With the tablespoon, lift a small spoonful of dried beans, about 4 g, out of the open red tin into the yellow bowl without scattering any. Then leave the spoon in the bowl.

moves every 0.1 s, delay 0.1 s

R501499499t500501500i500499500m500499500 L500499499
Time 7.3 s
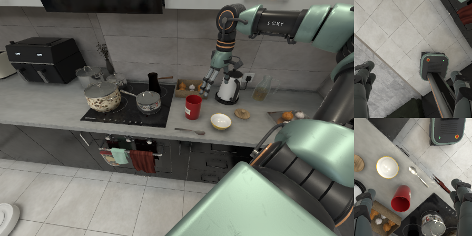C545 R538578371500600500422500438126t500425646i512574647m488574647e594520314 L371595238500600500578500562126t500575645i512426647m488426647e395498172

R501501499500499500500t500509500i500491500m500491500
R502504500501498501500t500512500i500488500m500488500
R503511502501496501500t500511500i500489500m500489500
R504518505501494502500t500508499i500490499m500490499
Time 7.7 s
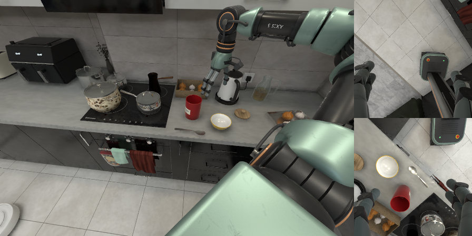C545 R539579372499600501423500436111t500435646i512563647m488563647e595521315 L371595238500600500578500562126t500575645i512426647m488426647e395498172

R504526507501492502500t500506500i500489500m500489500
R504531508502490502500t500506500i500489500m500489500
R504533508502489501500t500506500i500488500m500488500
R503534508502488501500t500507500i500489500m500489500
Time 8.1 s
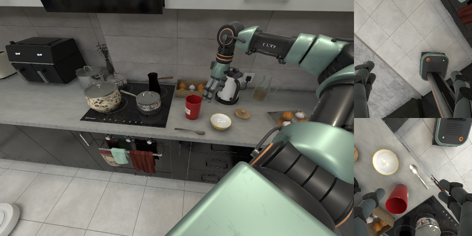C545 R540591375496600502432499427091t500443646i512551647m488551647e598535318 L371595238500600500578500562126t500575645i512426647m488426647e395498172

R500533507503489501500t500508500i500489500m500489500e500555508
R496533505503489501500t500508500i500488500m500488500e498552506
R493533505503489501500t500509500i500488500m500488500e491554505
R491533505502489500500t500509500i500488500m500488500
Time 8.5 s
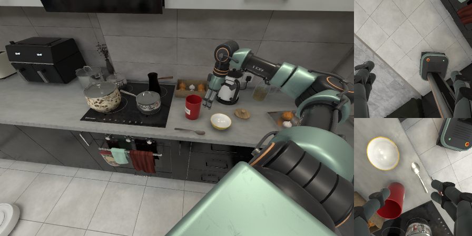C545 R539604379494600504444500417071t500451646i512539647m488539647e599556321 L371595238500600500578500562126t500575645i512426647m488426647e395498172

R487532504502490499500t500509500i500488500m500488500 L501500498
R484531503502491499500t500511500i500494500m500494500
R481529502502491499500t500512500i500494500m500494500
R479526501501491499500t500512500i500496500m500496500
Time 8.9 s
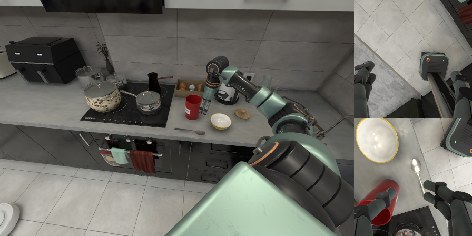C545 R533620381494600505458502409045t500464646i512526647m488526647e591581322 L371595237500600500578500563126t500575645i512426647m488426647e395498172

R477525501500492498500t500505500i500499500m500499500
R475525500499493498500t500508498i500492498m500492498
R475525499499494498500t500505500i500499500m500499500
R476526499498494498500t500508498i500494499m500494499
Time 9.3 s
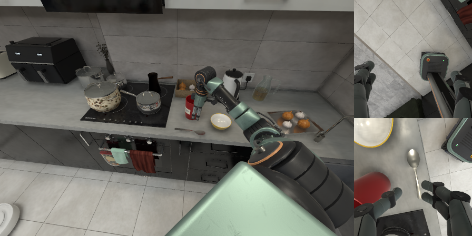C545 R523631382495600504469502405029t500474645i512521646m488521646e575599323 L371595237500600500578500563126t500575645i512426647m488426647e395498172

R478528500498494498500t500515495i500490497m500490497
R482529501499495498500t500500501i500502500m500502500
R487529502499496498500t500496502i500505501m500505501
R494526503499498498500
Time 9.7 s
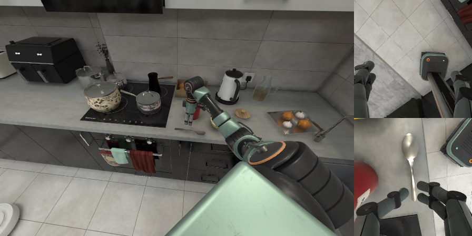C545 R515642382498600501476500403013t500484643i512515645m488515645e560610321 L371595237500600500578500562126t500575645i512426647m488426647e395498172

R498521503500499498500
R500513502
R501506500
R501501499
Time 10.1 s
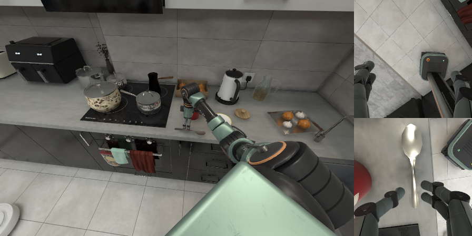C545 R513651384500600500478500402027t500477646i512521646m488521646e555613319 L371595237500600500578500562126t500575645i512426647m488426647e395498172

hold
hold
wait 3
R502498498
hold
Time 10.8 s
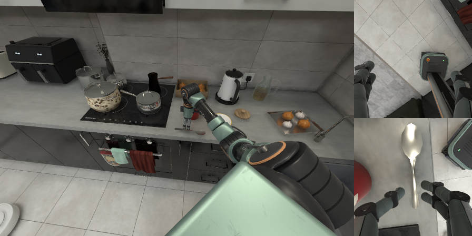C545 R513652384500600500478500402027t500477646i512522646m488522646e555613319 L371595237500600500578500562126t500575645i512426647m488426647e395498172

R501499499
hold
hold
R500500499
R500503499
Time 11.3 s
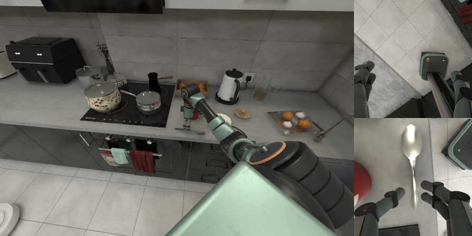C545 R513652384500600500478500402027t500477646i512522646m488522646e555613319 L371595237500600500578500562126t500575645i512426647m488426647e395498172

R500509499
R499514499
R499516499
R500516499
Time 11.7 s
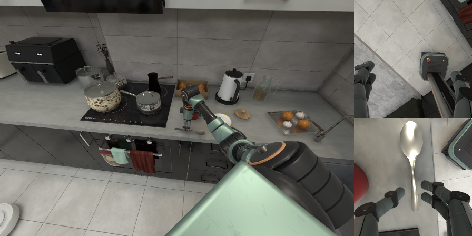C545 R513655384500600500478500402027t500477646i512522646m488522646e554614318 L371595237500600500578500562126t500575645i512426647m488426647e395498172

R500514500
R501512499
R501508499
R501505499
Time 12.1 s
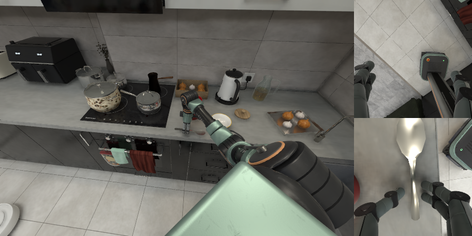C545 R513662384500600500478500402027t500477646i512522646m488522646e553616316 L371595237500600500578500562126t500575645i512426647m488426647e395498172

R501504499
hold
hold
R501501500t500505500i500496500m500496500
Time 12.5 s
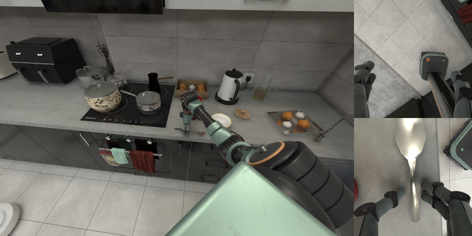C545 R513662384500600501478501402027t500477645i512521646m488521646e553616317 L371595238500600500578500562126t500575645i512426647m488426647e395498173

R501499499
R501499499t500505500m500496500
Rt500505500i500496500m500496500
Rt500501500i500499500m500499500
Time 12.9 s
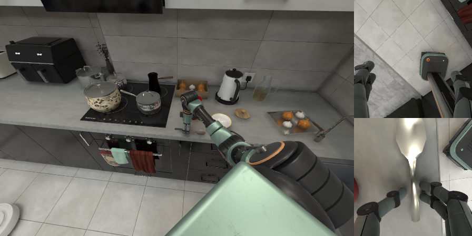C545 R513662384500600500478500402020t500481645i512518646m488518646e553616316 L371595237500600500578500562126t500575645i512426647m488426647e395498172

Rt500510496i500493498m500493498
R501499499t500520491i500485495m500485495
Rt500524488i500482493m500482493
Rt500515492i500488495m500486494
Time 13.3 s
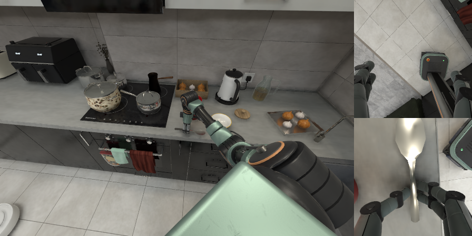C545 R513662384500600500478500402006t500490643i512512645m488513645e553616316 L371595237500600500578500563126t500575645i512426647m488426647e395498172

Rt500509496i500491497m500490496
Rt500504499i500495499m500494499
R501499499500498500500m500494498
R501499499500496500500t500504499i500496498m500495498
R501500498500492500500t500502500i500497499m500497499
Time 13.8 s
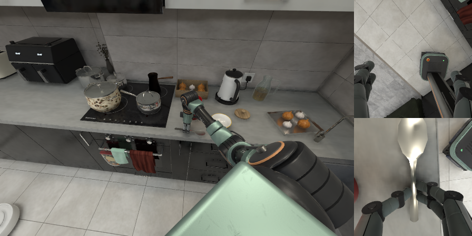C545 R513662384500600500480500402006t500490644i512512646m488512646e554616316 L371595237500600500578500562126t500575645i512426647m488426647e395498172

R501500498500489500500t500501500i500499500m500499500
R500499497500485500500t500499500m500501500
R500499497500483500500i500500499
R500500496500482500500t500499500i500500499
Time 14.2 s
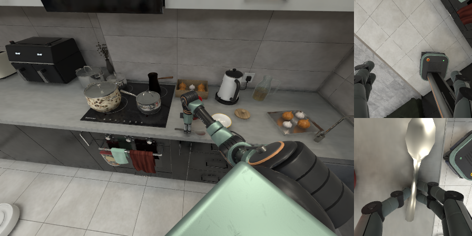C545 R513662383500600500498500400008t500488644i512514646m488512646e554616316 L371595237500600500578500562126t500575645i512426647m488426647e395498172

R500500496500482500500m500501501
R500500497500481500500t500502499i500497499m500499500
R501499497500482500500t500506498i500494498m500496499
R501499497500482500500t500508497i500492498m500494498
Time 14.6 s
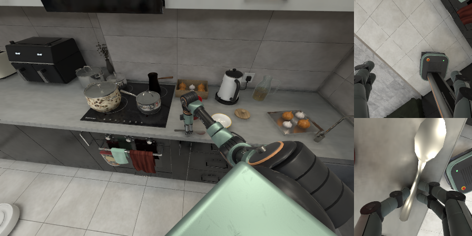C545 R513662382500600500525500403010t500487644i512515646m488513646e554616315 L371595237500600500578500562126t500575645i512426647m488426647e395498172

R500499497500482500500
R500499496500481501500t500505499
R500499496500481501500t500503499i500496499m500498499
R501499497500482500500t500502500i500497499m500499500
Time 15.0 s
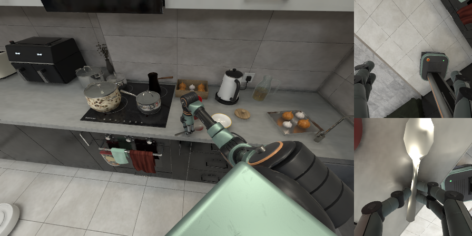C545 R513662380500600500550500413007t500489644i512513646m488511645e555617314 L371595237500600500578500562126t500575645i512426647m488426647e395498172

R501500497500482500500t500501500i500498500m500501501
R500500497500482500500t500499500i500499500
R500499497500482500500m500501500
R500499497500484500500i500499500
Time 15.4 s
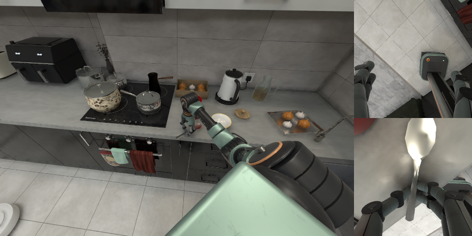C545 R513662380500600500571500429009t500487645i512514646m488512646e556617314 L371595237500600500578500562126t500575645i512426647m488426647e395498172

R500499497500487500500
R500499498500491500500t500499500
R501499498500494500500t500500501
hold
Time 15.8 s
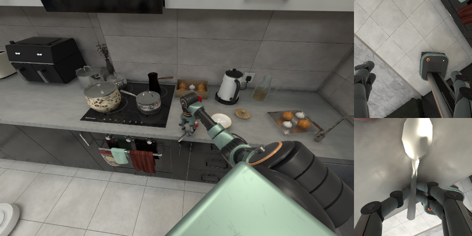C545 R512662379500600500582500443010t500487645i512514647m488513646e556617314 L371595237500600500578500562126t500575645i512426647m488426647e395498172

Rt500499500
Rt500501500
hold
Rt500499500i500501500
Rt500497500i500502500m500503501
Rt500493500i500506500m500506501
Rt500492500i500508500m500508500
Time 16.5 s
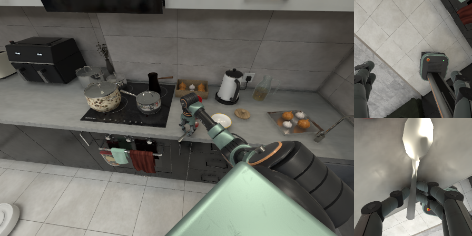C545 R513662379500600499583500444011t500486645i512514647m488513646e556617313 L371595237500600500578500562126t500575645i512426647m488426647e395498172

Rt500493500m500507500
hold
hold
hold
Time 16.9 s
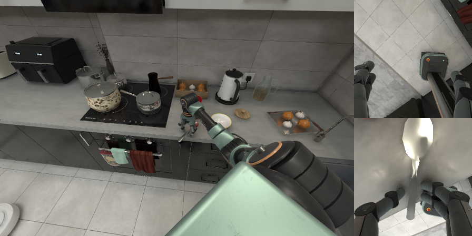C545 R513662379500600499583500444028t500477645i512522647m488522647e556617313 L371595237500600500578500562126t500575645i512426647m488426647e395498172

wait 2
R500498499
R500496499
R500494499
R501489500
R501485499502500500500
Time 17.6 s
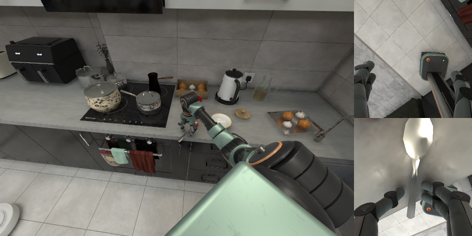C545 R512661379500600500583500444028t500477645i512522647m488522647e556617314 L371595237500600500578500562126t500575645i512426647m488426647e395498172

R501486498507503502500
R501490497512506504500
R501494495516508506500
R500496492518510509500
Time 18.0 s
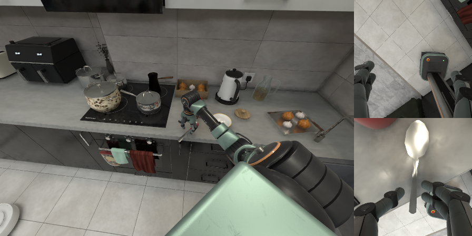C545 R513656379498600509580507441028t500477645i512522647m488522647e562617312 L371595237500600500578500562126t500575645i512426647m488426647e395498172

R499498490516511512500
R498498488514511514500
R497499487512512516500
R496500485509512518500
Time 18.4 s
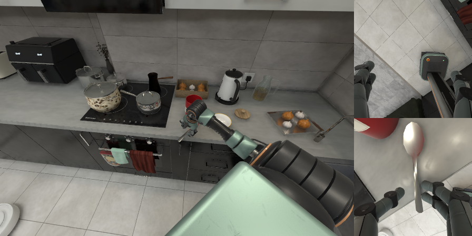C545 R511655376486593533567534434028t500477645i512522647m488522647e578615304 L371595237500600500578500562126t500575645i512426647m488426647e395498172

R495501484505512520500
R495502483502512521500
R495503483499511521500
R496503484497510521500
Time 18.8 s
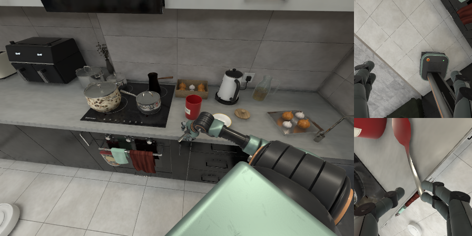C545 R509655370469583546542555428028t500477645i512522647m488522647e593607298 L371595238500600500578500562126t500575645i512426647m488426647e395498172

R496503485495510520500
R496504487493510520500
R496505488491510520500
R498505489491511519500
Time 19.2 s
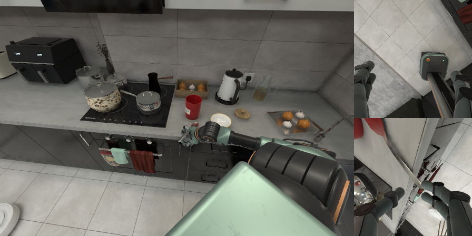C545 R506657364452575546513558420028t500477645i512522647m488522647e601598297 L371595238500600500578500562126t500575645i512426647m488426647e395498172

R498505490491511519500
R498504492490511519500
R498504492490511518500
R499504493490511518500
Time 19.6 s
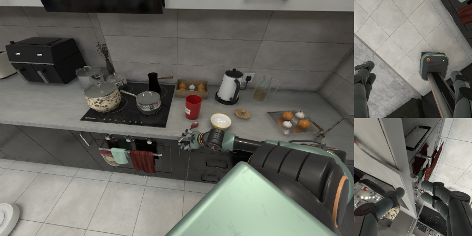C545 R505659360441567545488548413028t500477645i512522647m488522647e604595294 L371595238500600500578500562126t500575645i512426647m488426647e395498172

R499504494490512518500
R499504494490512518500
R499504495490512518500
R499503495491512518500
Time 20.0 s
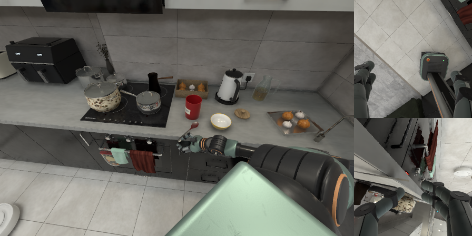C545 R504661357432556547460526412028t500477645i512522647m488522647e605599288 L371595238500600500578500562126t500575645i512426647m488426647e395498172

R499503496491512518500
R499504496491512517500
R499504496491512518500
R499503496491512518500
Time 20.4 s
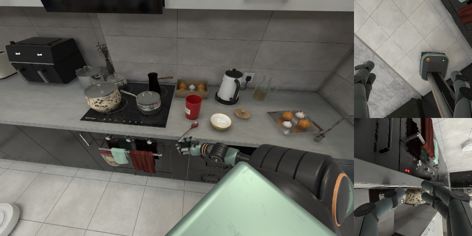C545 R503663356428545553442501419028t500477645i512522647m488522647e602605280 L371595238500600500578500562126t500575645i512426647m488426647e395498173

R499503497492512518500
R500503497492513518500
R500503497492512518500
R499503497492512519500
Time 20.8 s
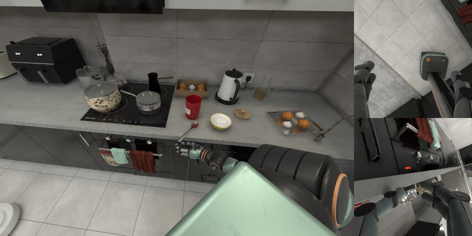C545 R502664355428532561431474432028t500477645i512522647m488522647e598612270 L371595238500600500578500562126t500575645i512426647m488426647e395498173

R499503498492512519500
R499503498493512519500
R499503498493512519500
R499503498493511519500
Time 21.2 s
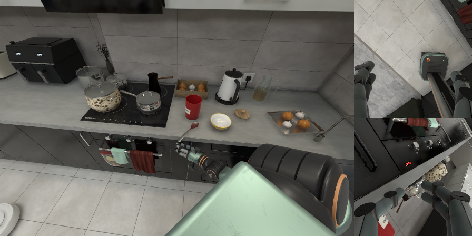C545 R502665355432520570432448449028t500477645i512522647m488522647e590619261 L371595238500600500578500562126t500575645i512426647m488426647e395497173

R499503499494511519500
R500503499494511519500
R500502499495511520500
R499502499496510520500
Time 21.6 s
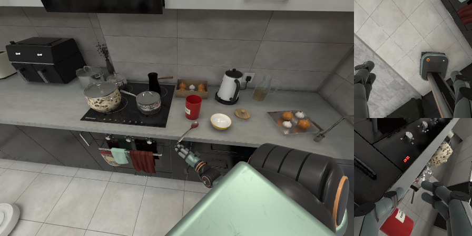C545 R502667355440510580443425466028t500477645i512522647m488522647e581624254 L371595238500600500578500562126t500575645i512426647m488426647e395497173

R499503499496510521500
R499503500496509521500
R499502501497509522500
R499501501498509522500
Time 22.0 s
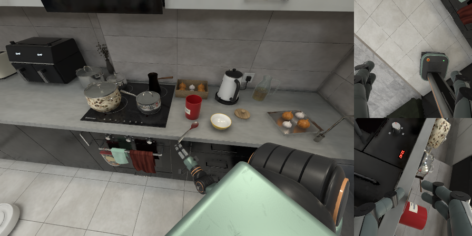C545 R501668355450500587461411477028t500477645i512522647m488522647e572628250 L371595238500600500578500562126t500575645i512426647m488426647e395497173

R499501501498507519500
R499500501499505516500
R500500500500504512500
R500500500500503508500
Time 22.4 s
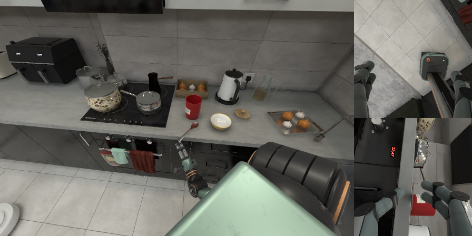C545 R501668356463489592489402483028t500477645i512522647m488522647e563631250 L371595238500600500578500563126t500575645i512426647m488426647e395498173

hold
hold
hold
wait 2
R502499500
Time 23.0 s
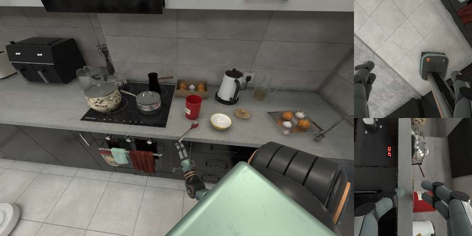C545 R501668356466486593496401484028t500477645i512522647m488522647e561632250 L371595238500600500578500562126t500575645i512426647m488426647e395498173

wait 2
R501500500
hold
Rt500504500i500496500m500496500
R501499501t500505500i500495500m500495500
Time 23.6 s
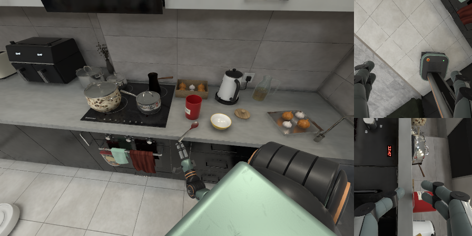C545 R501668356466486593495401484028t500477645i512522647m488522647e561632250 L371595238500600500578500562126t500575645i512426647m488426647e395498173

R501499503500501501500t500505500i500495500m500495500
R501498507500503501500t500503499i500498499m500497499
R501498511500504500500t500511496i500492497m500491497
R502497514500503500500t500504499i500497499m500497499
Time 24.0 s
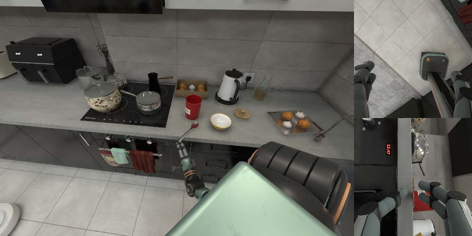C545 R501668358469486594496401484017t500482645i512517646m488517646e560632251 L371595238500600500578500562126t500575645i512426647m488426647e395498173

R504498515500503500500t500509497i500493498m500493498
R504498514t500495503i500503502m500503502
R504498512t500495502i500503502
R503498508
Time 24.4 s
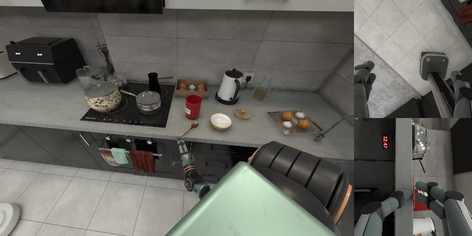C545 R502668364472486595495401484009t500487644i512513645m488513646e559633255 L371595238500600500578500562126t500575645i512426647m488426647e395498173

R503498505
R502499502
hold
hold
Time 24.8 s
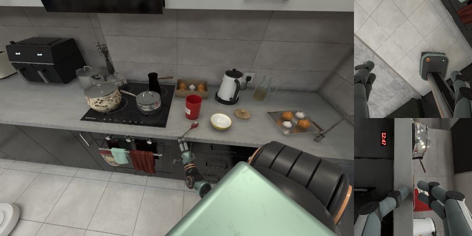C545 R503667366472486595495401484015t500483645i512516647m488515647e560633257 L371595238500600500578500562126t500575645i512426647m488426647e395498173

Rt500504500i500496500m500495500
Ri500495500
Rt500504500i500495500m500494500
Rt500504500i500494500m500494500
Rt500504500i500494500m500494500
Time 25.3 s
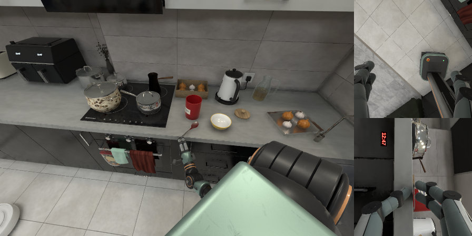C545 R503667366472486595495401484006t500487645i512511647m488510647e560633257 L371595238500600500578500562126t500575645i512426647m488426647e395498173

Rt500504500i500494499m500499499
Rt500504500i500498499
Rt500504498i500495498m500494498
Rt500513493i500487494m500485494
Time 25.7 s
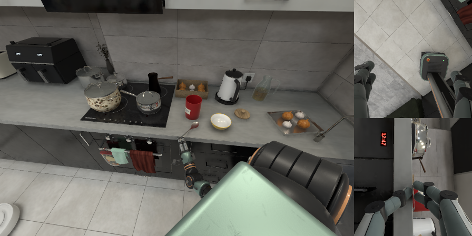C545 R503667366472486595495401484001t500491646i512508647m488509647e560633257 L371595238500600500578500562126t500575645i512426647m488426647e395498173

Rt500521487i500479490m500478490
Rt500524485i500478488m500478488
Ri500479489m500479489
R501498500
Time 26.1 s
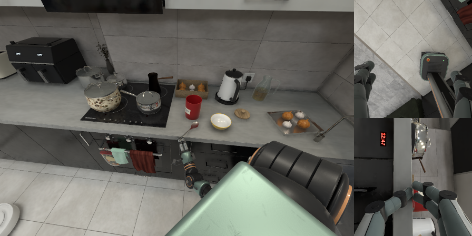C545 R503667367472486595495401484000t500492644i512506646m488506646e560633257 L371595238500600500578500562126t500575645i512426647m488426647e395498173

R501495500500500501500t500523486
R501484500501503504500
R500472501503506507500
R499461503505508510500
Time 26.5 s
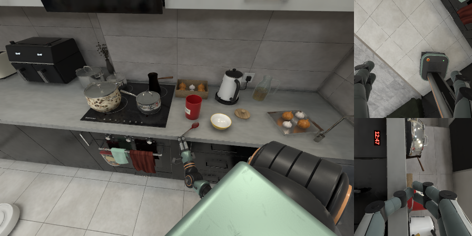C545 R503663367475484595498401483000t500493644i512506647m488506646e560633256 L371595238500600500578500562126t500575645i512426647m488426647e395498172

R498455505505510513500
R498454508505511515500
R498456511504512515500
R498457514504512515500
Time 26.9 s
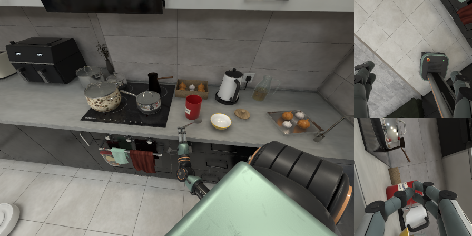C545 R502645370493475597514404476000t500493644i512507647m488506646e555634254 L371595238500600500578500562126t500575645i512426647m488426647e395498173

R497456517503512515500
R497457521502511515500
R497457524502511515500
R496455528501510515500t500522487i500478488
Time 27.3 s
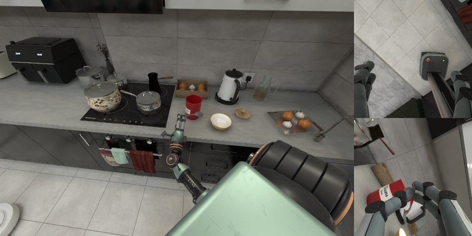C545 R501627377515472595530410469000t500493644i512507647m488506646e544635259 L371595238500600500578500562126t500575645i512426647m488426647e395498173

R496455532499509514500
R496457535497508513500
R496460538495508511500
R496463540492506510500
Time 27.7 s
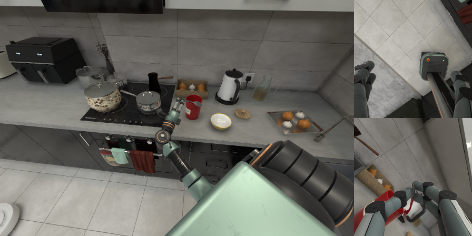C545 R499609391532479592543416466000t500493644i512507647m488506646e531634274 L371595238500600500578500563126t500575645i512426647m488426647e395498172

R496465541489505509500
R496472538486503507500
R497479533484500506500 L501499499
R499487523484498504500
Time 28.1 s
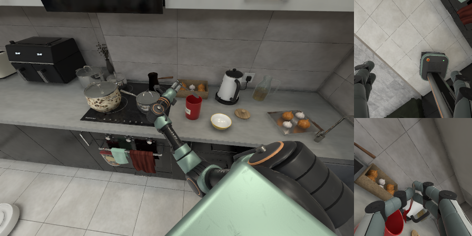C545 R497597408540499592551417477000t500493644i512507647m488506646e521627294 L371595237500600500578500563126t500575645i512426647m488426647e396498172

R500494513486497503500
R501499505490497501500
R501500501494497501500
R501500500497499500500
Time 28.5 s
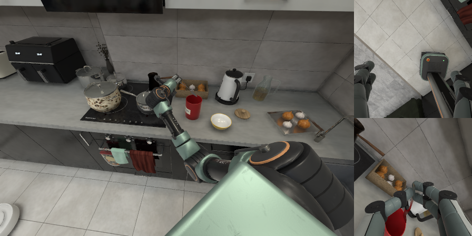C545 R497595413536517592554416494000t500493644i512507647m488506646e520622304 L371595237500600500578500563126t500575645i512426647m488426647e395498172

R501499500499500500500
hold
hold
R504500499500499502500
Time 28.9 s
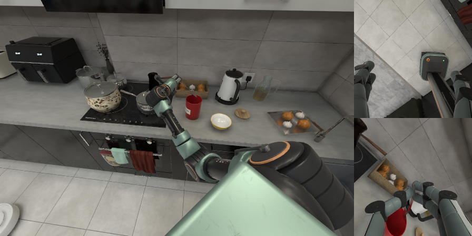C545 R497595414535519592554416496000t500493644i512507647m488506646e520621305 L371595237500600500578500562126t500575645i512426647m488426647e395498172

R506502499500499504500i500477487
R510505500500498507500
R513508501500497511500
R514512502498497515500
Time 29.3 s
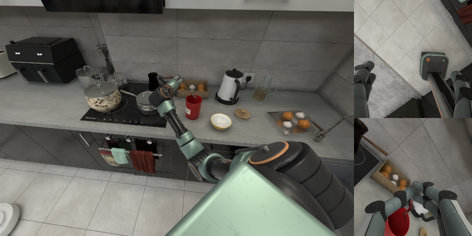C545 R499597414532521592561420498000t500493644i512507647m488506646e524622305 L371595237500600500578500562126t500575645i512426647m488426647e396498172

R513514502497499517500
R512517501496499518500
R511518501495499518500
R512520502495499518500
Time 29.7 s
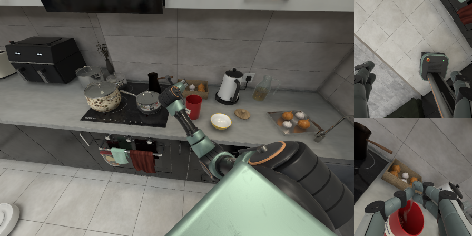C545 R504604415523532592578438503000t500493644i512507647m488506646e535623307 L371595237500600500578500562126t500575645i512426647m488426647e395498172

R513520502496499518500
R515521502497499516500
R515520502497499514500
R510519501498499509500
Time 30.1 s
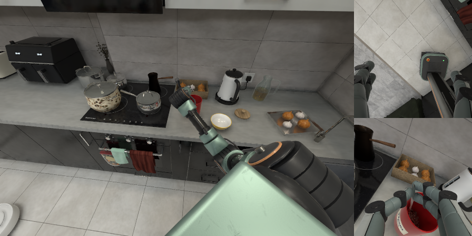C545 R509614416513542590591459506000t500493644i512507647m488506646e548622309 L371595237500600500578500562126t500575645i512426647m488426647e395498172

R504516500499499503500
R500514499500500498500
R498512498501500495500
R497511498502501490500
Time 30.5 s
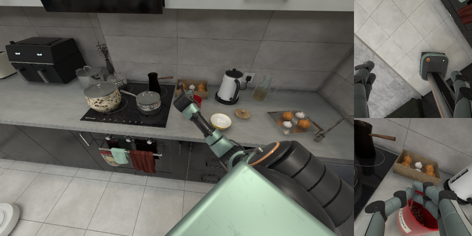C545 R510620416510544589593463508000t500493644i512506647m488506646e554622308 L371595237500600500578500562126t500575645i512426647m488426647e395498172

R498510498503501485500
R499511499504501482500
R500512500504501481500
R502508500504501483500
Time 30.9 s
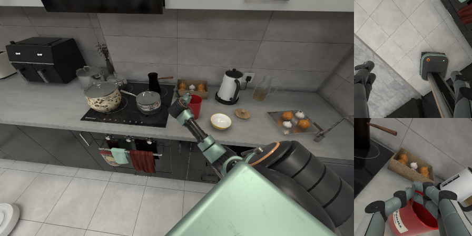C545 R509625416520535591582443504000t500493644i512506647m488506646e547625304 L371595238500600500578500562126t500575645i512426647m488426647e395498172

R503502500504501485500
R499495498504501486500
R493489498504501485500
R490489497503501486500t500521488i500476486m500480490
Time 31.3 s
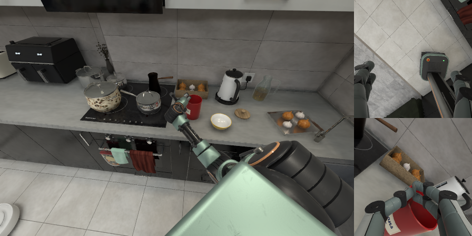C545 R509625416528525593567426500000t500493644i512507647m488506646e541627300 L371595237500600500578500563126t500575645i512426647m488426647e395498172

R489492497503501488500
R492495497502500491500
R496496498502500495500
R499498499
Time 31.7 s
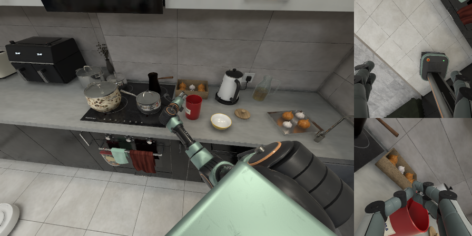C545 R505622415532517593555416496000t500493644i512507647m488506647e534628299 L371595237500600500578500562126t500575645i512426647m488426647e396498172

R501499500501500499500
hold
hold
hold
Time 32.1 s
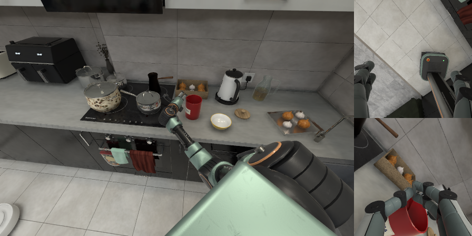C545 R505622415532516593554416495000t500493644i512507647m488506647e533628298 L371595237500600500578500563126t500575645i512426647m488426647e395498172

R501499499
hold
hold
hold
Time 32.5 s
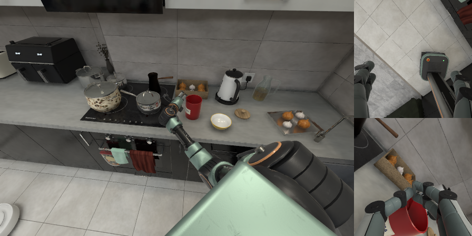C545 R505622415532516593554416495000t500493644i512507647m488506647e533628298 L371595237500600500578500562126t500575645i512426647m488426647e395498172

R501499499499500500500
R500498499498500501500
R499496498497500502500
R499493497496499505500
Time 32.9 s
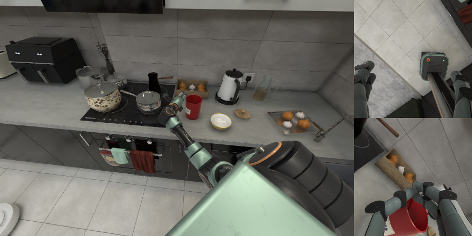C545 R504622415532518593555416497000t500493644i512507647m488506647e533627299 L371595237500600500578500562126t500575645i512426647m488426647e395498172

R499491496495497509500
R503490495495494512500
R507490494495491513500
R510491494495489514500
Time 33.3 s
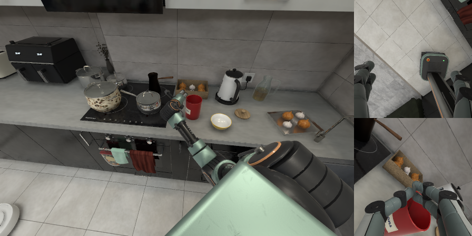C545 R505619413523528593566425507000t500493644i512507647m488506647e537627300 L371595237500600500578500562126t500575645i512426647m488426647e396498172

R511493495495488514500
R512495496495487513500
R512496496494487512500
R512499497493488512500
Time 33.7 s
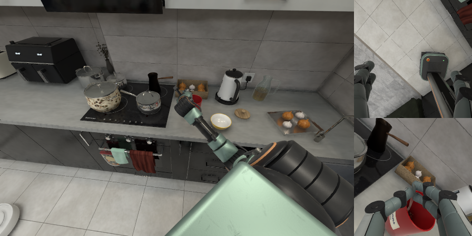C545 R508616411500538593576440524000t500493644i512507647m488506647e558623304 L371595237500600500578500562126t500575645i512426647m488426647e395498172

R512502498493489512500
R512506500493492512500
R510508502494495510500
R505510501497498504500
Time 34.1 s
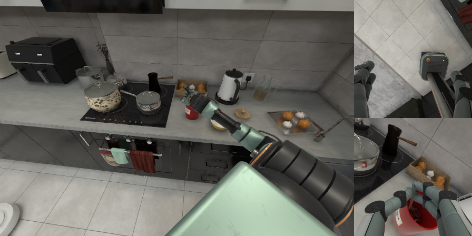C545 R512618411481545587581456540000t500493644i512506647m488506647e581609309 L371595238500600500578500562126t500575645i512426647m488426647e395498172

R499511499501500497500
R497510497506501491500i500476485m500479488
R497509497509501487500
R499510497510501485500
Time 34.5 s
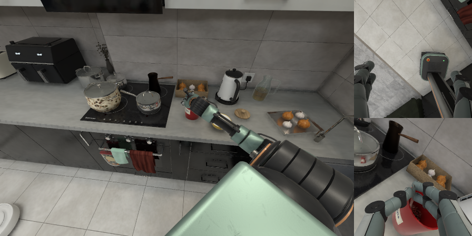C545 R512623411483543589578450539000t500493644i512506646m488506647e581610307 L371595238500600500578500562126t500575645i512426647m488426647e395498172

R500510499511501484500
R502507500510501486500
R502502500508501488500
R499494498508501488500
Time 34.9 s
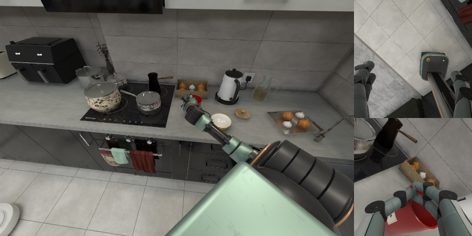C545 R512626411492532594566430529000t500493644i512507646m488506647e573620301 L371595238500600500578500562126t500575645i512426647m488426647e395498172

R494488495509501487500
R491488493509501488500
R490492492508501489500
R493495494506501492500t500520489m500480489
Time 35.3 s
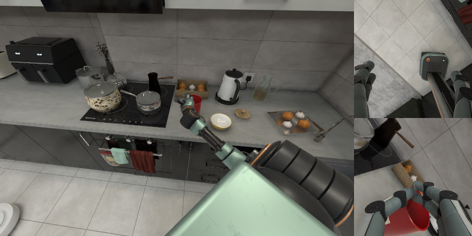C545 R510623410498522598553417520000t500493644i512507647m488505647e566624297 L371595238500600500578500563126t500575645i512426647m488426647e395498172

R496497497504500496500
R499499498502500498500
R501500499
hold
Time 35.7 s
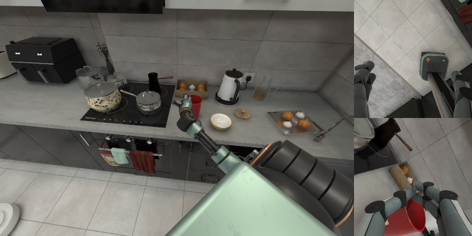C545 R508622409499517599548413515000t500493644i512507647m488505647e562627294 L371595238500600500578500562126t500575645i512426647m488426647e395498172

hold
hold
hold
hold
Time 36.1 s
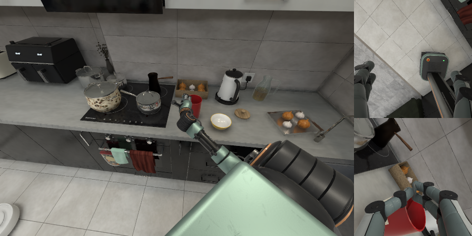C545 R508622409500517598548413515000t500493644i512507647m488505647e561627294 L371595238500600500578500562126t500575645i512426647m488426647e395498172

hold
hold
hold
hold
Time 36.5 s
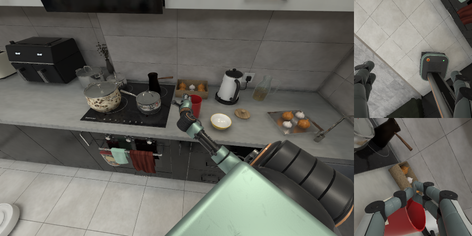C545 R508622409500517598548413515000t500493644i512507647m488505647e561627294 L371595238500600500578500562126t500575645i512426647m488426647e395498172

hold
hold
hold
R500499498501500498500
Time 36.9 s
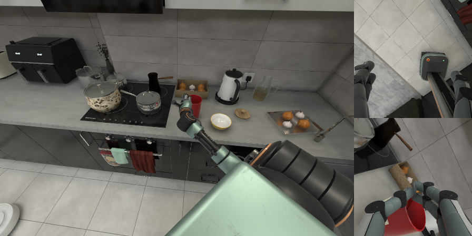C545 R508622409500517598548413515000t500493644i512507647m488505647e561627294 L371595238500600500578500562126t500575645i512426647m488426647e395498172

R498499497502500497500
R495499496505501494500
R493499495507501491500
R490500493509501488500
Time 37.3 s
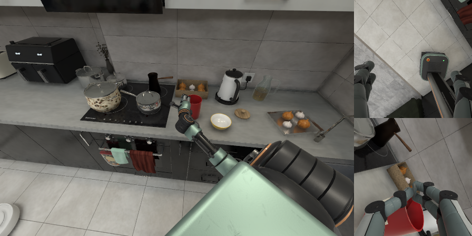C545 R506622408501513599542410511000t500493644i512507647m488505646e559629292 L371595238500600500578500562126t500575645i512426647m488426647e395498172

R489501492510502486500
R489503492511501485500
R490504493511500485500
R492507493510500485500
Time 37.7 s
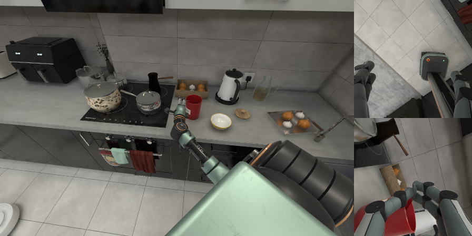C545 R501623405504498600523403497000t500493644i512507647m488505646e551632286 L371595238500600500578500562126t500575645i512426647m488426647e395498172

R493508494509500486500
R494509495508500486500
R495509496508500486500
R497510496508500487500
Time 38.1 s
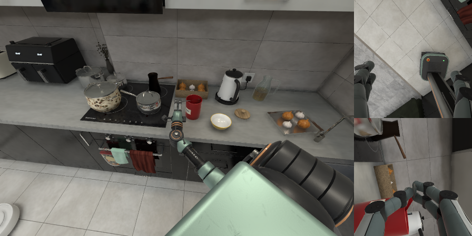C545 R498626402502485599503401485000t500493644i512507647m488505646e546633282 L371595238500600500578500562126t500575645i512426647m488426647e395498172

R498509497507499489500
R498506497505499492500
R497504497504500494500
R496502497503500496500t500520490i500474485
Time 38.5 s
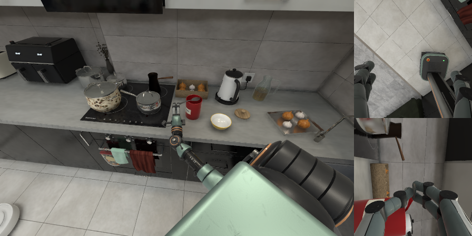C545 R496630401498476597489404476000t500493644i512507647m488505647e545634281 L371595238500600500578500562126t500575645i512426647m488426647e395498172

R496501497502500497500
R497501497502500497500
R498501497503500496500
R499497498503500496500
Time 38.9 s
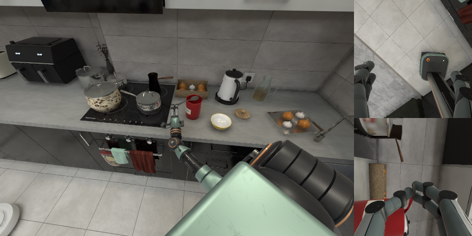C545 R495631400497473596484405473000t500492644i512507646m488505646e544634281 L371595238500600500578500562126t500575645i512426647m488426647e395498172

R500492498
R500489499501500499500
R501489499
R501491500
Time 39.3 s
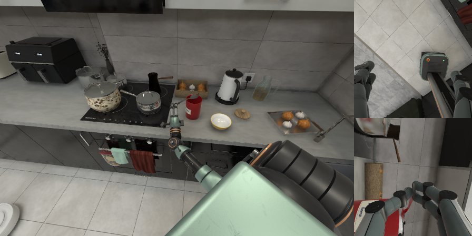C545 R494628400496471596481406470000t500492644i512507646m488505646e543634281 L371595238500600500578500562126t500575645i512426647m488426647e395498172

R501494499
hold
hold
hold
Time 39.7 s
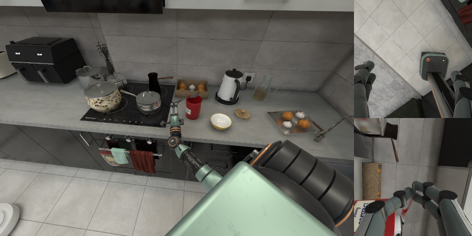C545 R494626400496470595481406470000t500492644i512507646m488505646e544634281 L371595238500600500578500562126t500575645i512426647m488426647e395498172

hold
hold
R501499500
hold
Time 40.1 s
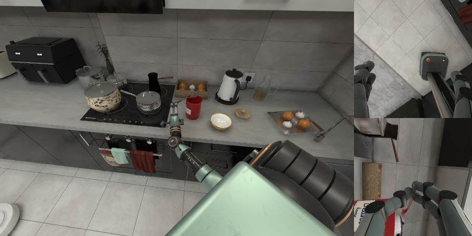C545 R494626400496470595481406470000t500492644i512506646m488505646e544634281 L371595238500600500578500562126t500575645i512426647m488426647e395498172

hold
hold
hold
hold
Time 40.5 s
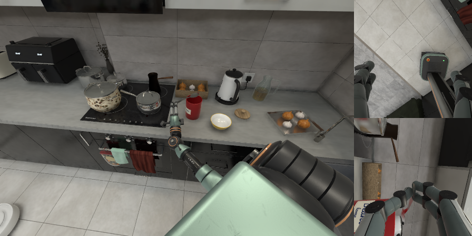C545 R494626400496471595481406470000t500492644i512506646m488505646e544634281 L371595238500600500578500562126t500575645i512426647m488426647e395498172

hold
hold
hold
R501497499499500501500
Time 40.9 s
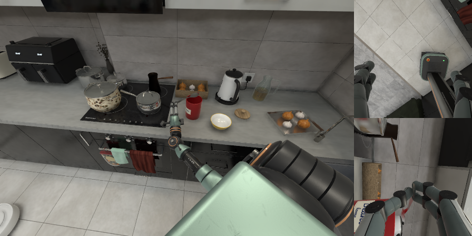C545 R494626400496470595481406470000t500492644i512506646m488505646e544634281 L371595238500600500578500562126t500575645i512426647m488426647e395498172

R500494498497499503500
R499490496495499507500
R500485495493498510500
R501481495491498512500
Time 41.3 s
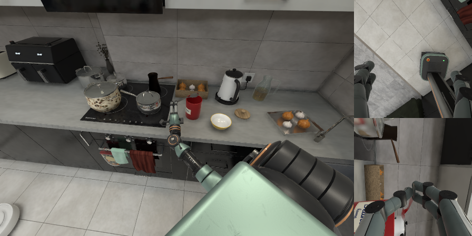C545 R493624399497476597488404475000t500492644i512506646m488505646e544634280 L371595238500600500578500562126t500575645i512426647m488426647e395498172

R501478496490497514500
R503478497490497515500
R505480498489497514500
R507481499489497514500
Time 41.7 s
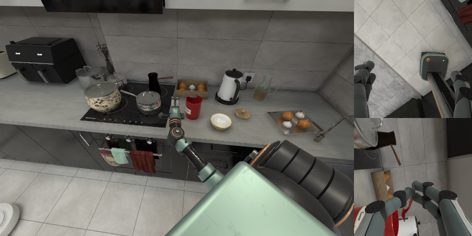C545 R494615398497490599509401490000t500492644i512506646m488505646e546634279 L371595238500600500578500562126t500575645i512426647m488426647e395498172

R508481501489497515500
R510482502489497515500
R512482504489497515500
R514484505489497515500
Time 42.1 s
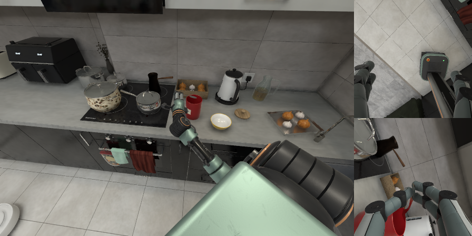C545 R497608398493505600530405507000t500492645i512506646m488505646e553632285 L371595238500600500578500562126t500575645i512426647m488426647e395498172

R516486506489497516500
R518487507489496516500
R519489508489496515500
R520492509488497515500
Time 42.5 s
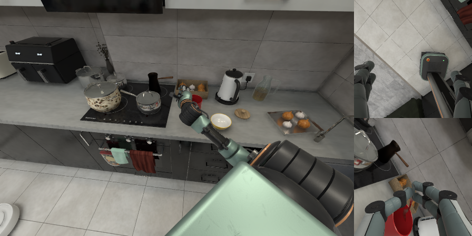C545 R503603401485518597549416523000t500492645i512506646m488505647e570622298 L371595238500600500578500562126t500575645i512426647m488426647e395498172

R519495510488498515500
R514504508488498514500
R510513506487498513500
R509519506486499513500
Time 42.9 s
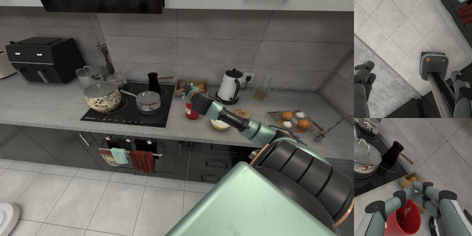C545 R510604405476531592564434539000t500492645i512506646m488505646e589601310 L371595238500600500578500562126t500575645i512426647m488426647e395498172

R509520507487499513500
R511521509488499513500
R513521509489499511500
R509518506493499506500
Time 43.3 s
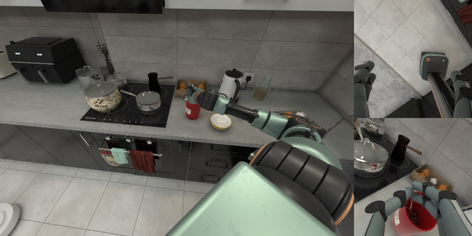C545 R513613409468543585574455550000t500492645i512506646m488505647e597588313 L371595238500600500578500562126t500575645i512426647m488426647e395498172

R504516502
R500514498
R499512497503500498500
R499511497507501493500
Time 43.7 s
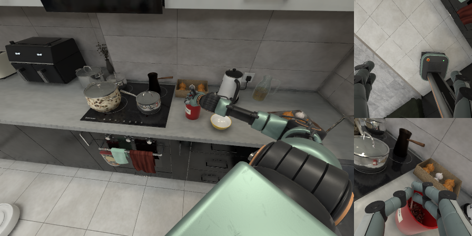C545 R515621410466545583575460553000t500492645i512505646m488505647e597589312 L371595238500600500578500562126t500575645i512426647m488426647e395498172

R498509496511501488500
R499509497513501487500
R501510499513502487500
R502508500513502487500
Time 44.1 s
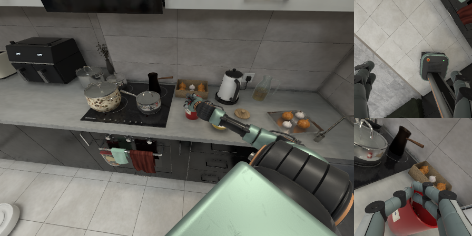C545 R514625409474536589568441544000t500492645i512506646m488505646e591603306 L371595238500600500578500562126t500575645i512426647m488426647e395498172

R502503500512501489500
R499494497511500489500
R495488494511501489500
R492488491511501490500
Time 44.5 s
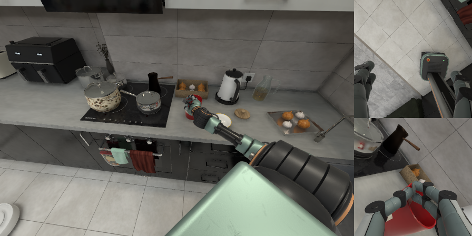C545 R514625409480525595557424532000t500492645i512507647m488504646e585612300 L371595238500600500578500563126t500575645i512426647m488426647e395498172

R492492491510501491500
R494496493507500493500
R497497496505500496500
R499498497
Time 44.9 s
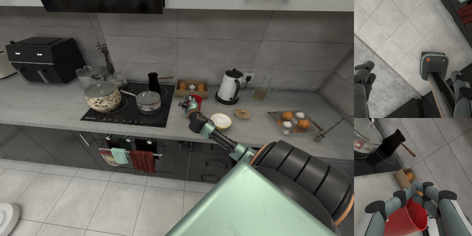C545 R511622407483516597549416523000t500492645i512506647m488504646e580619296 L371595238500600500578500562126t500575645i512426647m488426647e395498172

hold
hold
hold
hold
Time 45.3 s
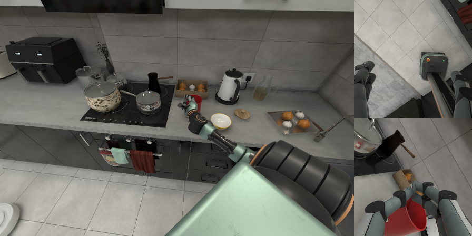C545 R511622406483514598548415521000t500492645i512506647m488504646e579620295 L371595238500600500578500562126t500575645i512426647m488426647e395498172

hold
hold
hold
hold
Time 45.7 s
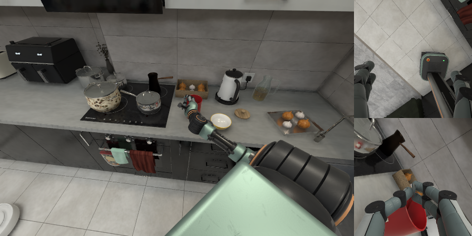C545 R511622406483514598548415521000t500492645i512506647m488504646e579620295 L371595238500600500578500562126t500575645i512426647m488426647e395498172

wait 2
R500499499501501499500t500521488i500475484m500482490
R499499498502501499500
R496499495504501498500
R494499493506501496500
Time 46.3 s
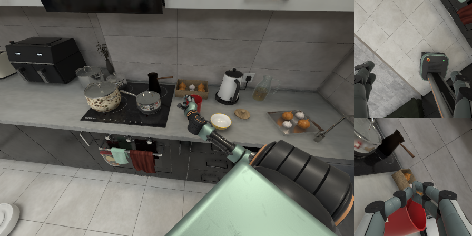C545 R510622406484513598547414519000t500492644i512507647m488505646e577621294 L371595238500600500578500562126t500575645i512426647m488426647e395498172

R493499492508501494500
R493499492509501492500
R493500492508500491500
R493501492508500491500
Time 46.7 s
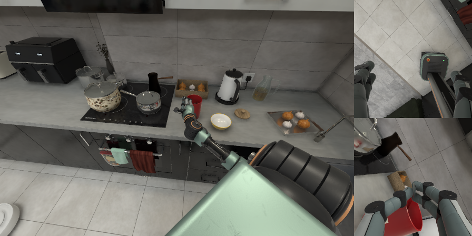C545 R507622403486504599539408509000t500492644i512506647m488505646e572626289 L371595238500600500578500562126t500575645i512426647m488426647e395498172

R494503492509500491500
R495505493509500491500
R495505494509500491500
R496506494509500491500
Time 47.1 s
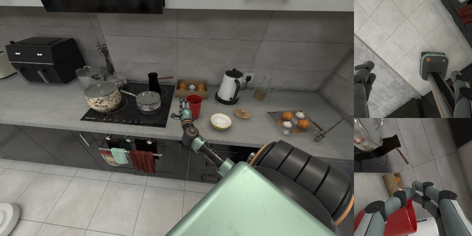C545 R505623400486495599528404499000t500492644i512506647m488505646e566629283 L371595238500600500578500562126t500575645i512426647m488426647e395498172

R496506495509500491500
R497507495509499491500
R497507496509499491500
R498508496508500491500
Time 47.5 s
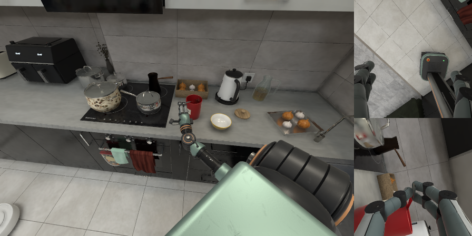C545 R502626398484483597514402485000t500492644i512506647m488505646e563631280 L371595238500600500578500562126t500575645i512426647m488426647e395498172

R499507498507500492500
R500506498506500493500
R500503499505500496500
R500502499503500497500
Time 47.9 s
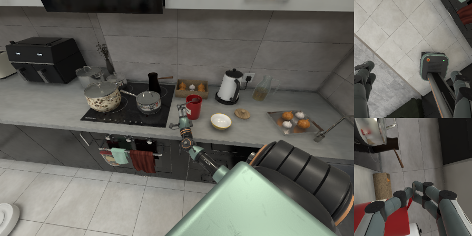C545 R501629397482476595504403477000t500492644i512506647m488505646e561632279 L371595238500600500578500562126t500575645i512426647m488426647e395498172

hold
hold
hold
hold
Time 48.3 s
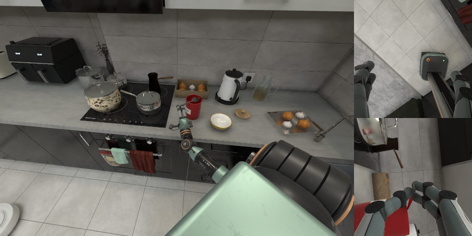C545 R501630397481474595502403474000t500492644i512506647m488505646e560632279 L371595238500600500578500562126t500575645i512426647m488426647e395498172

hold
hold
hold
hold
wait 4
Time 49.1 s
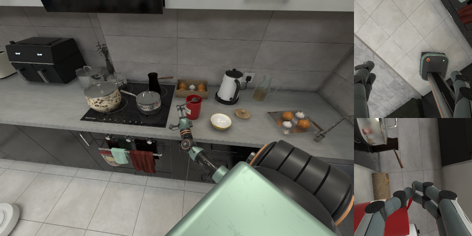C545 R501630397481474595502403474000t500492644i512506647m488505646e560632279 L371595238500600500578500562126t500575645i512426647m488426647e395498172

hold
hold
hold
hold
hold
Rt500521489i500474484
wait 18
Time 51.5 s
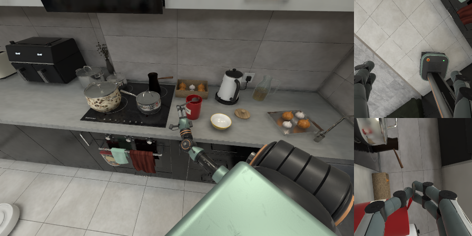C545 R501630397481474595502403474000t500492644i512506647m488505646e560632279 L371595238500600500578500562126t500575645i512426647m488426647e395498172

R501500500501500500500
R501500500501500499500
R501501499502500497500
R501503499503500496500
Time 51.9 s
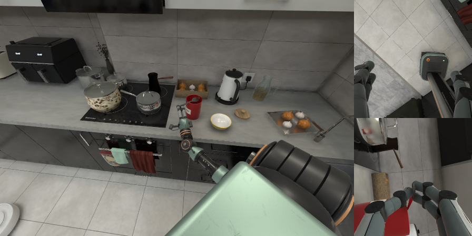C545 R501630397481474595502404474000t500492644i512506647m488505646e560632279 L371595238500600500578500562126t500575645i512426647m488426647e395498172

R500503499503500496500
R499502499503500497500
R498501498502500498500
R498501497501500498500
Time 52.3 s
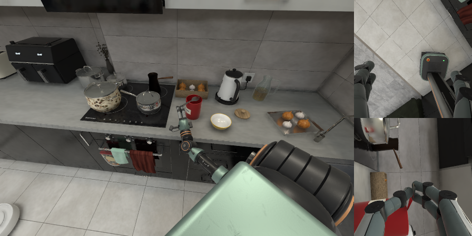C545 R501631397480471594496405470000t500492644i512506647m488505646e559632280 L371595238500600500578500562126t500575645i512426647m488426647e395498172

R497500496
R497499495501500499500
R497496495
R498493496
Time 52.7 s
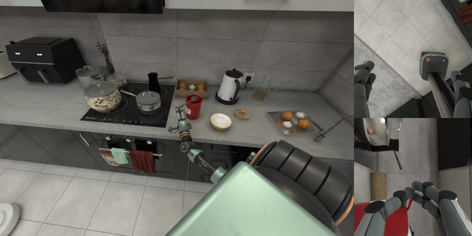C545 R499632396479471593495405469000t500492644i512506647m488505646e558632279 L371595238500600500578500562126t500575645i512426647m488426647e395498172

R499490497
R500488498
R500486499i500474483m500483491
R500488499
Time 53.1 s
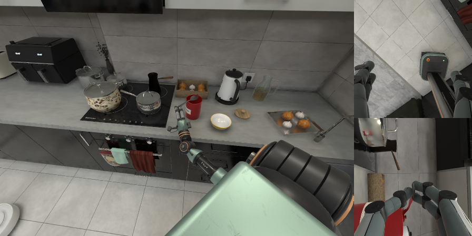C545 R498628394479470593494405469000t500492644i512506647m488505646e559633278 L371595238500600500578500562126t500575645i512426647m488426647e395498172

R501491499
R501494500
hold
hold
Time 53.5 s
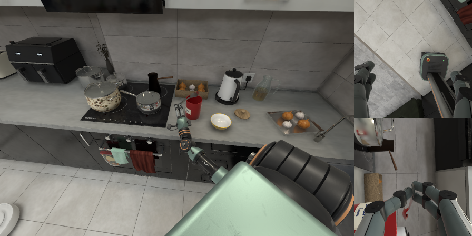C545 R498625394479470593494405469000t500492644i512506646m488505647e560632278 L371595238500600500578500562126t500575645i512426647m488426647e395498172

hold
R502499498
R504499497
R506498495501500501500
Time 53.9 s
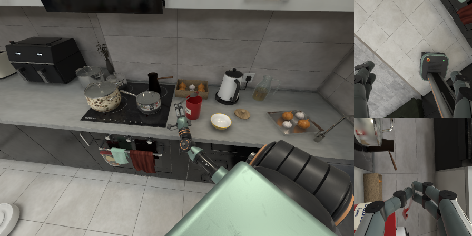C545 R498625394479470593494405469000t500492644i512506646m488505647e560632278 L371595238500600500578500562126t500575645i512426647m488426647e395498172

R508497494
R510496492500502502500
R512495491499504502500
R513497490500507501500
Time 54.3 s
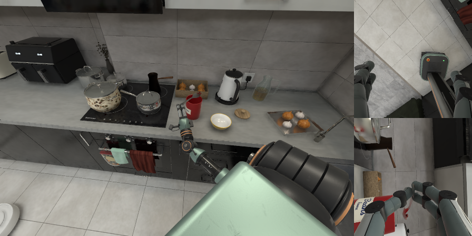C545 R501624392481470593496405468000t500492644i512506646m488505647e562632276 L371595238500600500578500562126t500575645i512426647m488426647e395498172

R512498491501509500500
R510499494500511500500
R509500497500512500500
R509501499500512500500
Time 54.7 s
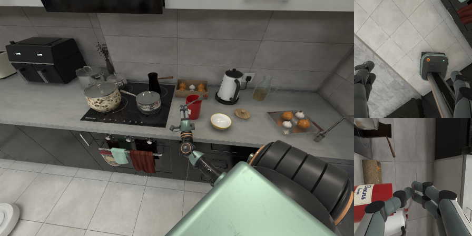C545 R507623389495470595492405470000t500492644i512506646m488505647e561633273 L371595238500600500578500562126t500575645i512426647m488426647e395498173

R508502500500511500500
R508502500500511500500
R509503501501512500500
R510504501501512500500
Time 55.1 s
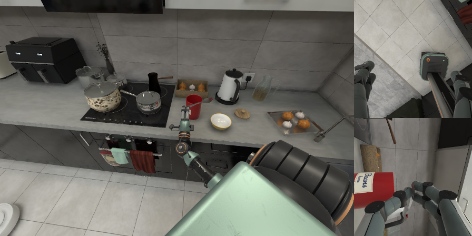C545 R510625389510470595487405471000t500492644i512506646m488505647e555634272 L371595238500600500578500562126t500575645i512426647m488426647e395498172

R511506502500512500500
R511508502500511501500
R513511501500511501500
R514515500500511500500i500475484m500482490
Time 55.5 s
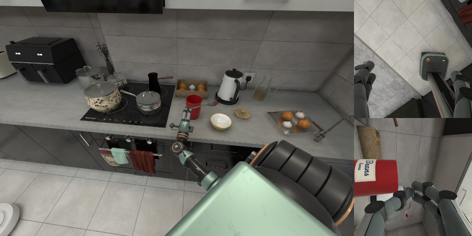C545 R515628390526470592483405473000t500492644i512506646m488505647e549635274 L371595238500600500578500562126t500575645i512426647m488426647e395498172

R515519498500510500500
R513521497500506500500
R512524495500504500500
R509523495499502501500
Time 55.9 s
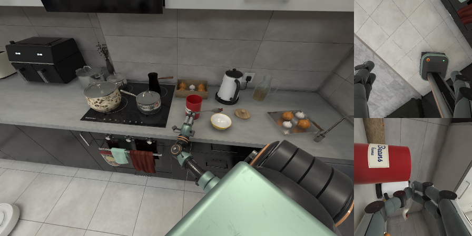C545 R521636389537469588480405475000t500492644i512506646m488505647e546635276 L371595238500600500578500562126t500575645i512426647m488426647e395498172

R506521496499501504500
R503513498499500509500
R502505499498500513500
R503499500496499514500
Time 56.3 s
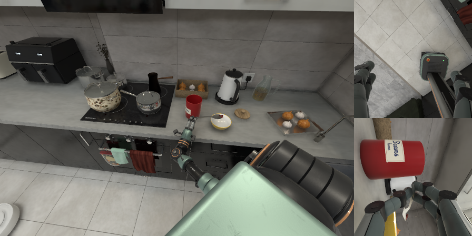C545 R523644388540474588488403477000t500492644i512506646m488505647e545635276 L371595238500600500578500562126t500575645i512426647m488426647e395498172

R505497500494499514500
R507495500492499513500
R507494500491498513500
R507492500491497513500
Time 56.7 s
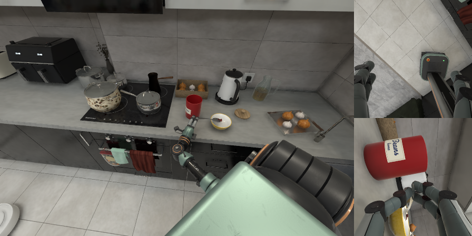C545 R525644388543491590508401487000t500492644i512506646m488505647e547635274 L371595238500600500578500562126t500575645i512426647m488426647e395498172

R509489500492497513500
R510484501492497513500
R512481501491497512500
R512480501491496512500
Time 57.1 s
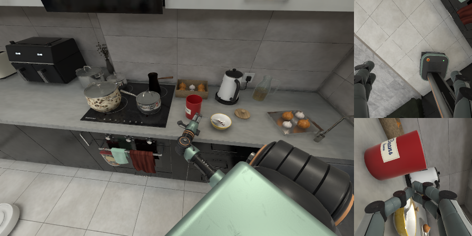C545 R528639389538511592527404500000t500492645i512506646m488505647e556634274 L371595238500600500578500562126t500575645i512426647m488426647e395498172

R512481501491496512500
R513482501492495512500
R512484501492495511500
R509489500494497509500
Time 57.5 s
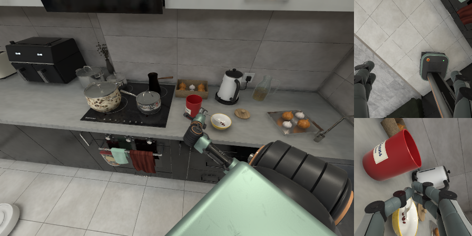C545 R533632389528528592543411514000t500492645i512506646m488505647e573627282 L371595238500600500578500562126t500575645i512426647m488426647e395498172

R506492500496498506500
hold
hold
hold
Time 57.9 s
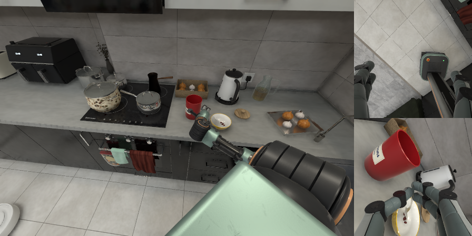C545 R534630390524535591549415520000t500492645i512506646m488505647e584618290 L371595238500600500578500562126t500575645i512426647m488426647e395498172

hold
R501493499
R501486499
R501475499
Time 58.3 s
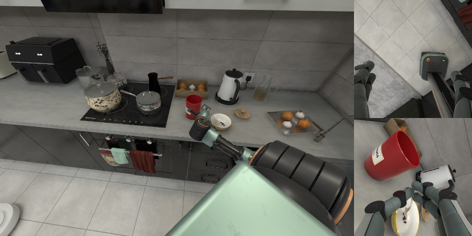C545 R535629390524535591549415520000t500492645i512506646m488505647e585618290 L371595238500600500578500562126t500575645i512426647m488426647e395498172

R501464499501500500500
R499454500502500500500
R496448500503500500500
R491447502504500500500i500476485m500481489
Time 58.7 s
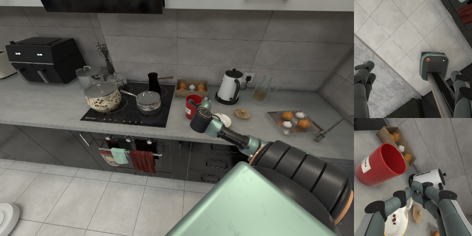C545 R534612390524533591549415518000t500492645i512505646m488505647e589610299 L371595238500600500578500562126t500575645i512426647m488426647e395498172

R486448505505500500500
R478453511506500501500
R471460516507500501500
R464471520507500501500
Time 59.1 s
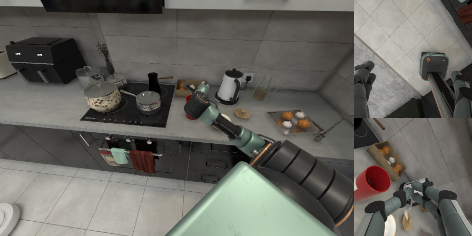C545 R526592394523527594550414512000t500492645i512506646m488505647e579611308 L371595238500600500578500562126t500575645i512426647m488426647e395498172

R460482522507500501500
R458494524507500501500
R458504525507500501500
R463520522505500501500
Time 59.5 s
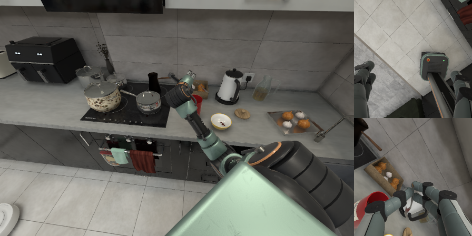C545 R510586404523519595551414504000t500492645i512506646m488505647e545624306 L371595237500600500578500563126t500575645i512426647m488426647e396498172

R473533517503500501500
R492532512500499507500
R509522508496499514500
R516516505493499517500
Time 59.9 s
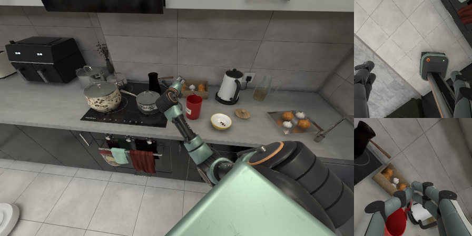C545 R501597411522518596557418503000t500492645i512505646m488505647e533626302 L371595237500600500578500563126t500575645i512426647m488426647e396498172

R515516503492498518500
R512518503493498518500
R510518503493499518500
R511520503492499518500
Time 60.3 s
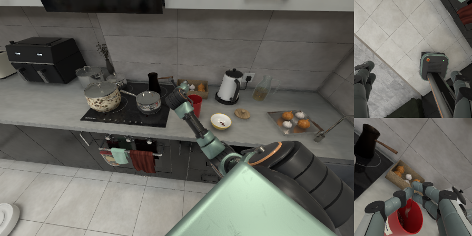C545 R505605412513533594576436512000t500492645i512505646m488505647e545624307 L371595237500600500578500562126t500575645i512426647m488426647e395498172

R514521504493499517500
R515521504494499514500
R513521504495499511500
R508518502497499507500
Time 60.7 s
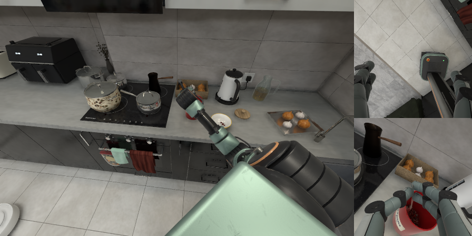C545 R510613414504543590588455517000t500492645i512505646m488505647e559619309 L371595237500600500578500562126t500575645i512426647m488426647e395498172

R503516500
R499513498502500497500
R497511497503500492500t500522488i500477486m500480489
R497510497505501487500
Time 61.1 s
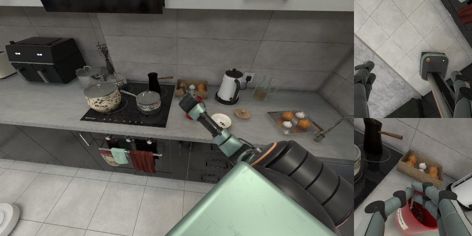C545 R511621415502544590589458518000t500492645i512505646m488505647e563619308 L371595238500600500578500562126t500575645i512426647m488426647e395498172

R498510498507501484500
R500511499508501482500
R501511499507501482500
R501503499506501484500
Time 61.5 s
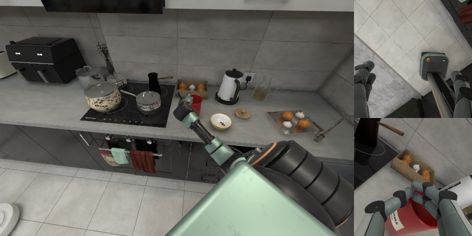C545 R511625414511535593579440513000t500492645i512506646m488505647e555625302 L371595238500600500578500562126t500575645i512426647m488426647e395498172

R500494499506501486500
R496489498506501487500
R490489495507501485500
R487492494508502486500
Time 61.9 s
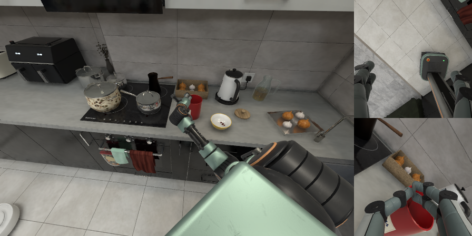C545 R510624414520522595562422506000t500492644i512507646m488505646e548628298 L371595237500600500578500563126t500575645i512426647m488426647e395498172

R486495494508503488500
R486497494507502488500
R487499494505501488500
R489500495504500488500
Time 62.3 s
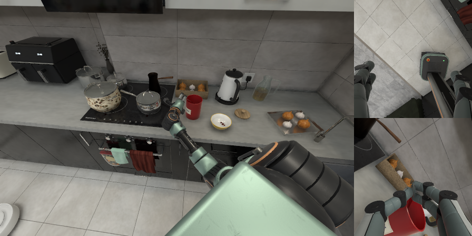C545 R504622412525508596546411496000t500492644i512506646m488505646e538630294 L371595238500600500578500562126t500575645i512426647m488426647e396498172

R491500495505500488500
R491502495505500487500
R492504496505500487500
R492505497505500488500
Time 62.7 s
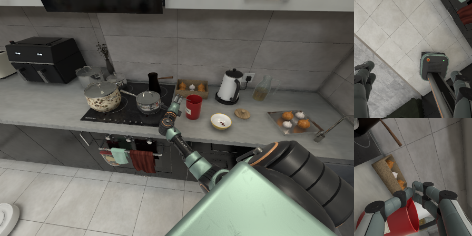C545 R500622410526499597532406490000t500492644i512506646m488505646e533631291 L371595237500600500578500562126t500575645i512426647m488426647e395498172

R494506497505500489500
R495507497504500488500
R495507497504499488500
R496507497505499488500
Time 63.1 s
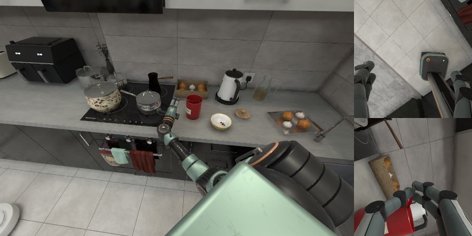C545 R496625409525487596513402483000t500492644i512506646m488505646e530631289 L371595237500600500578500562126t500575645i512426647m488426647e395498172

R497508498505500488500
R499508499504500489500
R499507499503500491500
R500505499502500493500
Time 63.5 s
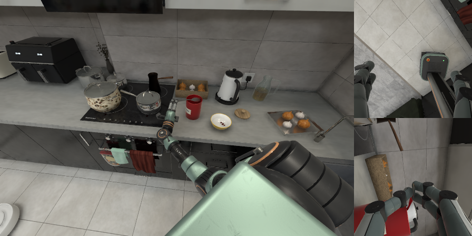C545 R494629408521477595497403477000t500492644i512506646m488505646e529631290 L371595237500600500578500562126t500575645i512426647m488426647e395498172

R501502499502500496500
R502501499501500498500
hold
hold
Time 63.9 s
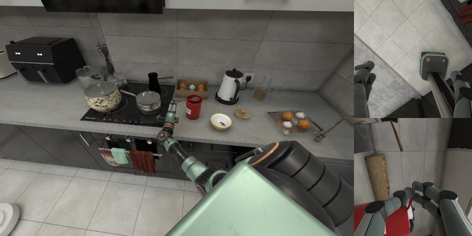C545 R494630408520474595492403475000t500492644i512506646m488505646e529630290 L371595237500600500578500562126t500575645i512426647m488426647e395498172

hold
hold
hold
R501497500499500502500
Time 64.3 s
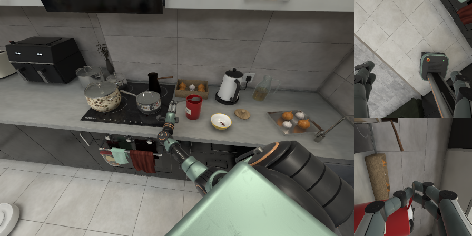C545 R494630408520474595492403475000t500492644i512506646m488505646e530630290 L371595237500600500578500562126t500575645i512426647m488426647e395498172

R501495500498501504500
R502492500497501507500
R503488500495501510500
R504486501494501514500
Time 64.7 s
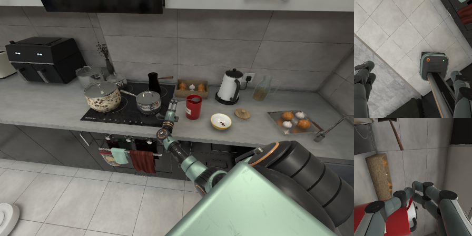C545 R494628408522479595499402479000t500492644i512506646m488505646e529630290 L371595237500600500578500562126t500575645i512426647m488426647e395498172

R505486502494501517500
R507486503494501518500
R508487504493502517500
R509488505493503517500
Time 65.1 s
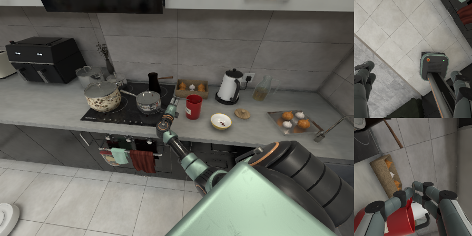C545 R497623409527494596522403488000t500492644i512506646m488505646e529630290 L371595237500600500578500562126t500575645i512426647m488426647e395498172

R508489506494503517500
R509491506494503517500
R510492506494504517500
R510492506495504518500
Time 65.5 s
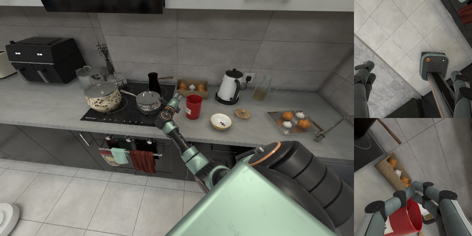C545 R500620412531511595545411496000t500492644i512506646m488505646e530629294 L371595237500600500578500562126t500575645i512426647m488426647e395498172

R509492507495504518500
R510493506495505517500
R510494506495505518500
R510495505496504518500
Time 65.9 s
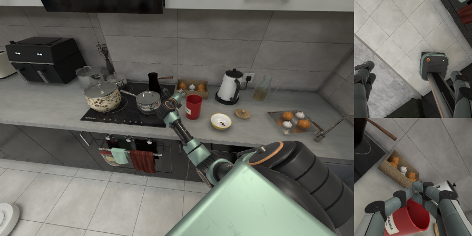C545 R504617415532526591566425498000t500492645i512506646m488505646e531626301 L371595237500600500578500562126t500575645i512426647m488426647e395498172

R511495505496503518500
R512498503496502518500
R512500502496501518500
R513504502497500517500
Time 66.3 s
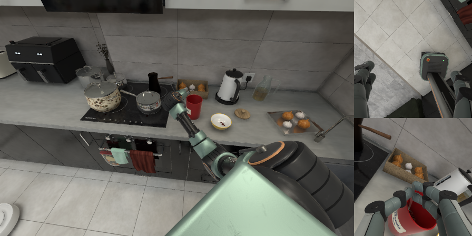C545 R508617417527539588584446499000t500492645i512506646m488505646e537623307 L371595237500600500578500562126t500575645i512426647m488426647e395498172

R512507501498500515500
R506510500
R500511499500500499500
R497511499501500491500
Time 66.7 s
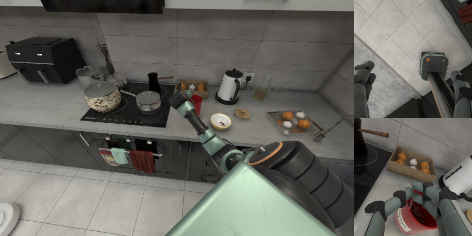C545 R511620418520546587592460500000t500492645i512506646m488505647e546622309 L371595237500600500578500562126t500575645i512426647m488426647e395498172

R496509499502501485500
R498509499503501482500
R499510498504501481500
R502508499503501482500
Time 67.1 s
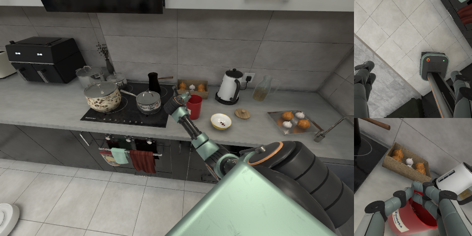C545 R510625418530537588581441498000t500492645i512506646m488505647e540624306 L371595238500600500578500562126t500575645i512426647m488426647e396498172

R503503499503501485500
R499495499503501486500
R493489498503500485500
R489488498503500485500
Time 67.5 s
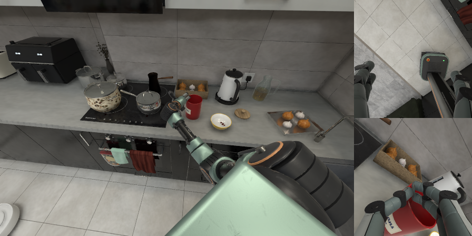C545 R509625417538526589565425494000t500492645i512506646m488505646e535625303 L371595237500600500578500563126t500575645i512426647m488426647e395498172

R489492497503501487500
R492495498502501491500
R496497499501500495500
R499498499501500497500
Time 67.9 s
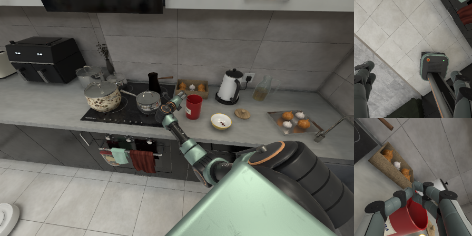C545 R505622417542517589553415491000t500492645i512506646m488505646e528625302 L371595237500600500578500562126t500575645i512426647m488426647e396498172

hold
hold
R502499500
hold
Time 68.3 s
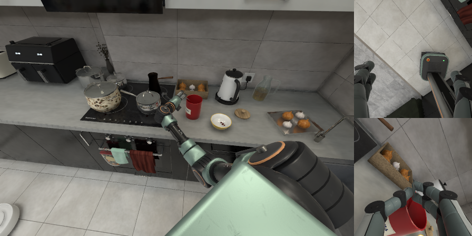C545 R505622416543515589551415490000t500492645i512506646m488505646e527625301 L371595237500600500578500562126t500575645i512426647m488426647e395498172

hold
hold
hold
hold
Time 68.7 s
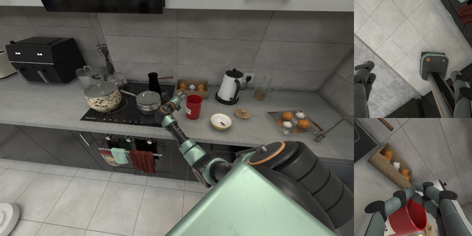C545 R505622417543515589551415490000t500492645i512506646m488505646e527625301 L371595237500600500578500562126t500575645i512426647m488426647e395498172

hold
hold
hold
R500499499500500499500
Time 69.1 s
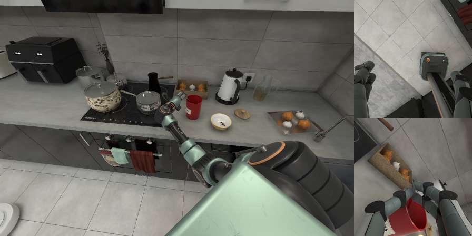C545 R505622417543515589551415490000t500492645i512506646m488505646e527625301 L371595237500600500578500562126t500575645i512426647m488426647e395498172

R498499499501501498500
R495499499502501496500
R493499499503501493500
R491500498503501490500
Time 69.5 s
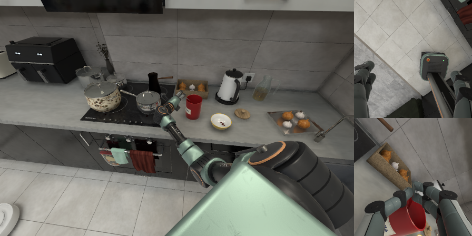C545 R503622416544512589548413488000t500492645i512506646m488505646e525625301 L371595237500600500578500562126t500575645i512426647m488426647e395498172

R490500498502500489500
R490501498502500488500
R491502498502500488500
R492503498502500488500
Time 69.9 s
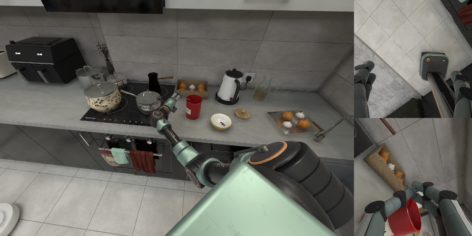C545 R499622416546502589533407485000t500492645i512506646m488505646e521624300 L371595237500600500578500563126t500575645i512426647m488426647e396498172

R492504498502500488500
R493505498502500488500
R494506498502500488500
R495506498502499488500
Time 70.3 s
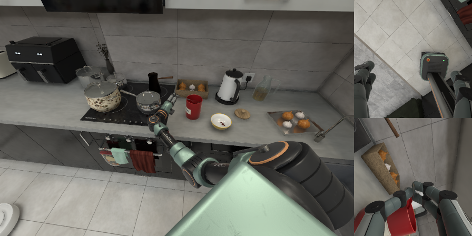C545 R495624415545491589516403482000t500492645i512506646m488505646e517623300 L371595237500600500578500562126t500575645i512426647m488426647e396498172

R496507498501499488500
R497508499501500488500
R498508499502500488500
R498507499502500489500
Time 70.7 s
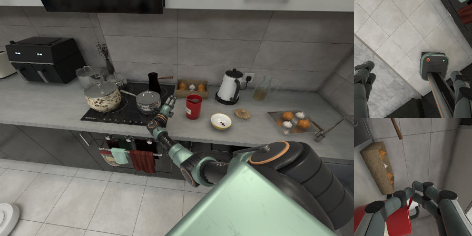C545 R493627415543482589499402480000t500492645i512506646m488505646e516622301 L371595237500600500578500562126t500575645i512426647m488426647e395498172

R499506499501500492500
R500504499501500494500
R501502499501500496500
hold
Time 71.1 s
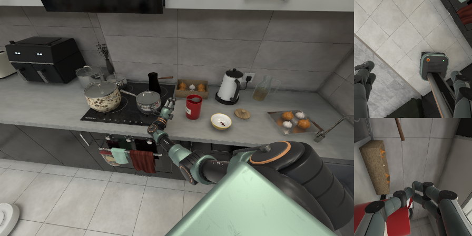C545 R492630415540475588488403478000t500492645i512506646m488505646e515621302 L371595237500600500578500562126t500575645i512426647m488426647e396498172

hold
hold
hold
hold
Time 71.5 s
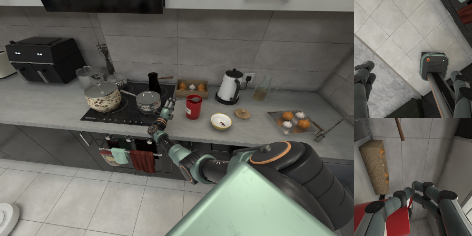C545 R492630415540475588487403478000t500492645i512506646m488505646e515621303 L371595237500600500578500562126t500575645i512426647m488426647e395498172

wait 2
R502500500
R501501500499500499500
R501501499499500498500
R500501499499500498500
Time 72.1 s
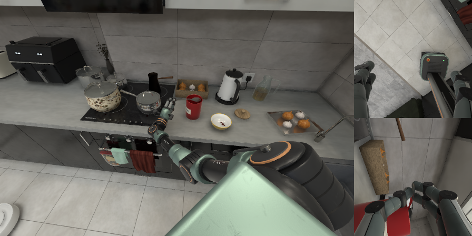C545 R492631415540475588487403479000t500492645i512506646m488505646e515621303 L371595237500600500578500562126t500575645i512426647m488426647e396498172

R499501499499500498500
R498500499500500498500
R498500498
R498500499500500498500
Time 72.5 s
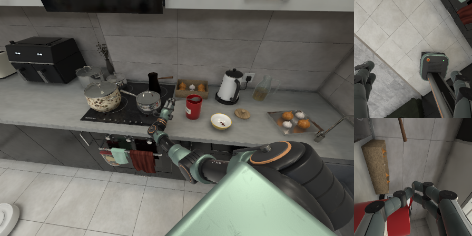C545 R491631415539475588484403480000t500492645i512506646m488505646e514620303 L371595237500600500578500562126t500575645i512426647m488426647e395498172

R497499499500500498500
R497497498501500498500
R497496498501500497500
R498492499
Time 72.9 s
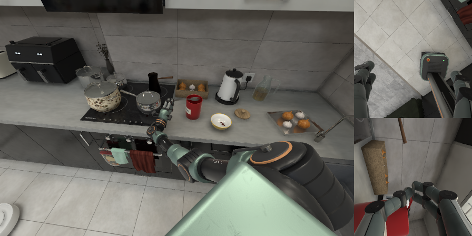C545 R490631414538473588481404479000t500492645i512506646m488505646e513619303 L371595237500600500578500562126t500575645i512426647m488426647e395498172

R499489499
R501489499
R501490499500500499500
R501492499
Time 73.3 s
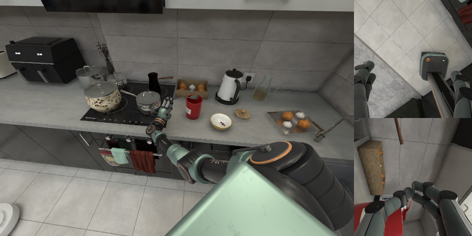C545 R488628414538472588479404479000t500492645i512506646m488505646e513620302 L371595237500600500578500562126t500575645i512426647m488426647e396498172

R501495500
hold
hold
hold
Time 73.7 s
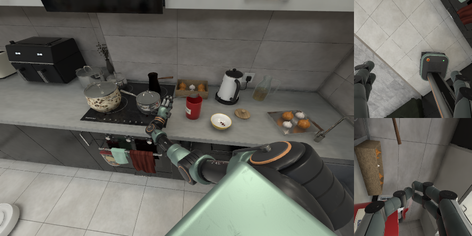C545 R488626414538472588479405479000t500492645i512506646m488505646e514620302 L371595237500600500578500562126t500575645i512426647m488426647e395498172

R502498499
hold
Rt500522487i500477486
hold
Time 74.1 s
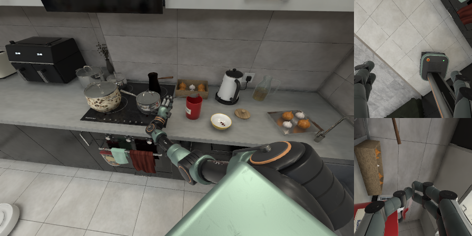C545 R488626414538472588479405479000t500492645i512506646m488505646e514620302 L371595237500600500578500562126t500575645i512426647m488426647e395498172

R502499498
R504499497
R506499495
R509498493
R512498491
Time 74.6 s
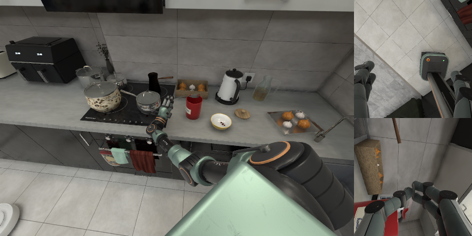C545 R489626414538472588478405479000t500492644i512506646m488505646e515622301 L371595237500600500578500562126t500575645i512426647m488426647e396498172

R515498490
R517499487
R519499485
R521499484
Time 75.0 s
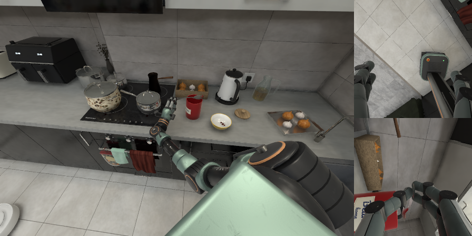C545 R495626409538472588479405479000t500492644i512506646m488505646e521626296 L371595237500600500578500562126t500575645i512426647m488426647e395498172

R522500484
R523502483
R523503483
R523504483
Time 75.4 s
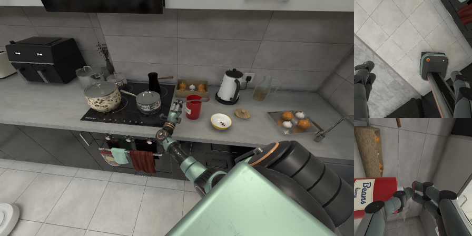C545 R504626403537472588479405479000t500492644i512506646m488505646e530631288 L371595237500600500578500562126t500575645i512426647m488426647e395498172

R523505483
R522507483
R521510484
R520513485
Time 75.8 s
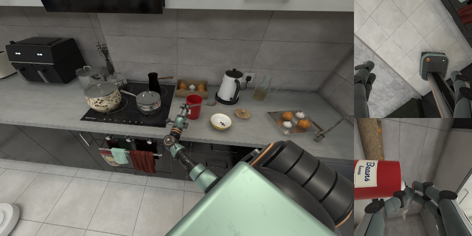C545 R512628397537472588479405479000t500492644i512506646m488505646e539634281 L371595238500600500578500562126t500575645i512426647m488426647e395498172

R518516487501501500500
R516519488
R513522490
R509523493499500501500
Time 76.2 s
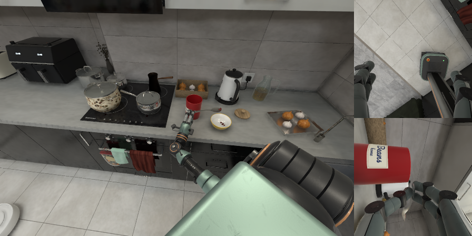C545 R520635390538471588479405478000t500492644i512506646m488505646e545634277 L371595238500600500578500562126t500575645i512426647m488426647e395498172

R506521495499500503500
R504514497499500509500
R503505499498500513500
R503500500496500515500
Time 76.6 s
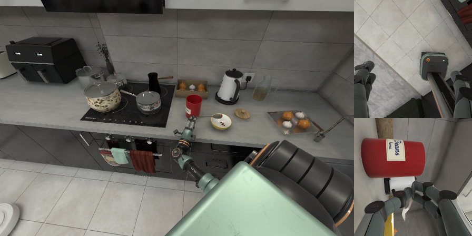C545 R523644388540475588484403479000t500492644i512506646m488505646e545635275 L371595238500600500578500562126t500575645i512426647m488426647e395498172

R505497500494500514500
R506495500492499513500
R507494500491498513500
R508492500491497513500
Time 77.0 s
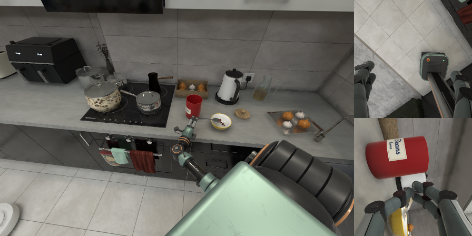C545 R525644388543491590505401488000t500492644i512506646m488505646e548635274 L371595238500600500578500562126t500575645i512426647m488426647e395498172

R509488500492497513500
R510484500492497513500
R511482501491497512500
R512481501491496512500
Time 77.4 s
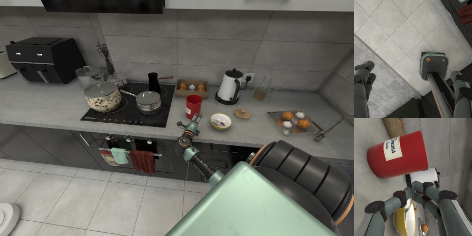C545 R528640389539510592524403501000t500492644i512506646m488505646e557633274 L371595238500600500578500562126t500575645i512426647m488426647e395498172

R512480501491495513500
R513482501492495512500
R512484501492496511500
R509489501494497508500
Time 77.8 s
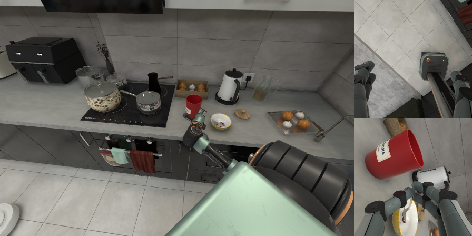C545 R532633389529528591540410515000t500492644i512506646m488505646e575626283 L371595238500600500578500562126t500575645i512426647m488426647e395498172

R505493500496498505500
R503497499
hold
hold
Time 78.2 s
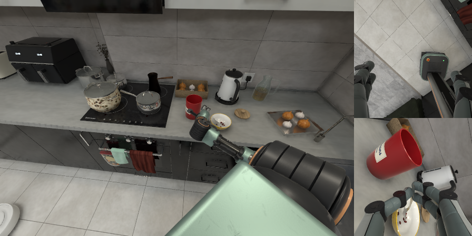C545 R535630390523537590547415522000t500492644i512506646m488505646e585617291 L371595238500600500578500562126t500575645i512426647m488426647e395498172

hold
R501493499
R501486499
R500473499
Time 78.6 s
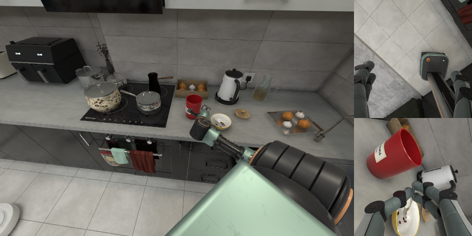C545 R535629390523536590547415522000t500492644i512506646m488505646e586617291 L371595238500600500578500562126t500575645i512426647m488426647e395498172

R500462500501500501500
R498452501502500501500
R496447501503501500500
R490445504504502501500
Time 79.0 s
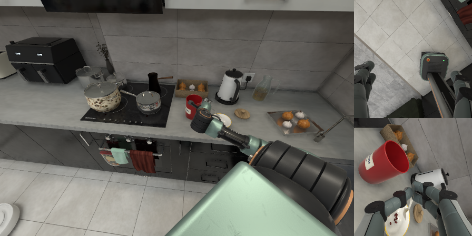C545 R534615390523535591548415521000t500492644i512506646m488505646e590607301 L371595238500600500578500562126t500575645i512426647m488426647e395498172

R484447508505502501500t500522488i500478488
R477455512506502501500
R472464516507502501500
R466474520507502501500
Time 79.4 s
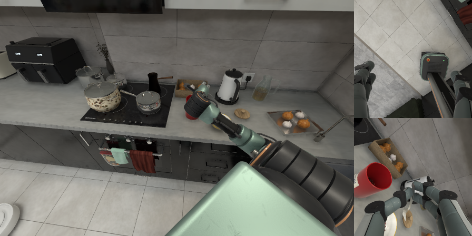C545 R527593393525530592550415515000t500492644i512506646m488505646e576613308 L371595238500600500578500562126t500575645i512426647m488426647e395498172

R461482524507502501500
R457493526507501501500
R455504527507501501500
R462518524505501502500
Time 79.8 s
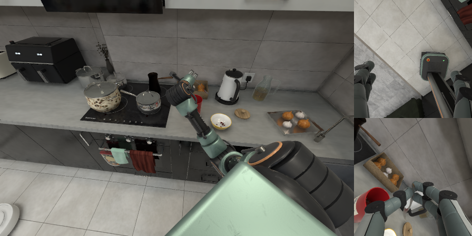C545 R512585403527522594552415506000t500492644i512506646m488505646e542623307 L371595238500600500578500563126t500575645i512426647m488426647e395498172

R475531518503500503500
R493534512500500508500
R509529507497499514500
R517523505495499518500
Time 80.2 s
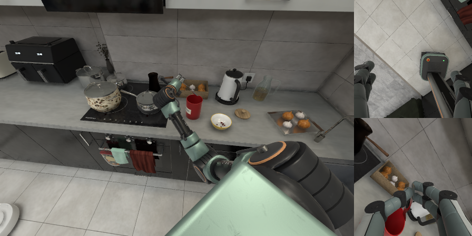C545 R500596412527520594557418502000t500492644i512506646m488505646e529624304 L371595237500600500578500563126t500575645i512426647m488426647e396498172

R516522503493499519500
R514523503493499519500
R513524503493498518500
R515525504494499517500
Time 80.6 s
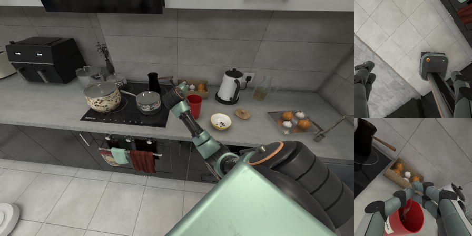C545 R505606414518534592576436509000t500492644i512506646m488505646e542623307 L371595237500600500578500562126t500575645i512426647m488426647e395498172

R516524504495499516500
R512522502496499510500
R506518500498499504500
R501515500500500499500
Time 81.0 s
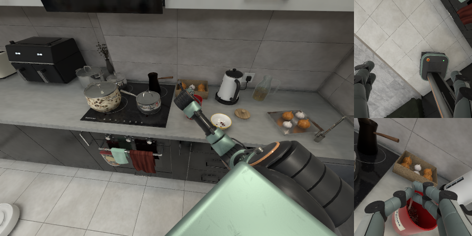C545 R510616415509543590587454514000t500492644i512506646m488505646e556621309 L371595237500600500578500562126t500575645i512426647m488426647e395498172

R499513499502500495500
R498512498504500490500
R499511498505501485500
R502510499505502483500
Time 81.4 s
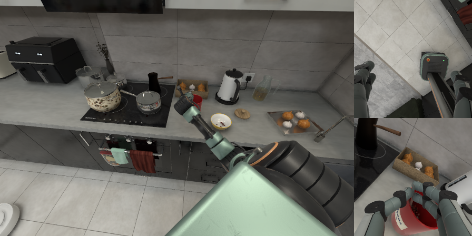C545 R511623416511541590585448513000t500492644i512506646m488505647e554623305 L371595238500600500578500562126t500575645i512426647m488426647e395498172

R504507500505501484500
R501500499506501484500
R495492497506501484500
R489488496506501484500
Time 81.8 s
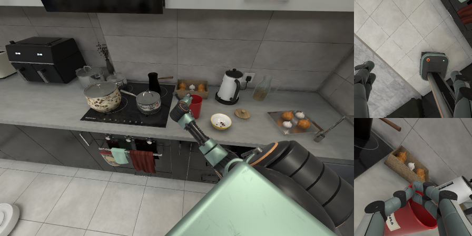C545 R511626416521530593570429507000t500492644i512507647m488505646e548627301 L371595238500600500578500562126t500575645i512426647m488426647e395498172

R485489495507501483500i500476486
R484494494507502485500
R486497494506502488500
R487499495505501489500
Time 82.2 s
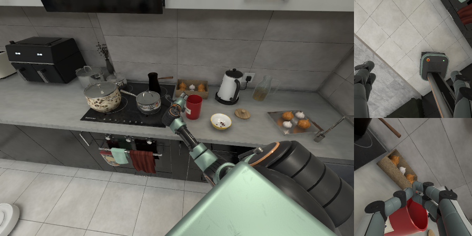C545 R506622414528516595552415499000t500492644i512507647m488505646e537629297 L371595238500600500578500562126t500575645i512426647m488426647e395498172

R489500495505500488500
R490501496505500487500
R491503496505500487500
R491504497504500487500
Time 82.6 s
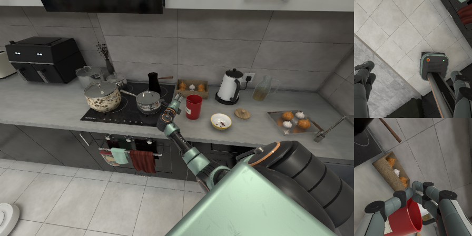C545 R500622412531504595536407492000t500492644i512507647m488505646e531629294 L371595237500600500578500563126t500575645i512426647m488426647e395498172

R493506497504500487500
R493506497504500488500
R494507497504500488500
R495507497504500487500
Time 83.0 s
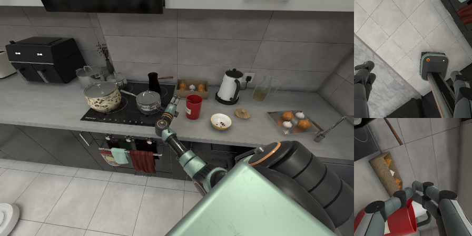C545 R496624411531492595519403486000t500492644i512507647m488505646e527629292 L371595237500600500578500562126t500575645i512426647m488426647e395498172

R496509498504500487500
R497509498504500488500
R499508499503500490500
R500506499502500492500
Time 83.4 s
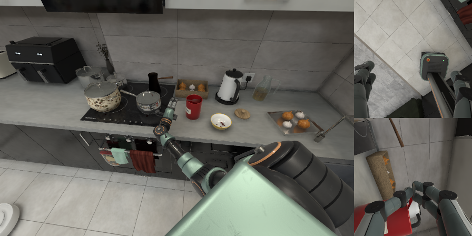C545 R494628410528481594501402480000t500492644i512507647m488505646e526629292 L371595237500600500578500562126t500575645i512426647m488426647e395498172

R501503499502500495500
R501502499501500497500
hold
hold
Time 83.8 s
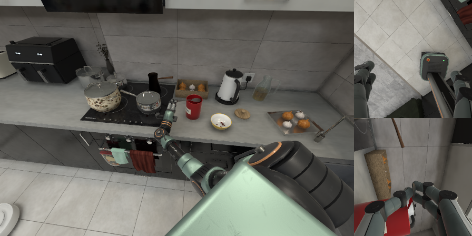C545 R494630410527477593492403478000t500492644i512507647m488505646e525629293 L371595237500600500578500562126t500575645i512426647m488426647e395498172

hold
hold
hold
hold
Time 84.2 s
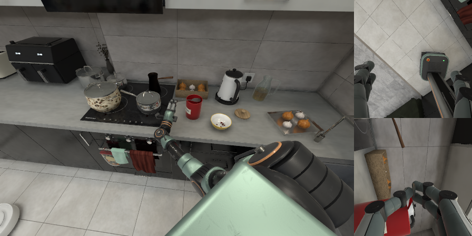C545 R494630410527477594492403478000t500492644i512507647m488505646e525629293 L371595238500600500578500562126t500575645i512426647m488426647e395498172

hold
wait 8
R501500499500500499500
R501502499500500497500
R501503499500500495500
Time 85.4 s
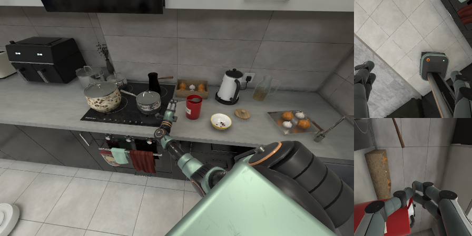C545 R494630410526477594491403478000t500492644i512506647m488505646e525629293 L371595238500600500578500562126t500575645i512426647m488426647e395498172

R500502499500500496500
R498501499500500498500
R497500498501500498500
R496499498501500497500
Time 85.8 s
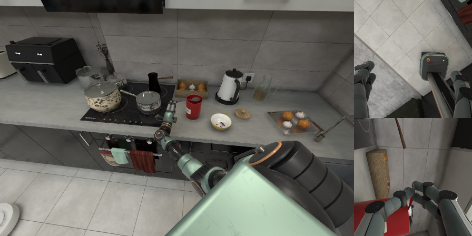C545 R493631410525475594486403478000t500492644i512506646m488505646e525629293 L371595237500600500578500562126t500575645i512426647m488426647e395498172

R496499498501500497500
R496497498501500497500
R498493498501500498500
R499489499501500498500
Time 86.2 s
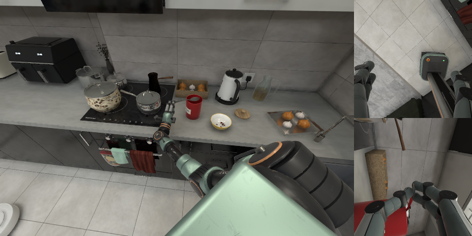C545 R491631409524473593482404477000t500492644i512506646m488505646e524628293 L371595237500600500578500562126t500575645i512426647m488426647e395498172

R500488499
R500489499
R501491499
R501494500
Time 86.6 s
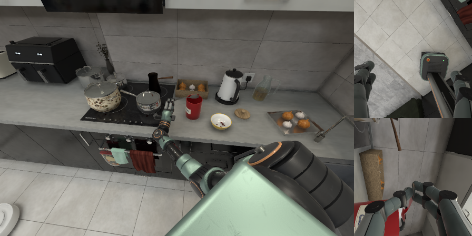C545 R490627409524472593481405476000t500492644i512506646m488505646e524629292 L371595237500600500578500562126t500575645i512426647m488426647e395498172

hold
hold
hold
hold
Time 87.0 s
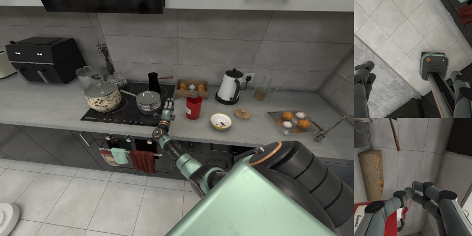C545 R490626409524472593481405476000t500492644i512506646m488505646e524629292 L371595237500600500578500562126t500575645i512426647m488426647e395498172

hold
R501499499
hold
R501499499502500501500
R500499499504500501500
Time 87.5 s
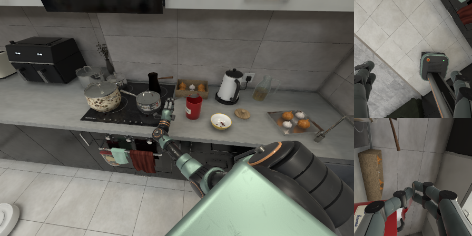C545 R490626409524472593481405476000t500492644i512506646m488505646e524629292 L371595237500600500578500562126t500575645i512426647m488426647e395498172

R499500499507500502500
R498500500509500502500
R498500500510500502500
R498499499510500503500
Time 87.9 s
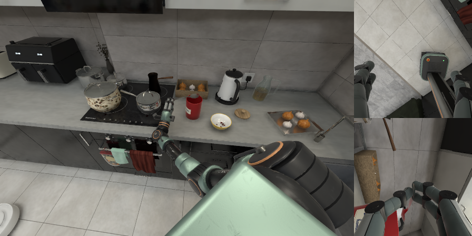C545 R489626409524464590483407468000t500492644i512506646m488505646e522627295 L371595237500600500578500562126t500575645i512426647m488426647e395498172

R498499499508500503500
R499499499507500502500
R500499499505500501500
R500499499503500501500
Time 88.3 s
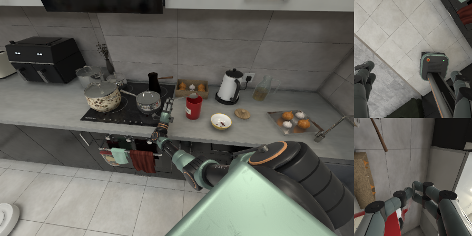C545 R488626408526454585487411456000t500492644i512506646m488505646e518624299 L371595237500600500578500563126t500575645i512426647m488426647e395498172

hold
R501499499499500499500
R502499499497500499500
R502499499495500498500
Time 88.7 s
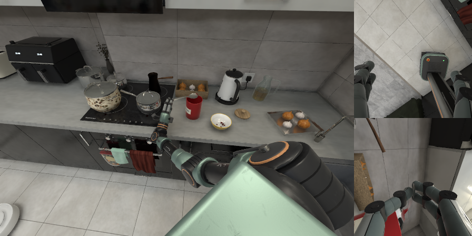C545 R488626408526453584487412454000t500492644i512506646m488505646e517623300 L371595237500600500578500562126t500575645i512426647m488426647e396498172

R501498499493500498500
R501497498492500497500
R501497498491500497500
R502498499490500497500
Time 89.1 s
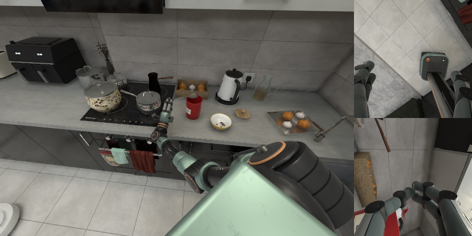C545 R488625408525460588484408463000t500492644i512506646m488505646e520626296 L371595237500600500578500562126t500575645i512426647m488426647e395498172

R502498499491499497500
R501498499494499498500
hold
hold
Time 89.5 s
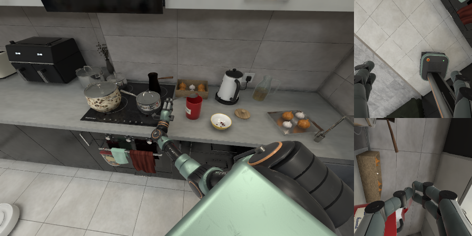C545 R488625408523470592481405474000t500492644i512506646m488505646e523628292 L371595237500600500578500562126t500575645i512426647m488426647e395498172

hold
R501498499
hold
hold
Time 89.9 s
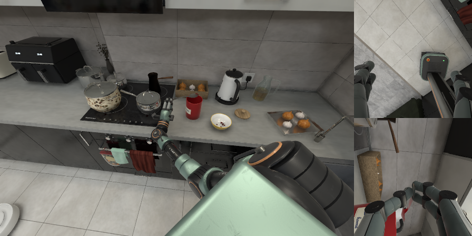C545 R488625408523471593481405475000t500492644i512506646m488505646e523628292 L371595237500600500578500562126t500575645i512426647m488426647e395498172

R502499499
R504499498
R506499497
R508500495500500499500
R511500492500501499500
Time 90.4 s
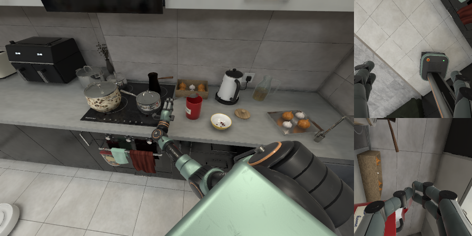C545 R489625407523471593481405475000t500492644i512506646m488505646e524629291 L371595237500600500578500562126t500575645i512426647m488426647e395498172

R514499491
R517500489500502499500
R519499488
R522500487501503500500
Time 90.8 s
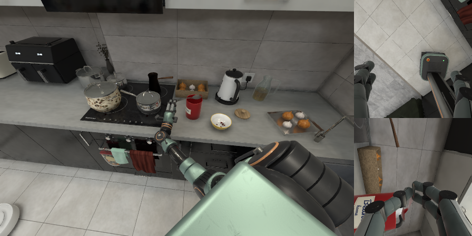C545 R494625404524471593479405475000t500492644i512506646m488505646e529631287 L371595237500600500578500562126t500575645i512426647m488426647e395498172

R524500487501504500500
R524502487500504500500
R524503487500504500500
R525505487500505500500
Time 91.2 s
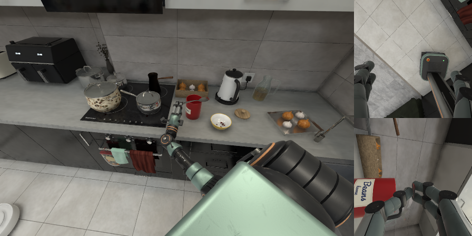C545 R503626399528471591478405476000t500492644i512506646m488505646e535633283 L371595238500600500578500562126t500575645i512426647m488426647e395498172

R524506488501504500500
R523509488501504500500
R522511488500504500500
R520514489500503500500
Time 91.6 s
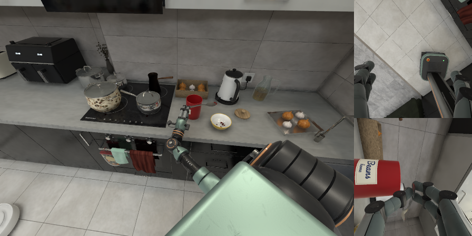C545 R513629394533470590477406477000t500492644i512506646m488505646e542634279 L371595238500600500578500562126t500575645i512426647m488426647e395498172

R518517490500503500500
R515520491
R512523492
R508521494500500503500
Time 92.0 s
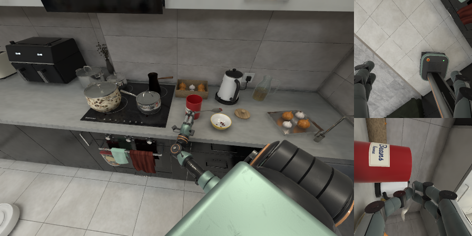C545 R521636390537470588476405478000t500492644i512506646m488505646e546635276 L371595238500600500578500562126t500575645i512426647m488426647e395498172

R505518497499500506500
R503511498498500510500
R503504499497500513500
R504499500496500514500
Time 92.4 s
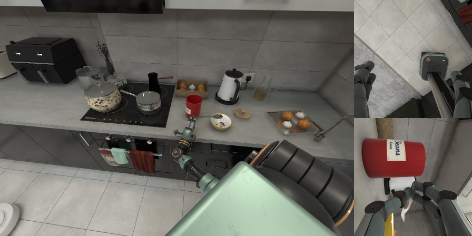C545 R523644388539475589484404479000t500492644i512506646m488505646e546635275 L371595238500600500578500562126t500575645i512426647m488426647e395498172

R505496500494500514500
R506495500492499513500
R507494500491497512500
R509490500491497513500
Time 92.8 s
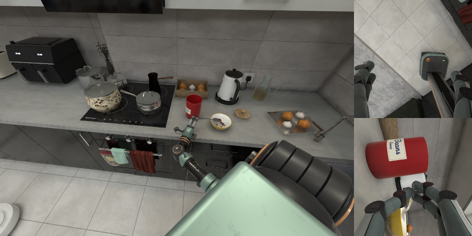C545 R525644388542490590503401488000t500492644i512506646m488505646e548635274 L371595238500600500578500562126t500575645i512426647m488426647e395498172

R510486501492497513500
R510483501492497513500
R511481501491497512500
R512481501491496512500
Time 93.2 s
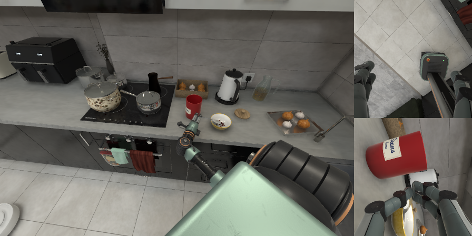C545 R528639389538510592523403501000t500492644i512506646m488505646e558633274 L371595238500600500578500562126t500575645i512426647m488426647e395498172

R513482501491495512500
R513482501491495512500
R513483501492495512500
R508495500493496503500
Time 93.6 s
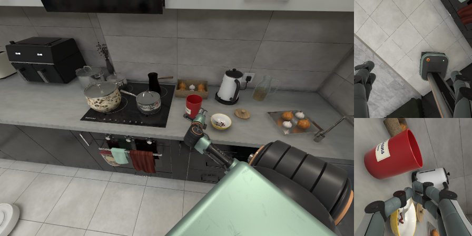C545 R532633389529526592537408514000t500492644i512506646m488505646e576625284 L371595238500600500578500562126t500575645i512426647m488426647e395498172

R502509499495496492500
R498516498497497486500
R497517498498497484500
R497516498498496484500
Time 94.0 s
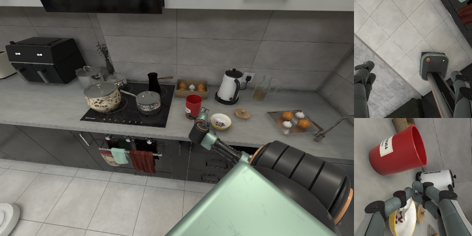C545 R534634389524534591532409525000t500492644i512506646m488505646e581621286 L371595238500600500578500562126t500575645i512426647m488426647e395498172

R498516499497496485500
R499514499498497488500
R499512499500498492500
R499510499501499494500
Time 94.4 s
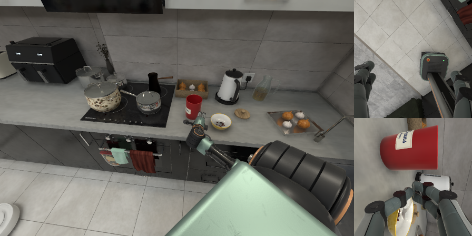C545 R533641389527531591511405529000t500492644i512506646m488505646e575626281 L371595238500600500578500562126t500575645i512426647m488426647e395498172

R499508499501500496500
R498508499500500497500
R498507499500500497500
R499506499501500497500
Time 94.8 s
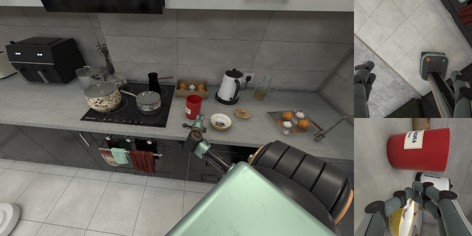C545 R532645389528529592504404529000t500492644i512506646m488505646e571629278 L371595238500600500578500562126t500575645i512426647m488426647e395498172

R500503499
hold
R501500499
hold
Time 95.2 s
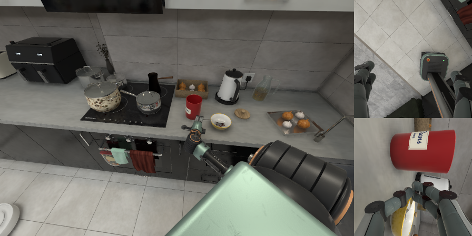C545 R532647389529527592502404528000t500492644i512506646m488505646e569630277 L371595238500600500578500562126t500575645i512426647m488426647e395498172

hold
hold
hold
hold
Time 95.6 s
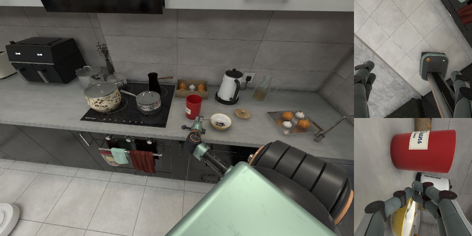C545 R532647389529527592502404528000t500492644i512506646m488505647e569630277 L371595238500600500578500562126t500575645i512426647m488426647e395498172

hold
hold
hold
Rt500520489
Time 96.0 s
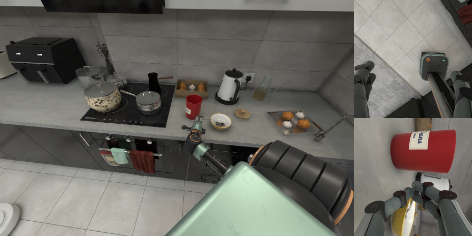C545 R532647389529527592502404528000t500492644i512506646m488505647e569630277 L371595238500600500578500562126t500575645i512426647m488426647e395498172

Rt500510496i500489495m500490496
Rt500499500i500501500m500501500
Rt500499500i500502500m500502500
Rt500498500i500503500m500503500
Rt500497499i500503499m500503499
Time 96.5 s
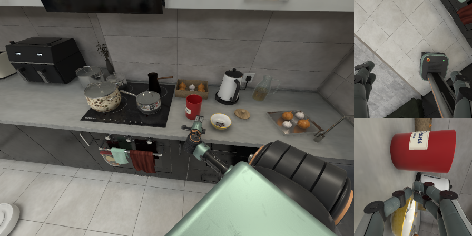C545 R532647389529527592502404528001t500490645i512508647m488507647e569630277 L371595238500600500578500562126t500575645i512426647m488426647e395498172

Rt500491500i500509500m500510500
Rt500483500i500518499m500517500
Ri500515500
Rt500492501i500509500
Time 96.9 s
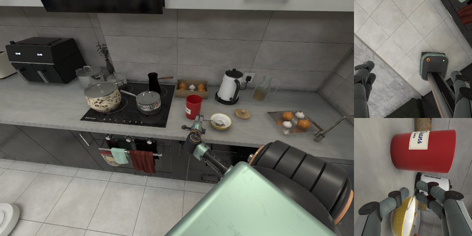C545 R532647389529527592502404528012t500484645i512514647m488513647e569629277 L371595238500600500578500562126t500575645i512426647m488426647e395498172

hold
hold
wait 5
R500498498
R499497495
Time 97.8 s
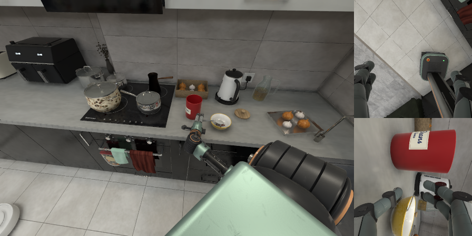C545 R532647389529527592502404528035t500473646i512526646m488525647e569629277 L371595238500600500578500562126t500575645i512426647m488426647e395498172

R498495489
R496491484
R495485480
R494478479
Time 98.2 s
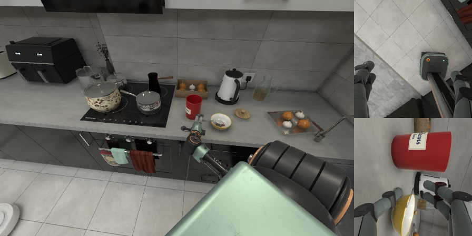C545 R531646386529527592502404528035t500473646i512526646m488525647e569630274 L371595238500600500578500562126t500575645i512426647m488426647e395498172

R495472482
R497467486
R498468491
R500473495
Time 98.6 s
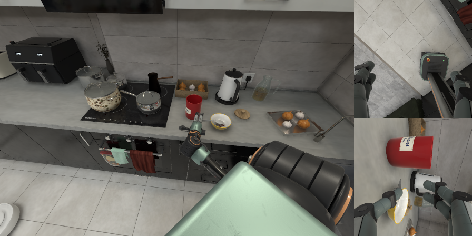C545 R528636378529527592502404528035t500473646i512526646m488525647e568631270 L371595238500600500578500562126t500575645i512426647m488426647e395498173

R500479498
R500486499
R501492500
hold
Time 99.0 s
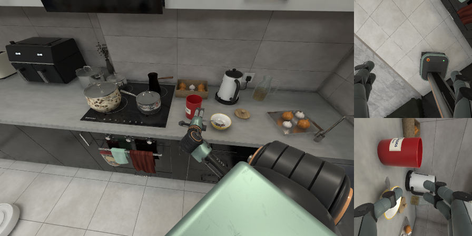C545 R528626376529527592502404528035t500473646i512526646m488525647e569630272 L371595238500600500578500562126t500575645i512426647m488426647e395498173

hold
hold
hold
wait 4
R501499499
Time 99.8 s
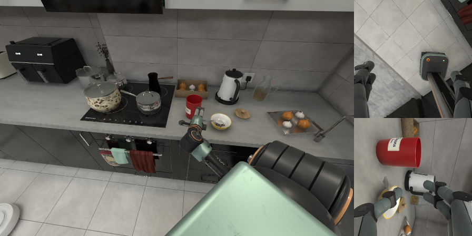C545 R528625377529527592502404528035t500473646i512526646m488525647e569630273 L371595238500600500578500562126t500575645i512426647m488426647e395498173

hold
hold
hold
hold
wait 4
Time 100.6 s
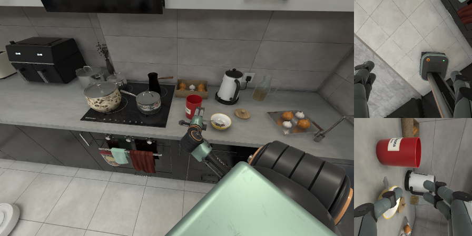C545 R528625377529527592502404528035t500473646i512526646m488525647e569630272 L371595238500600500578500562126t500575645i512426647m488426647e395498173

hold
hold
hold
hold
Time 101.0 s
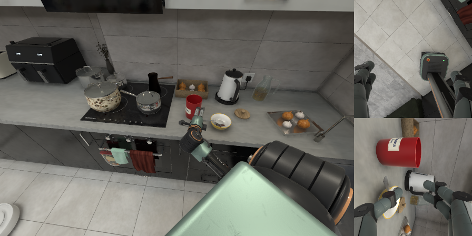C545 R528625377529527592502404528035t500473646i512526646m488525647e569630272 L371595238500600500578500562126t500575645i512426647m488426647e395498173

hold
hold
hold
hold
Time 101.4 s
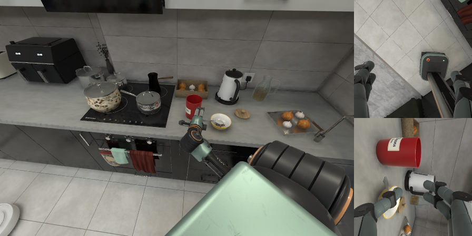C545 R528625377529527592502404528035t500473646i512526646m488525647e569630272 L371595238500600500578500562126t500575645i512426647m488426647e395498173

done
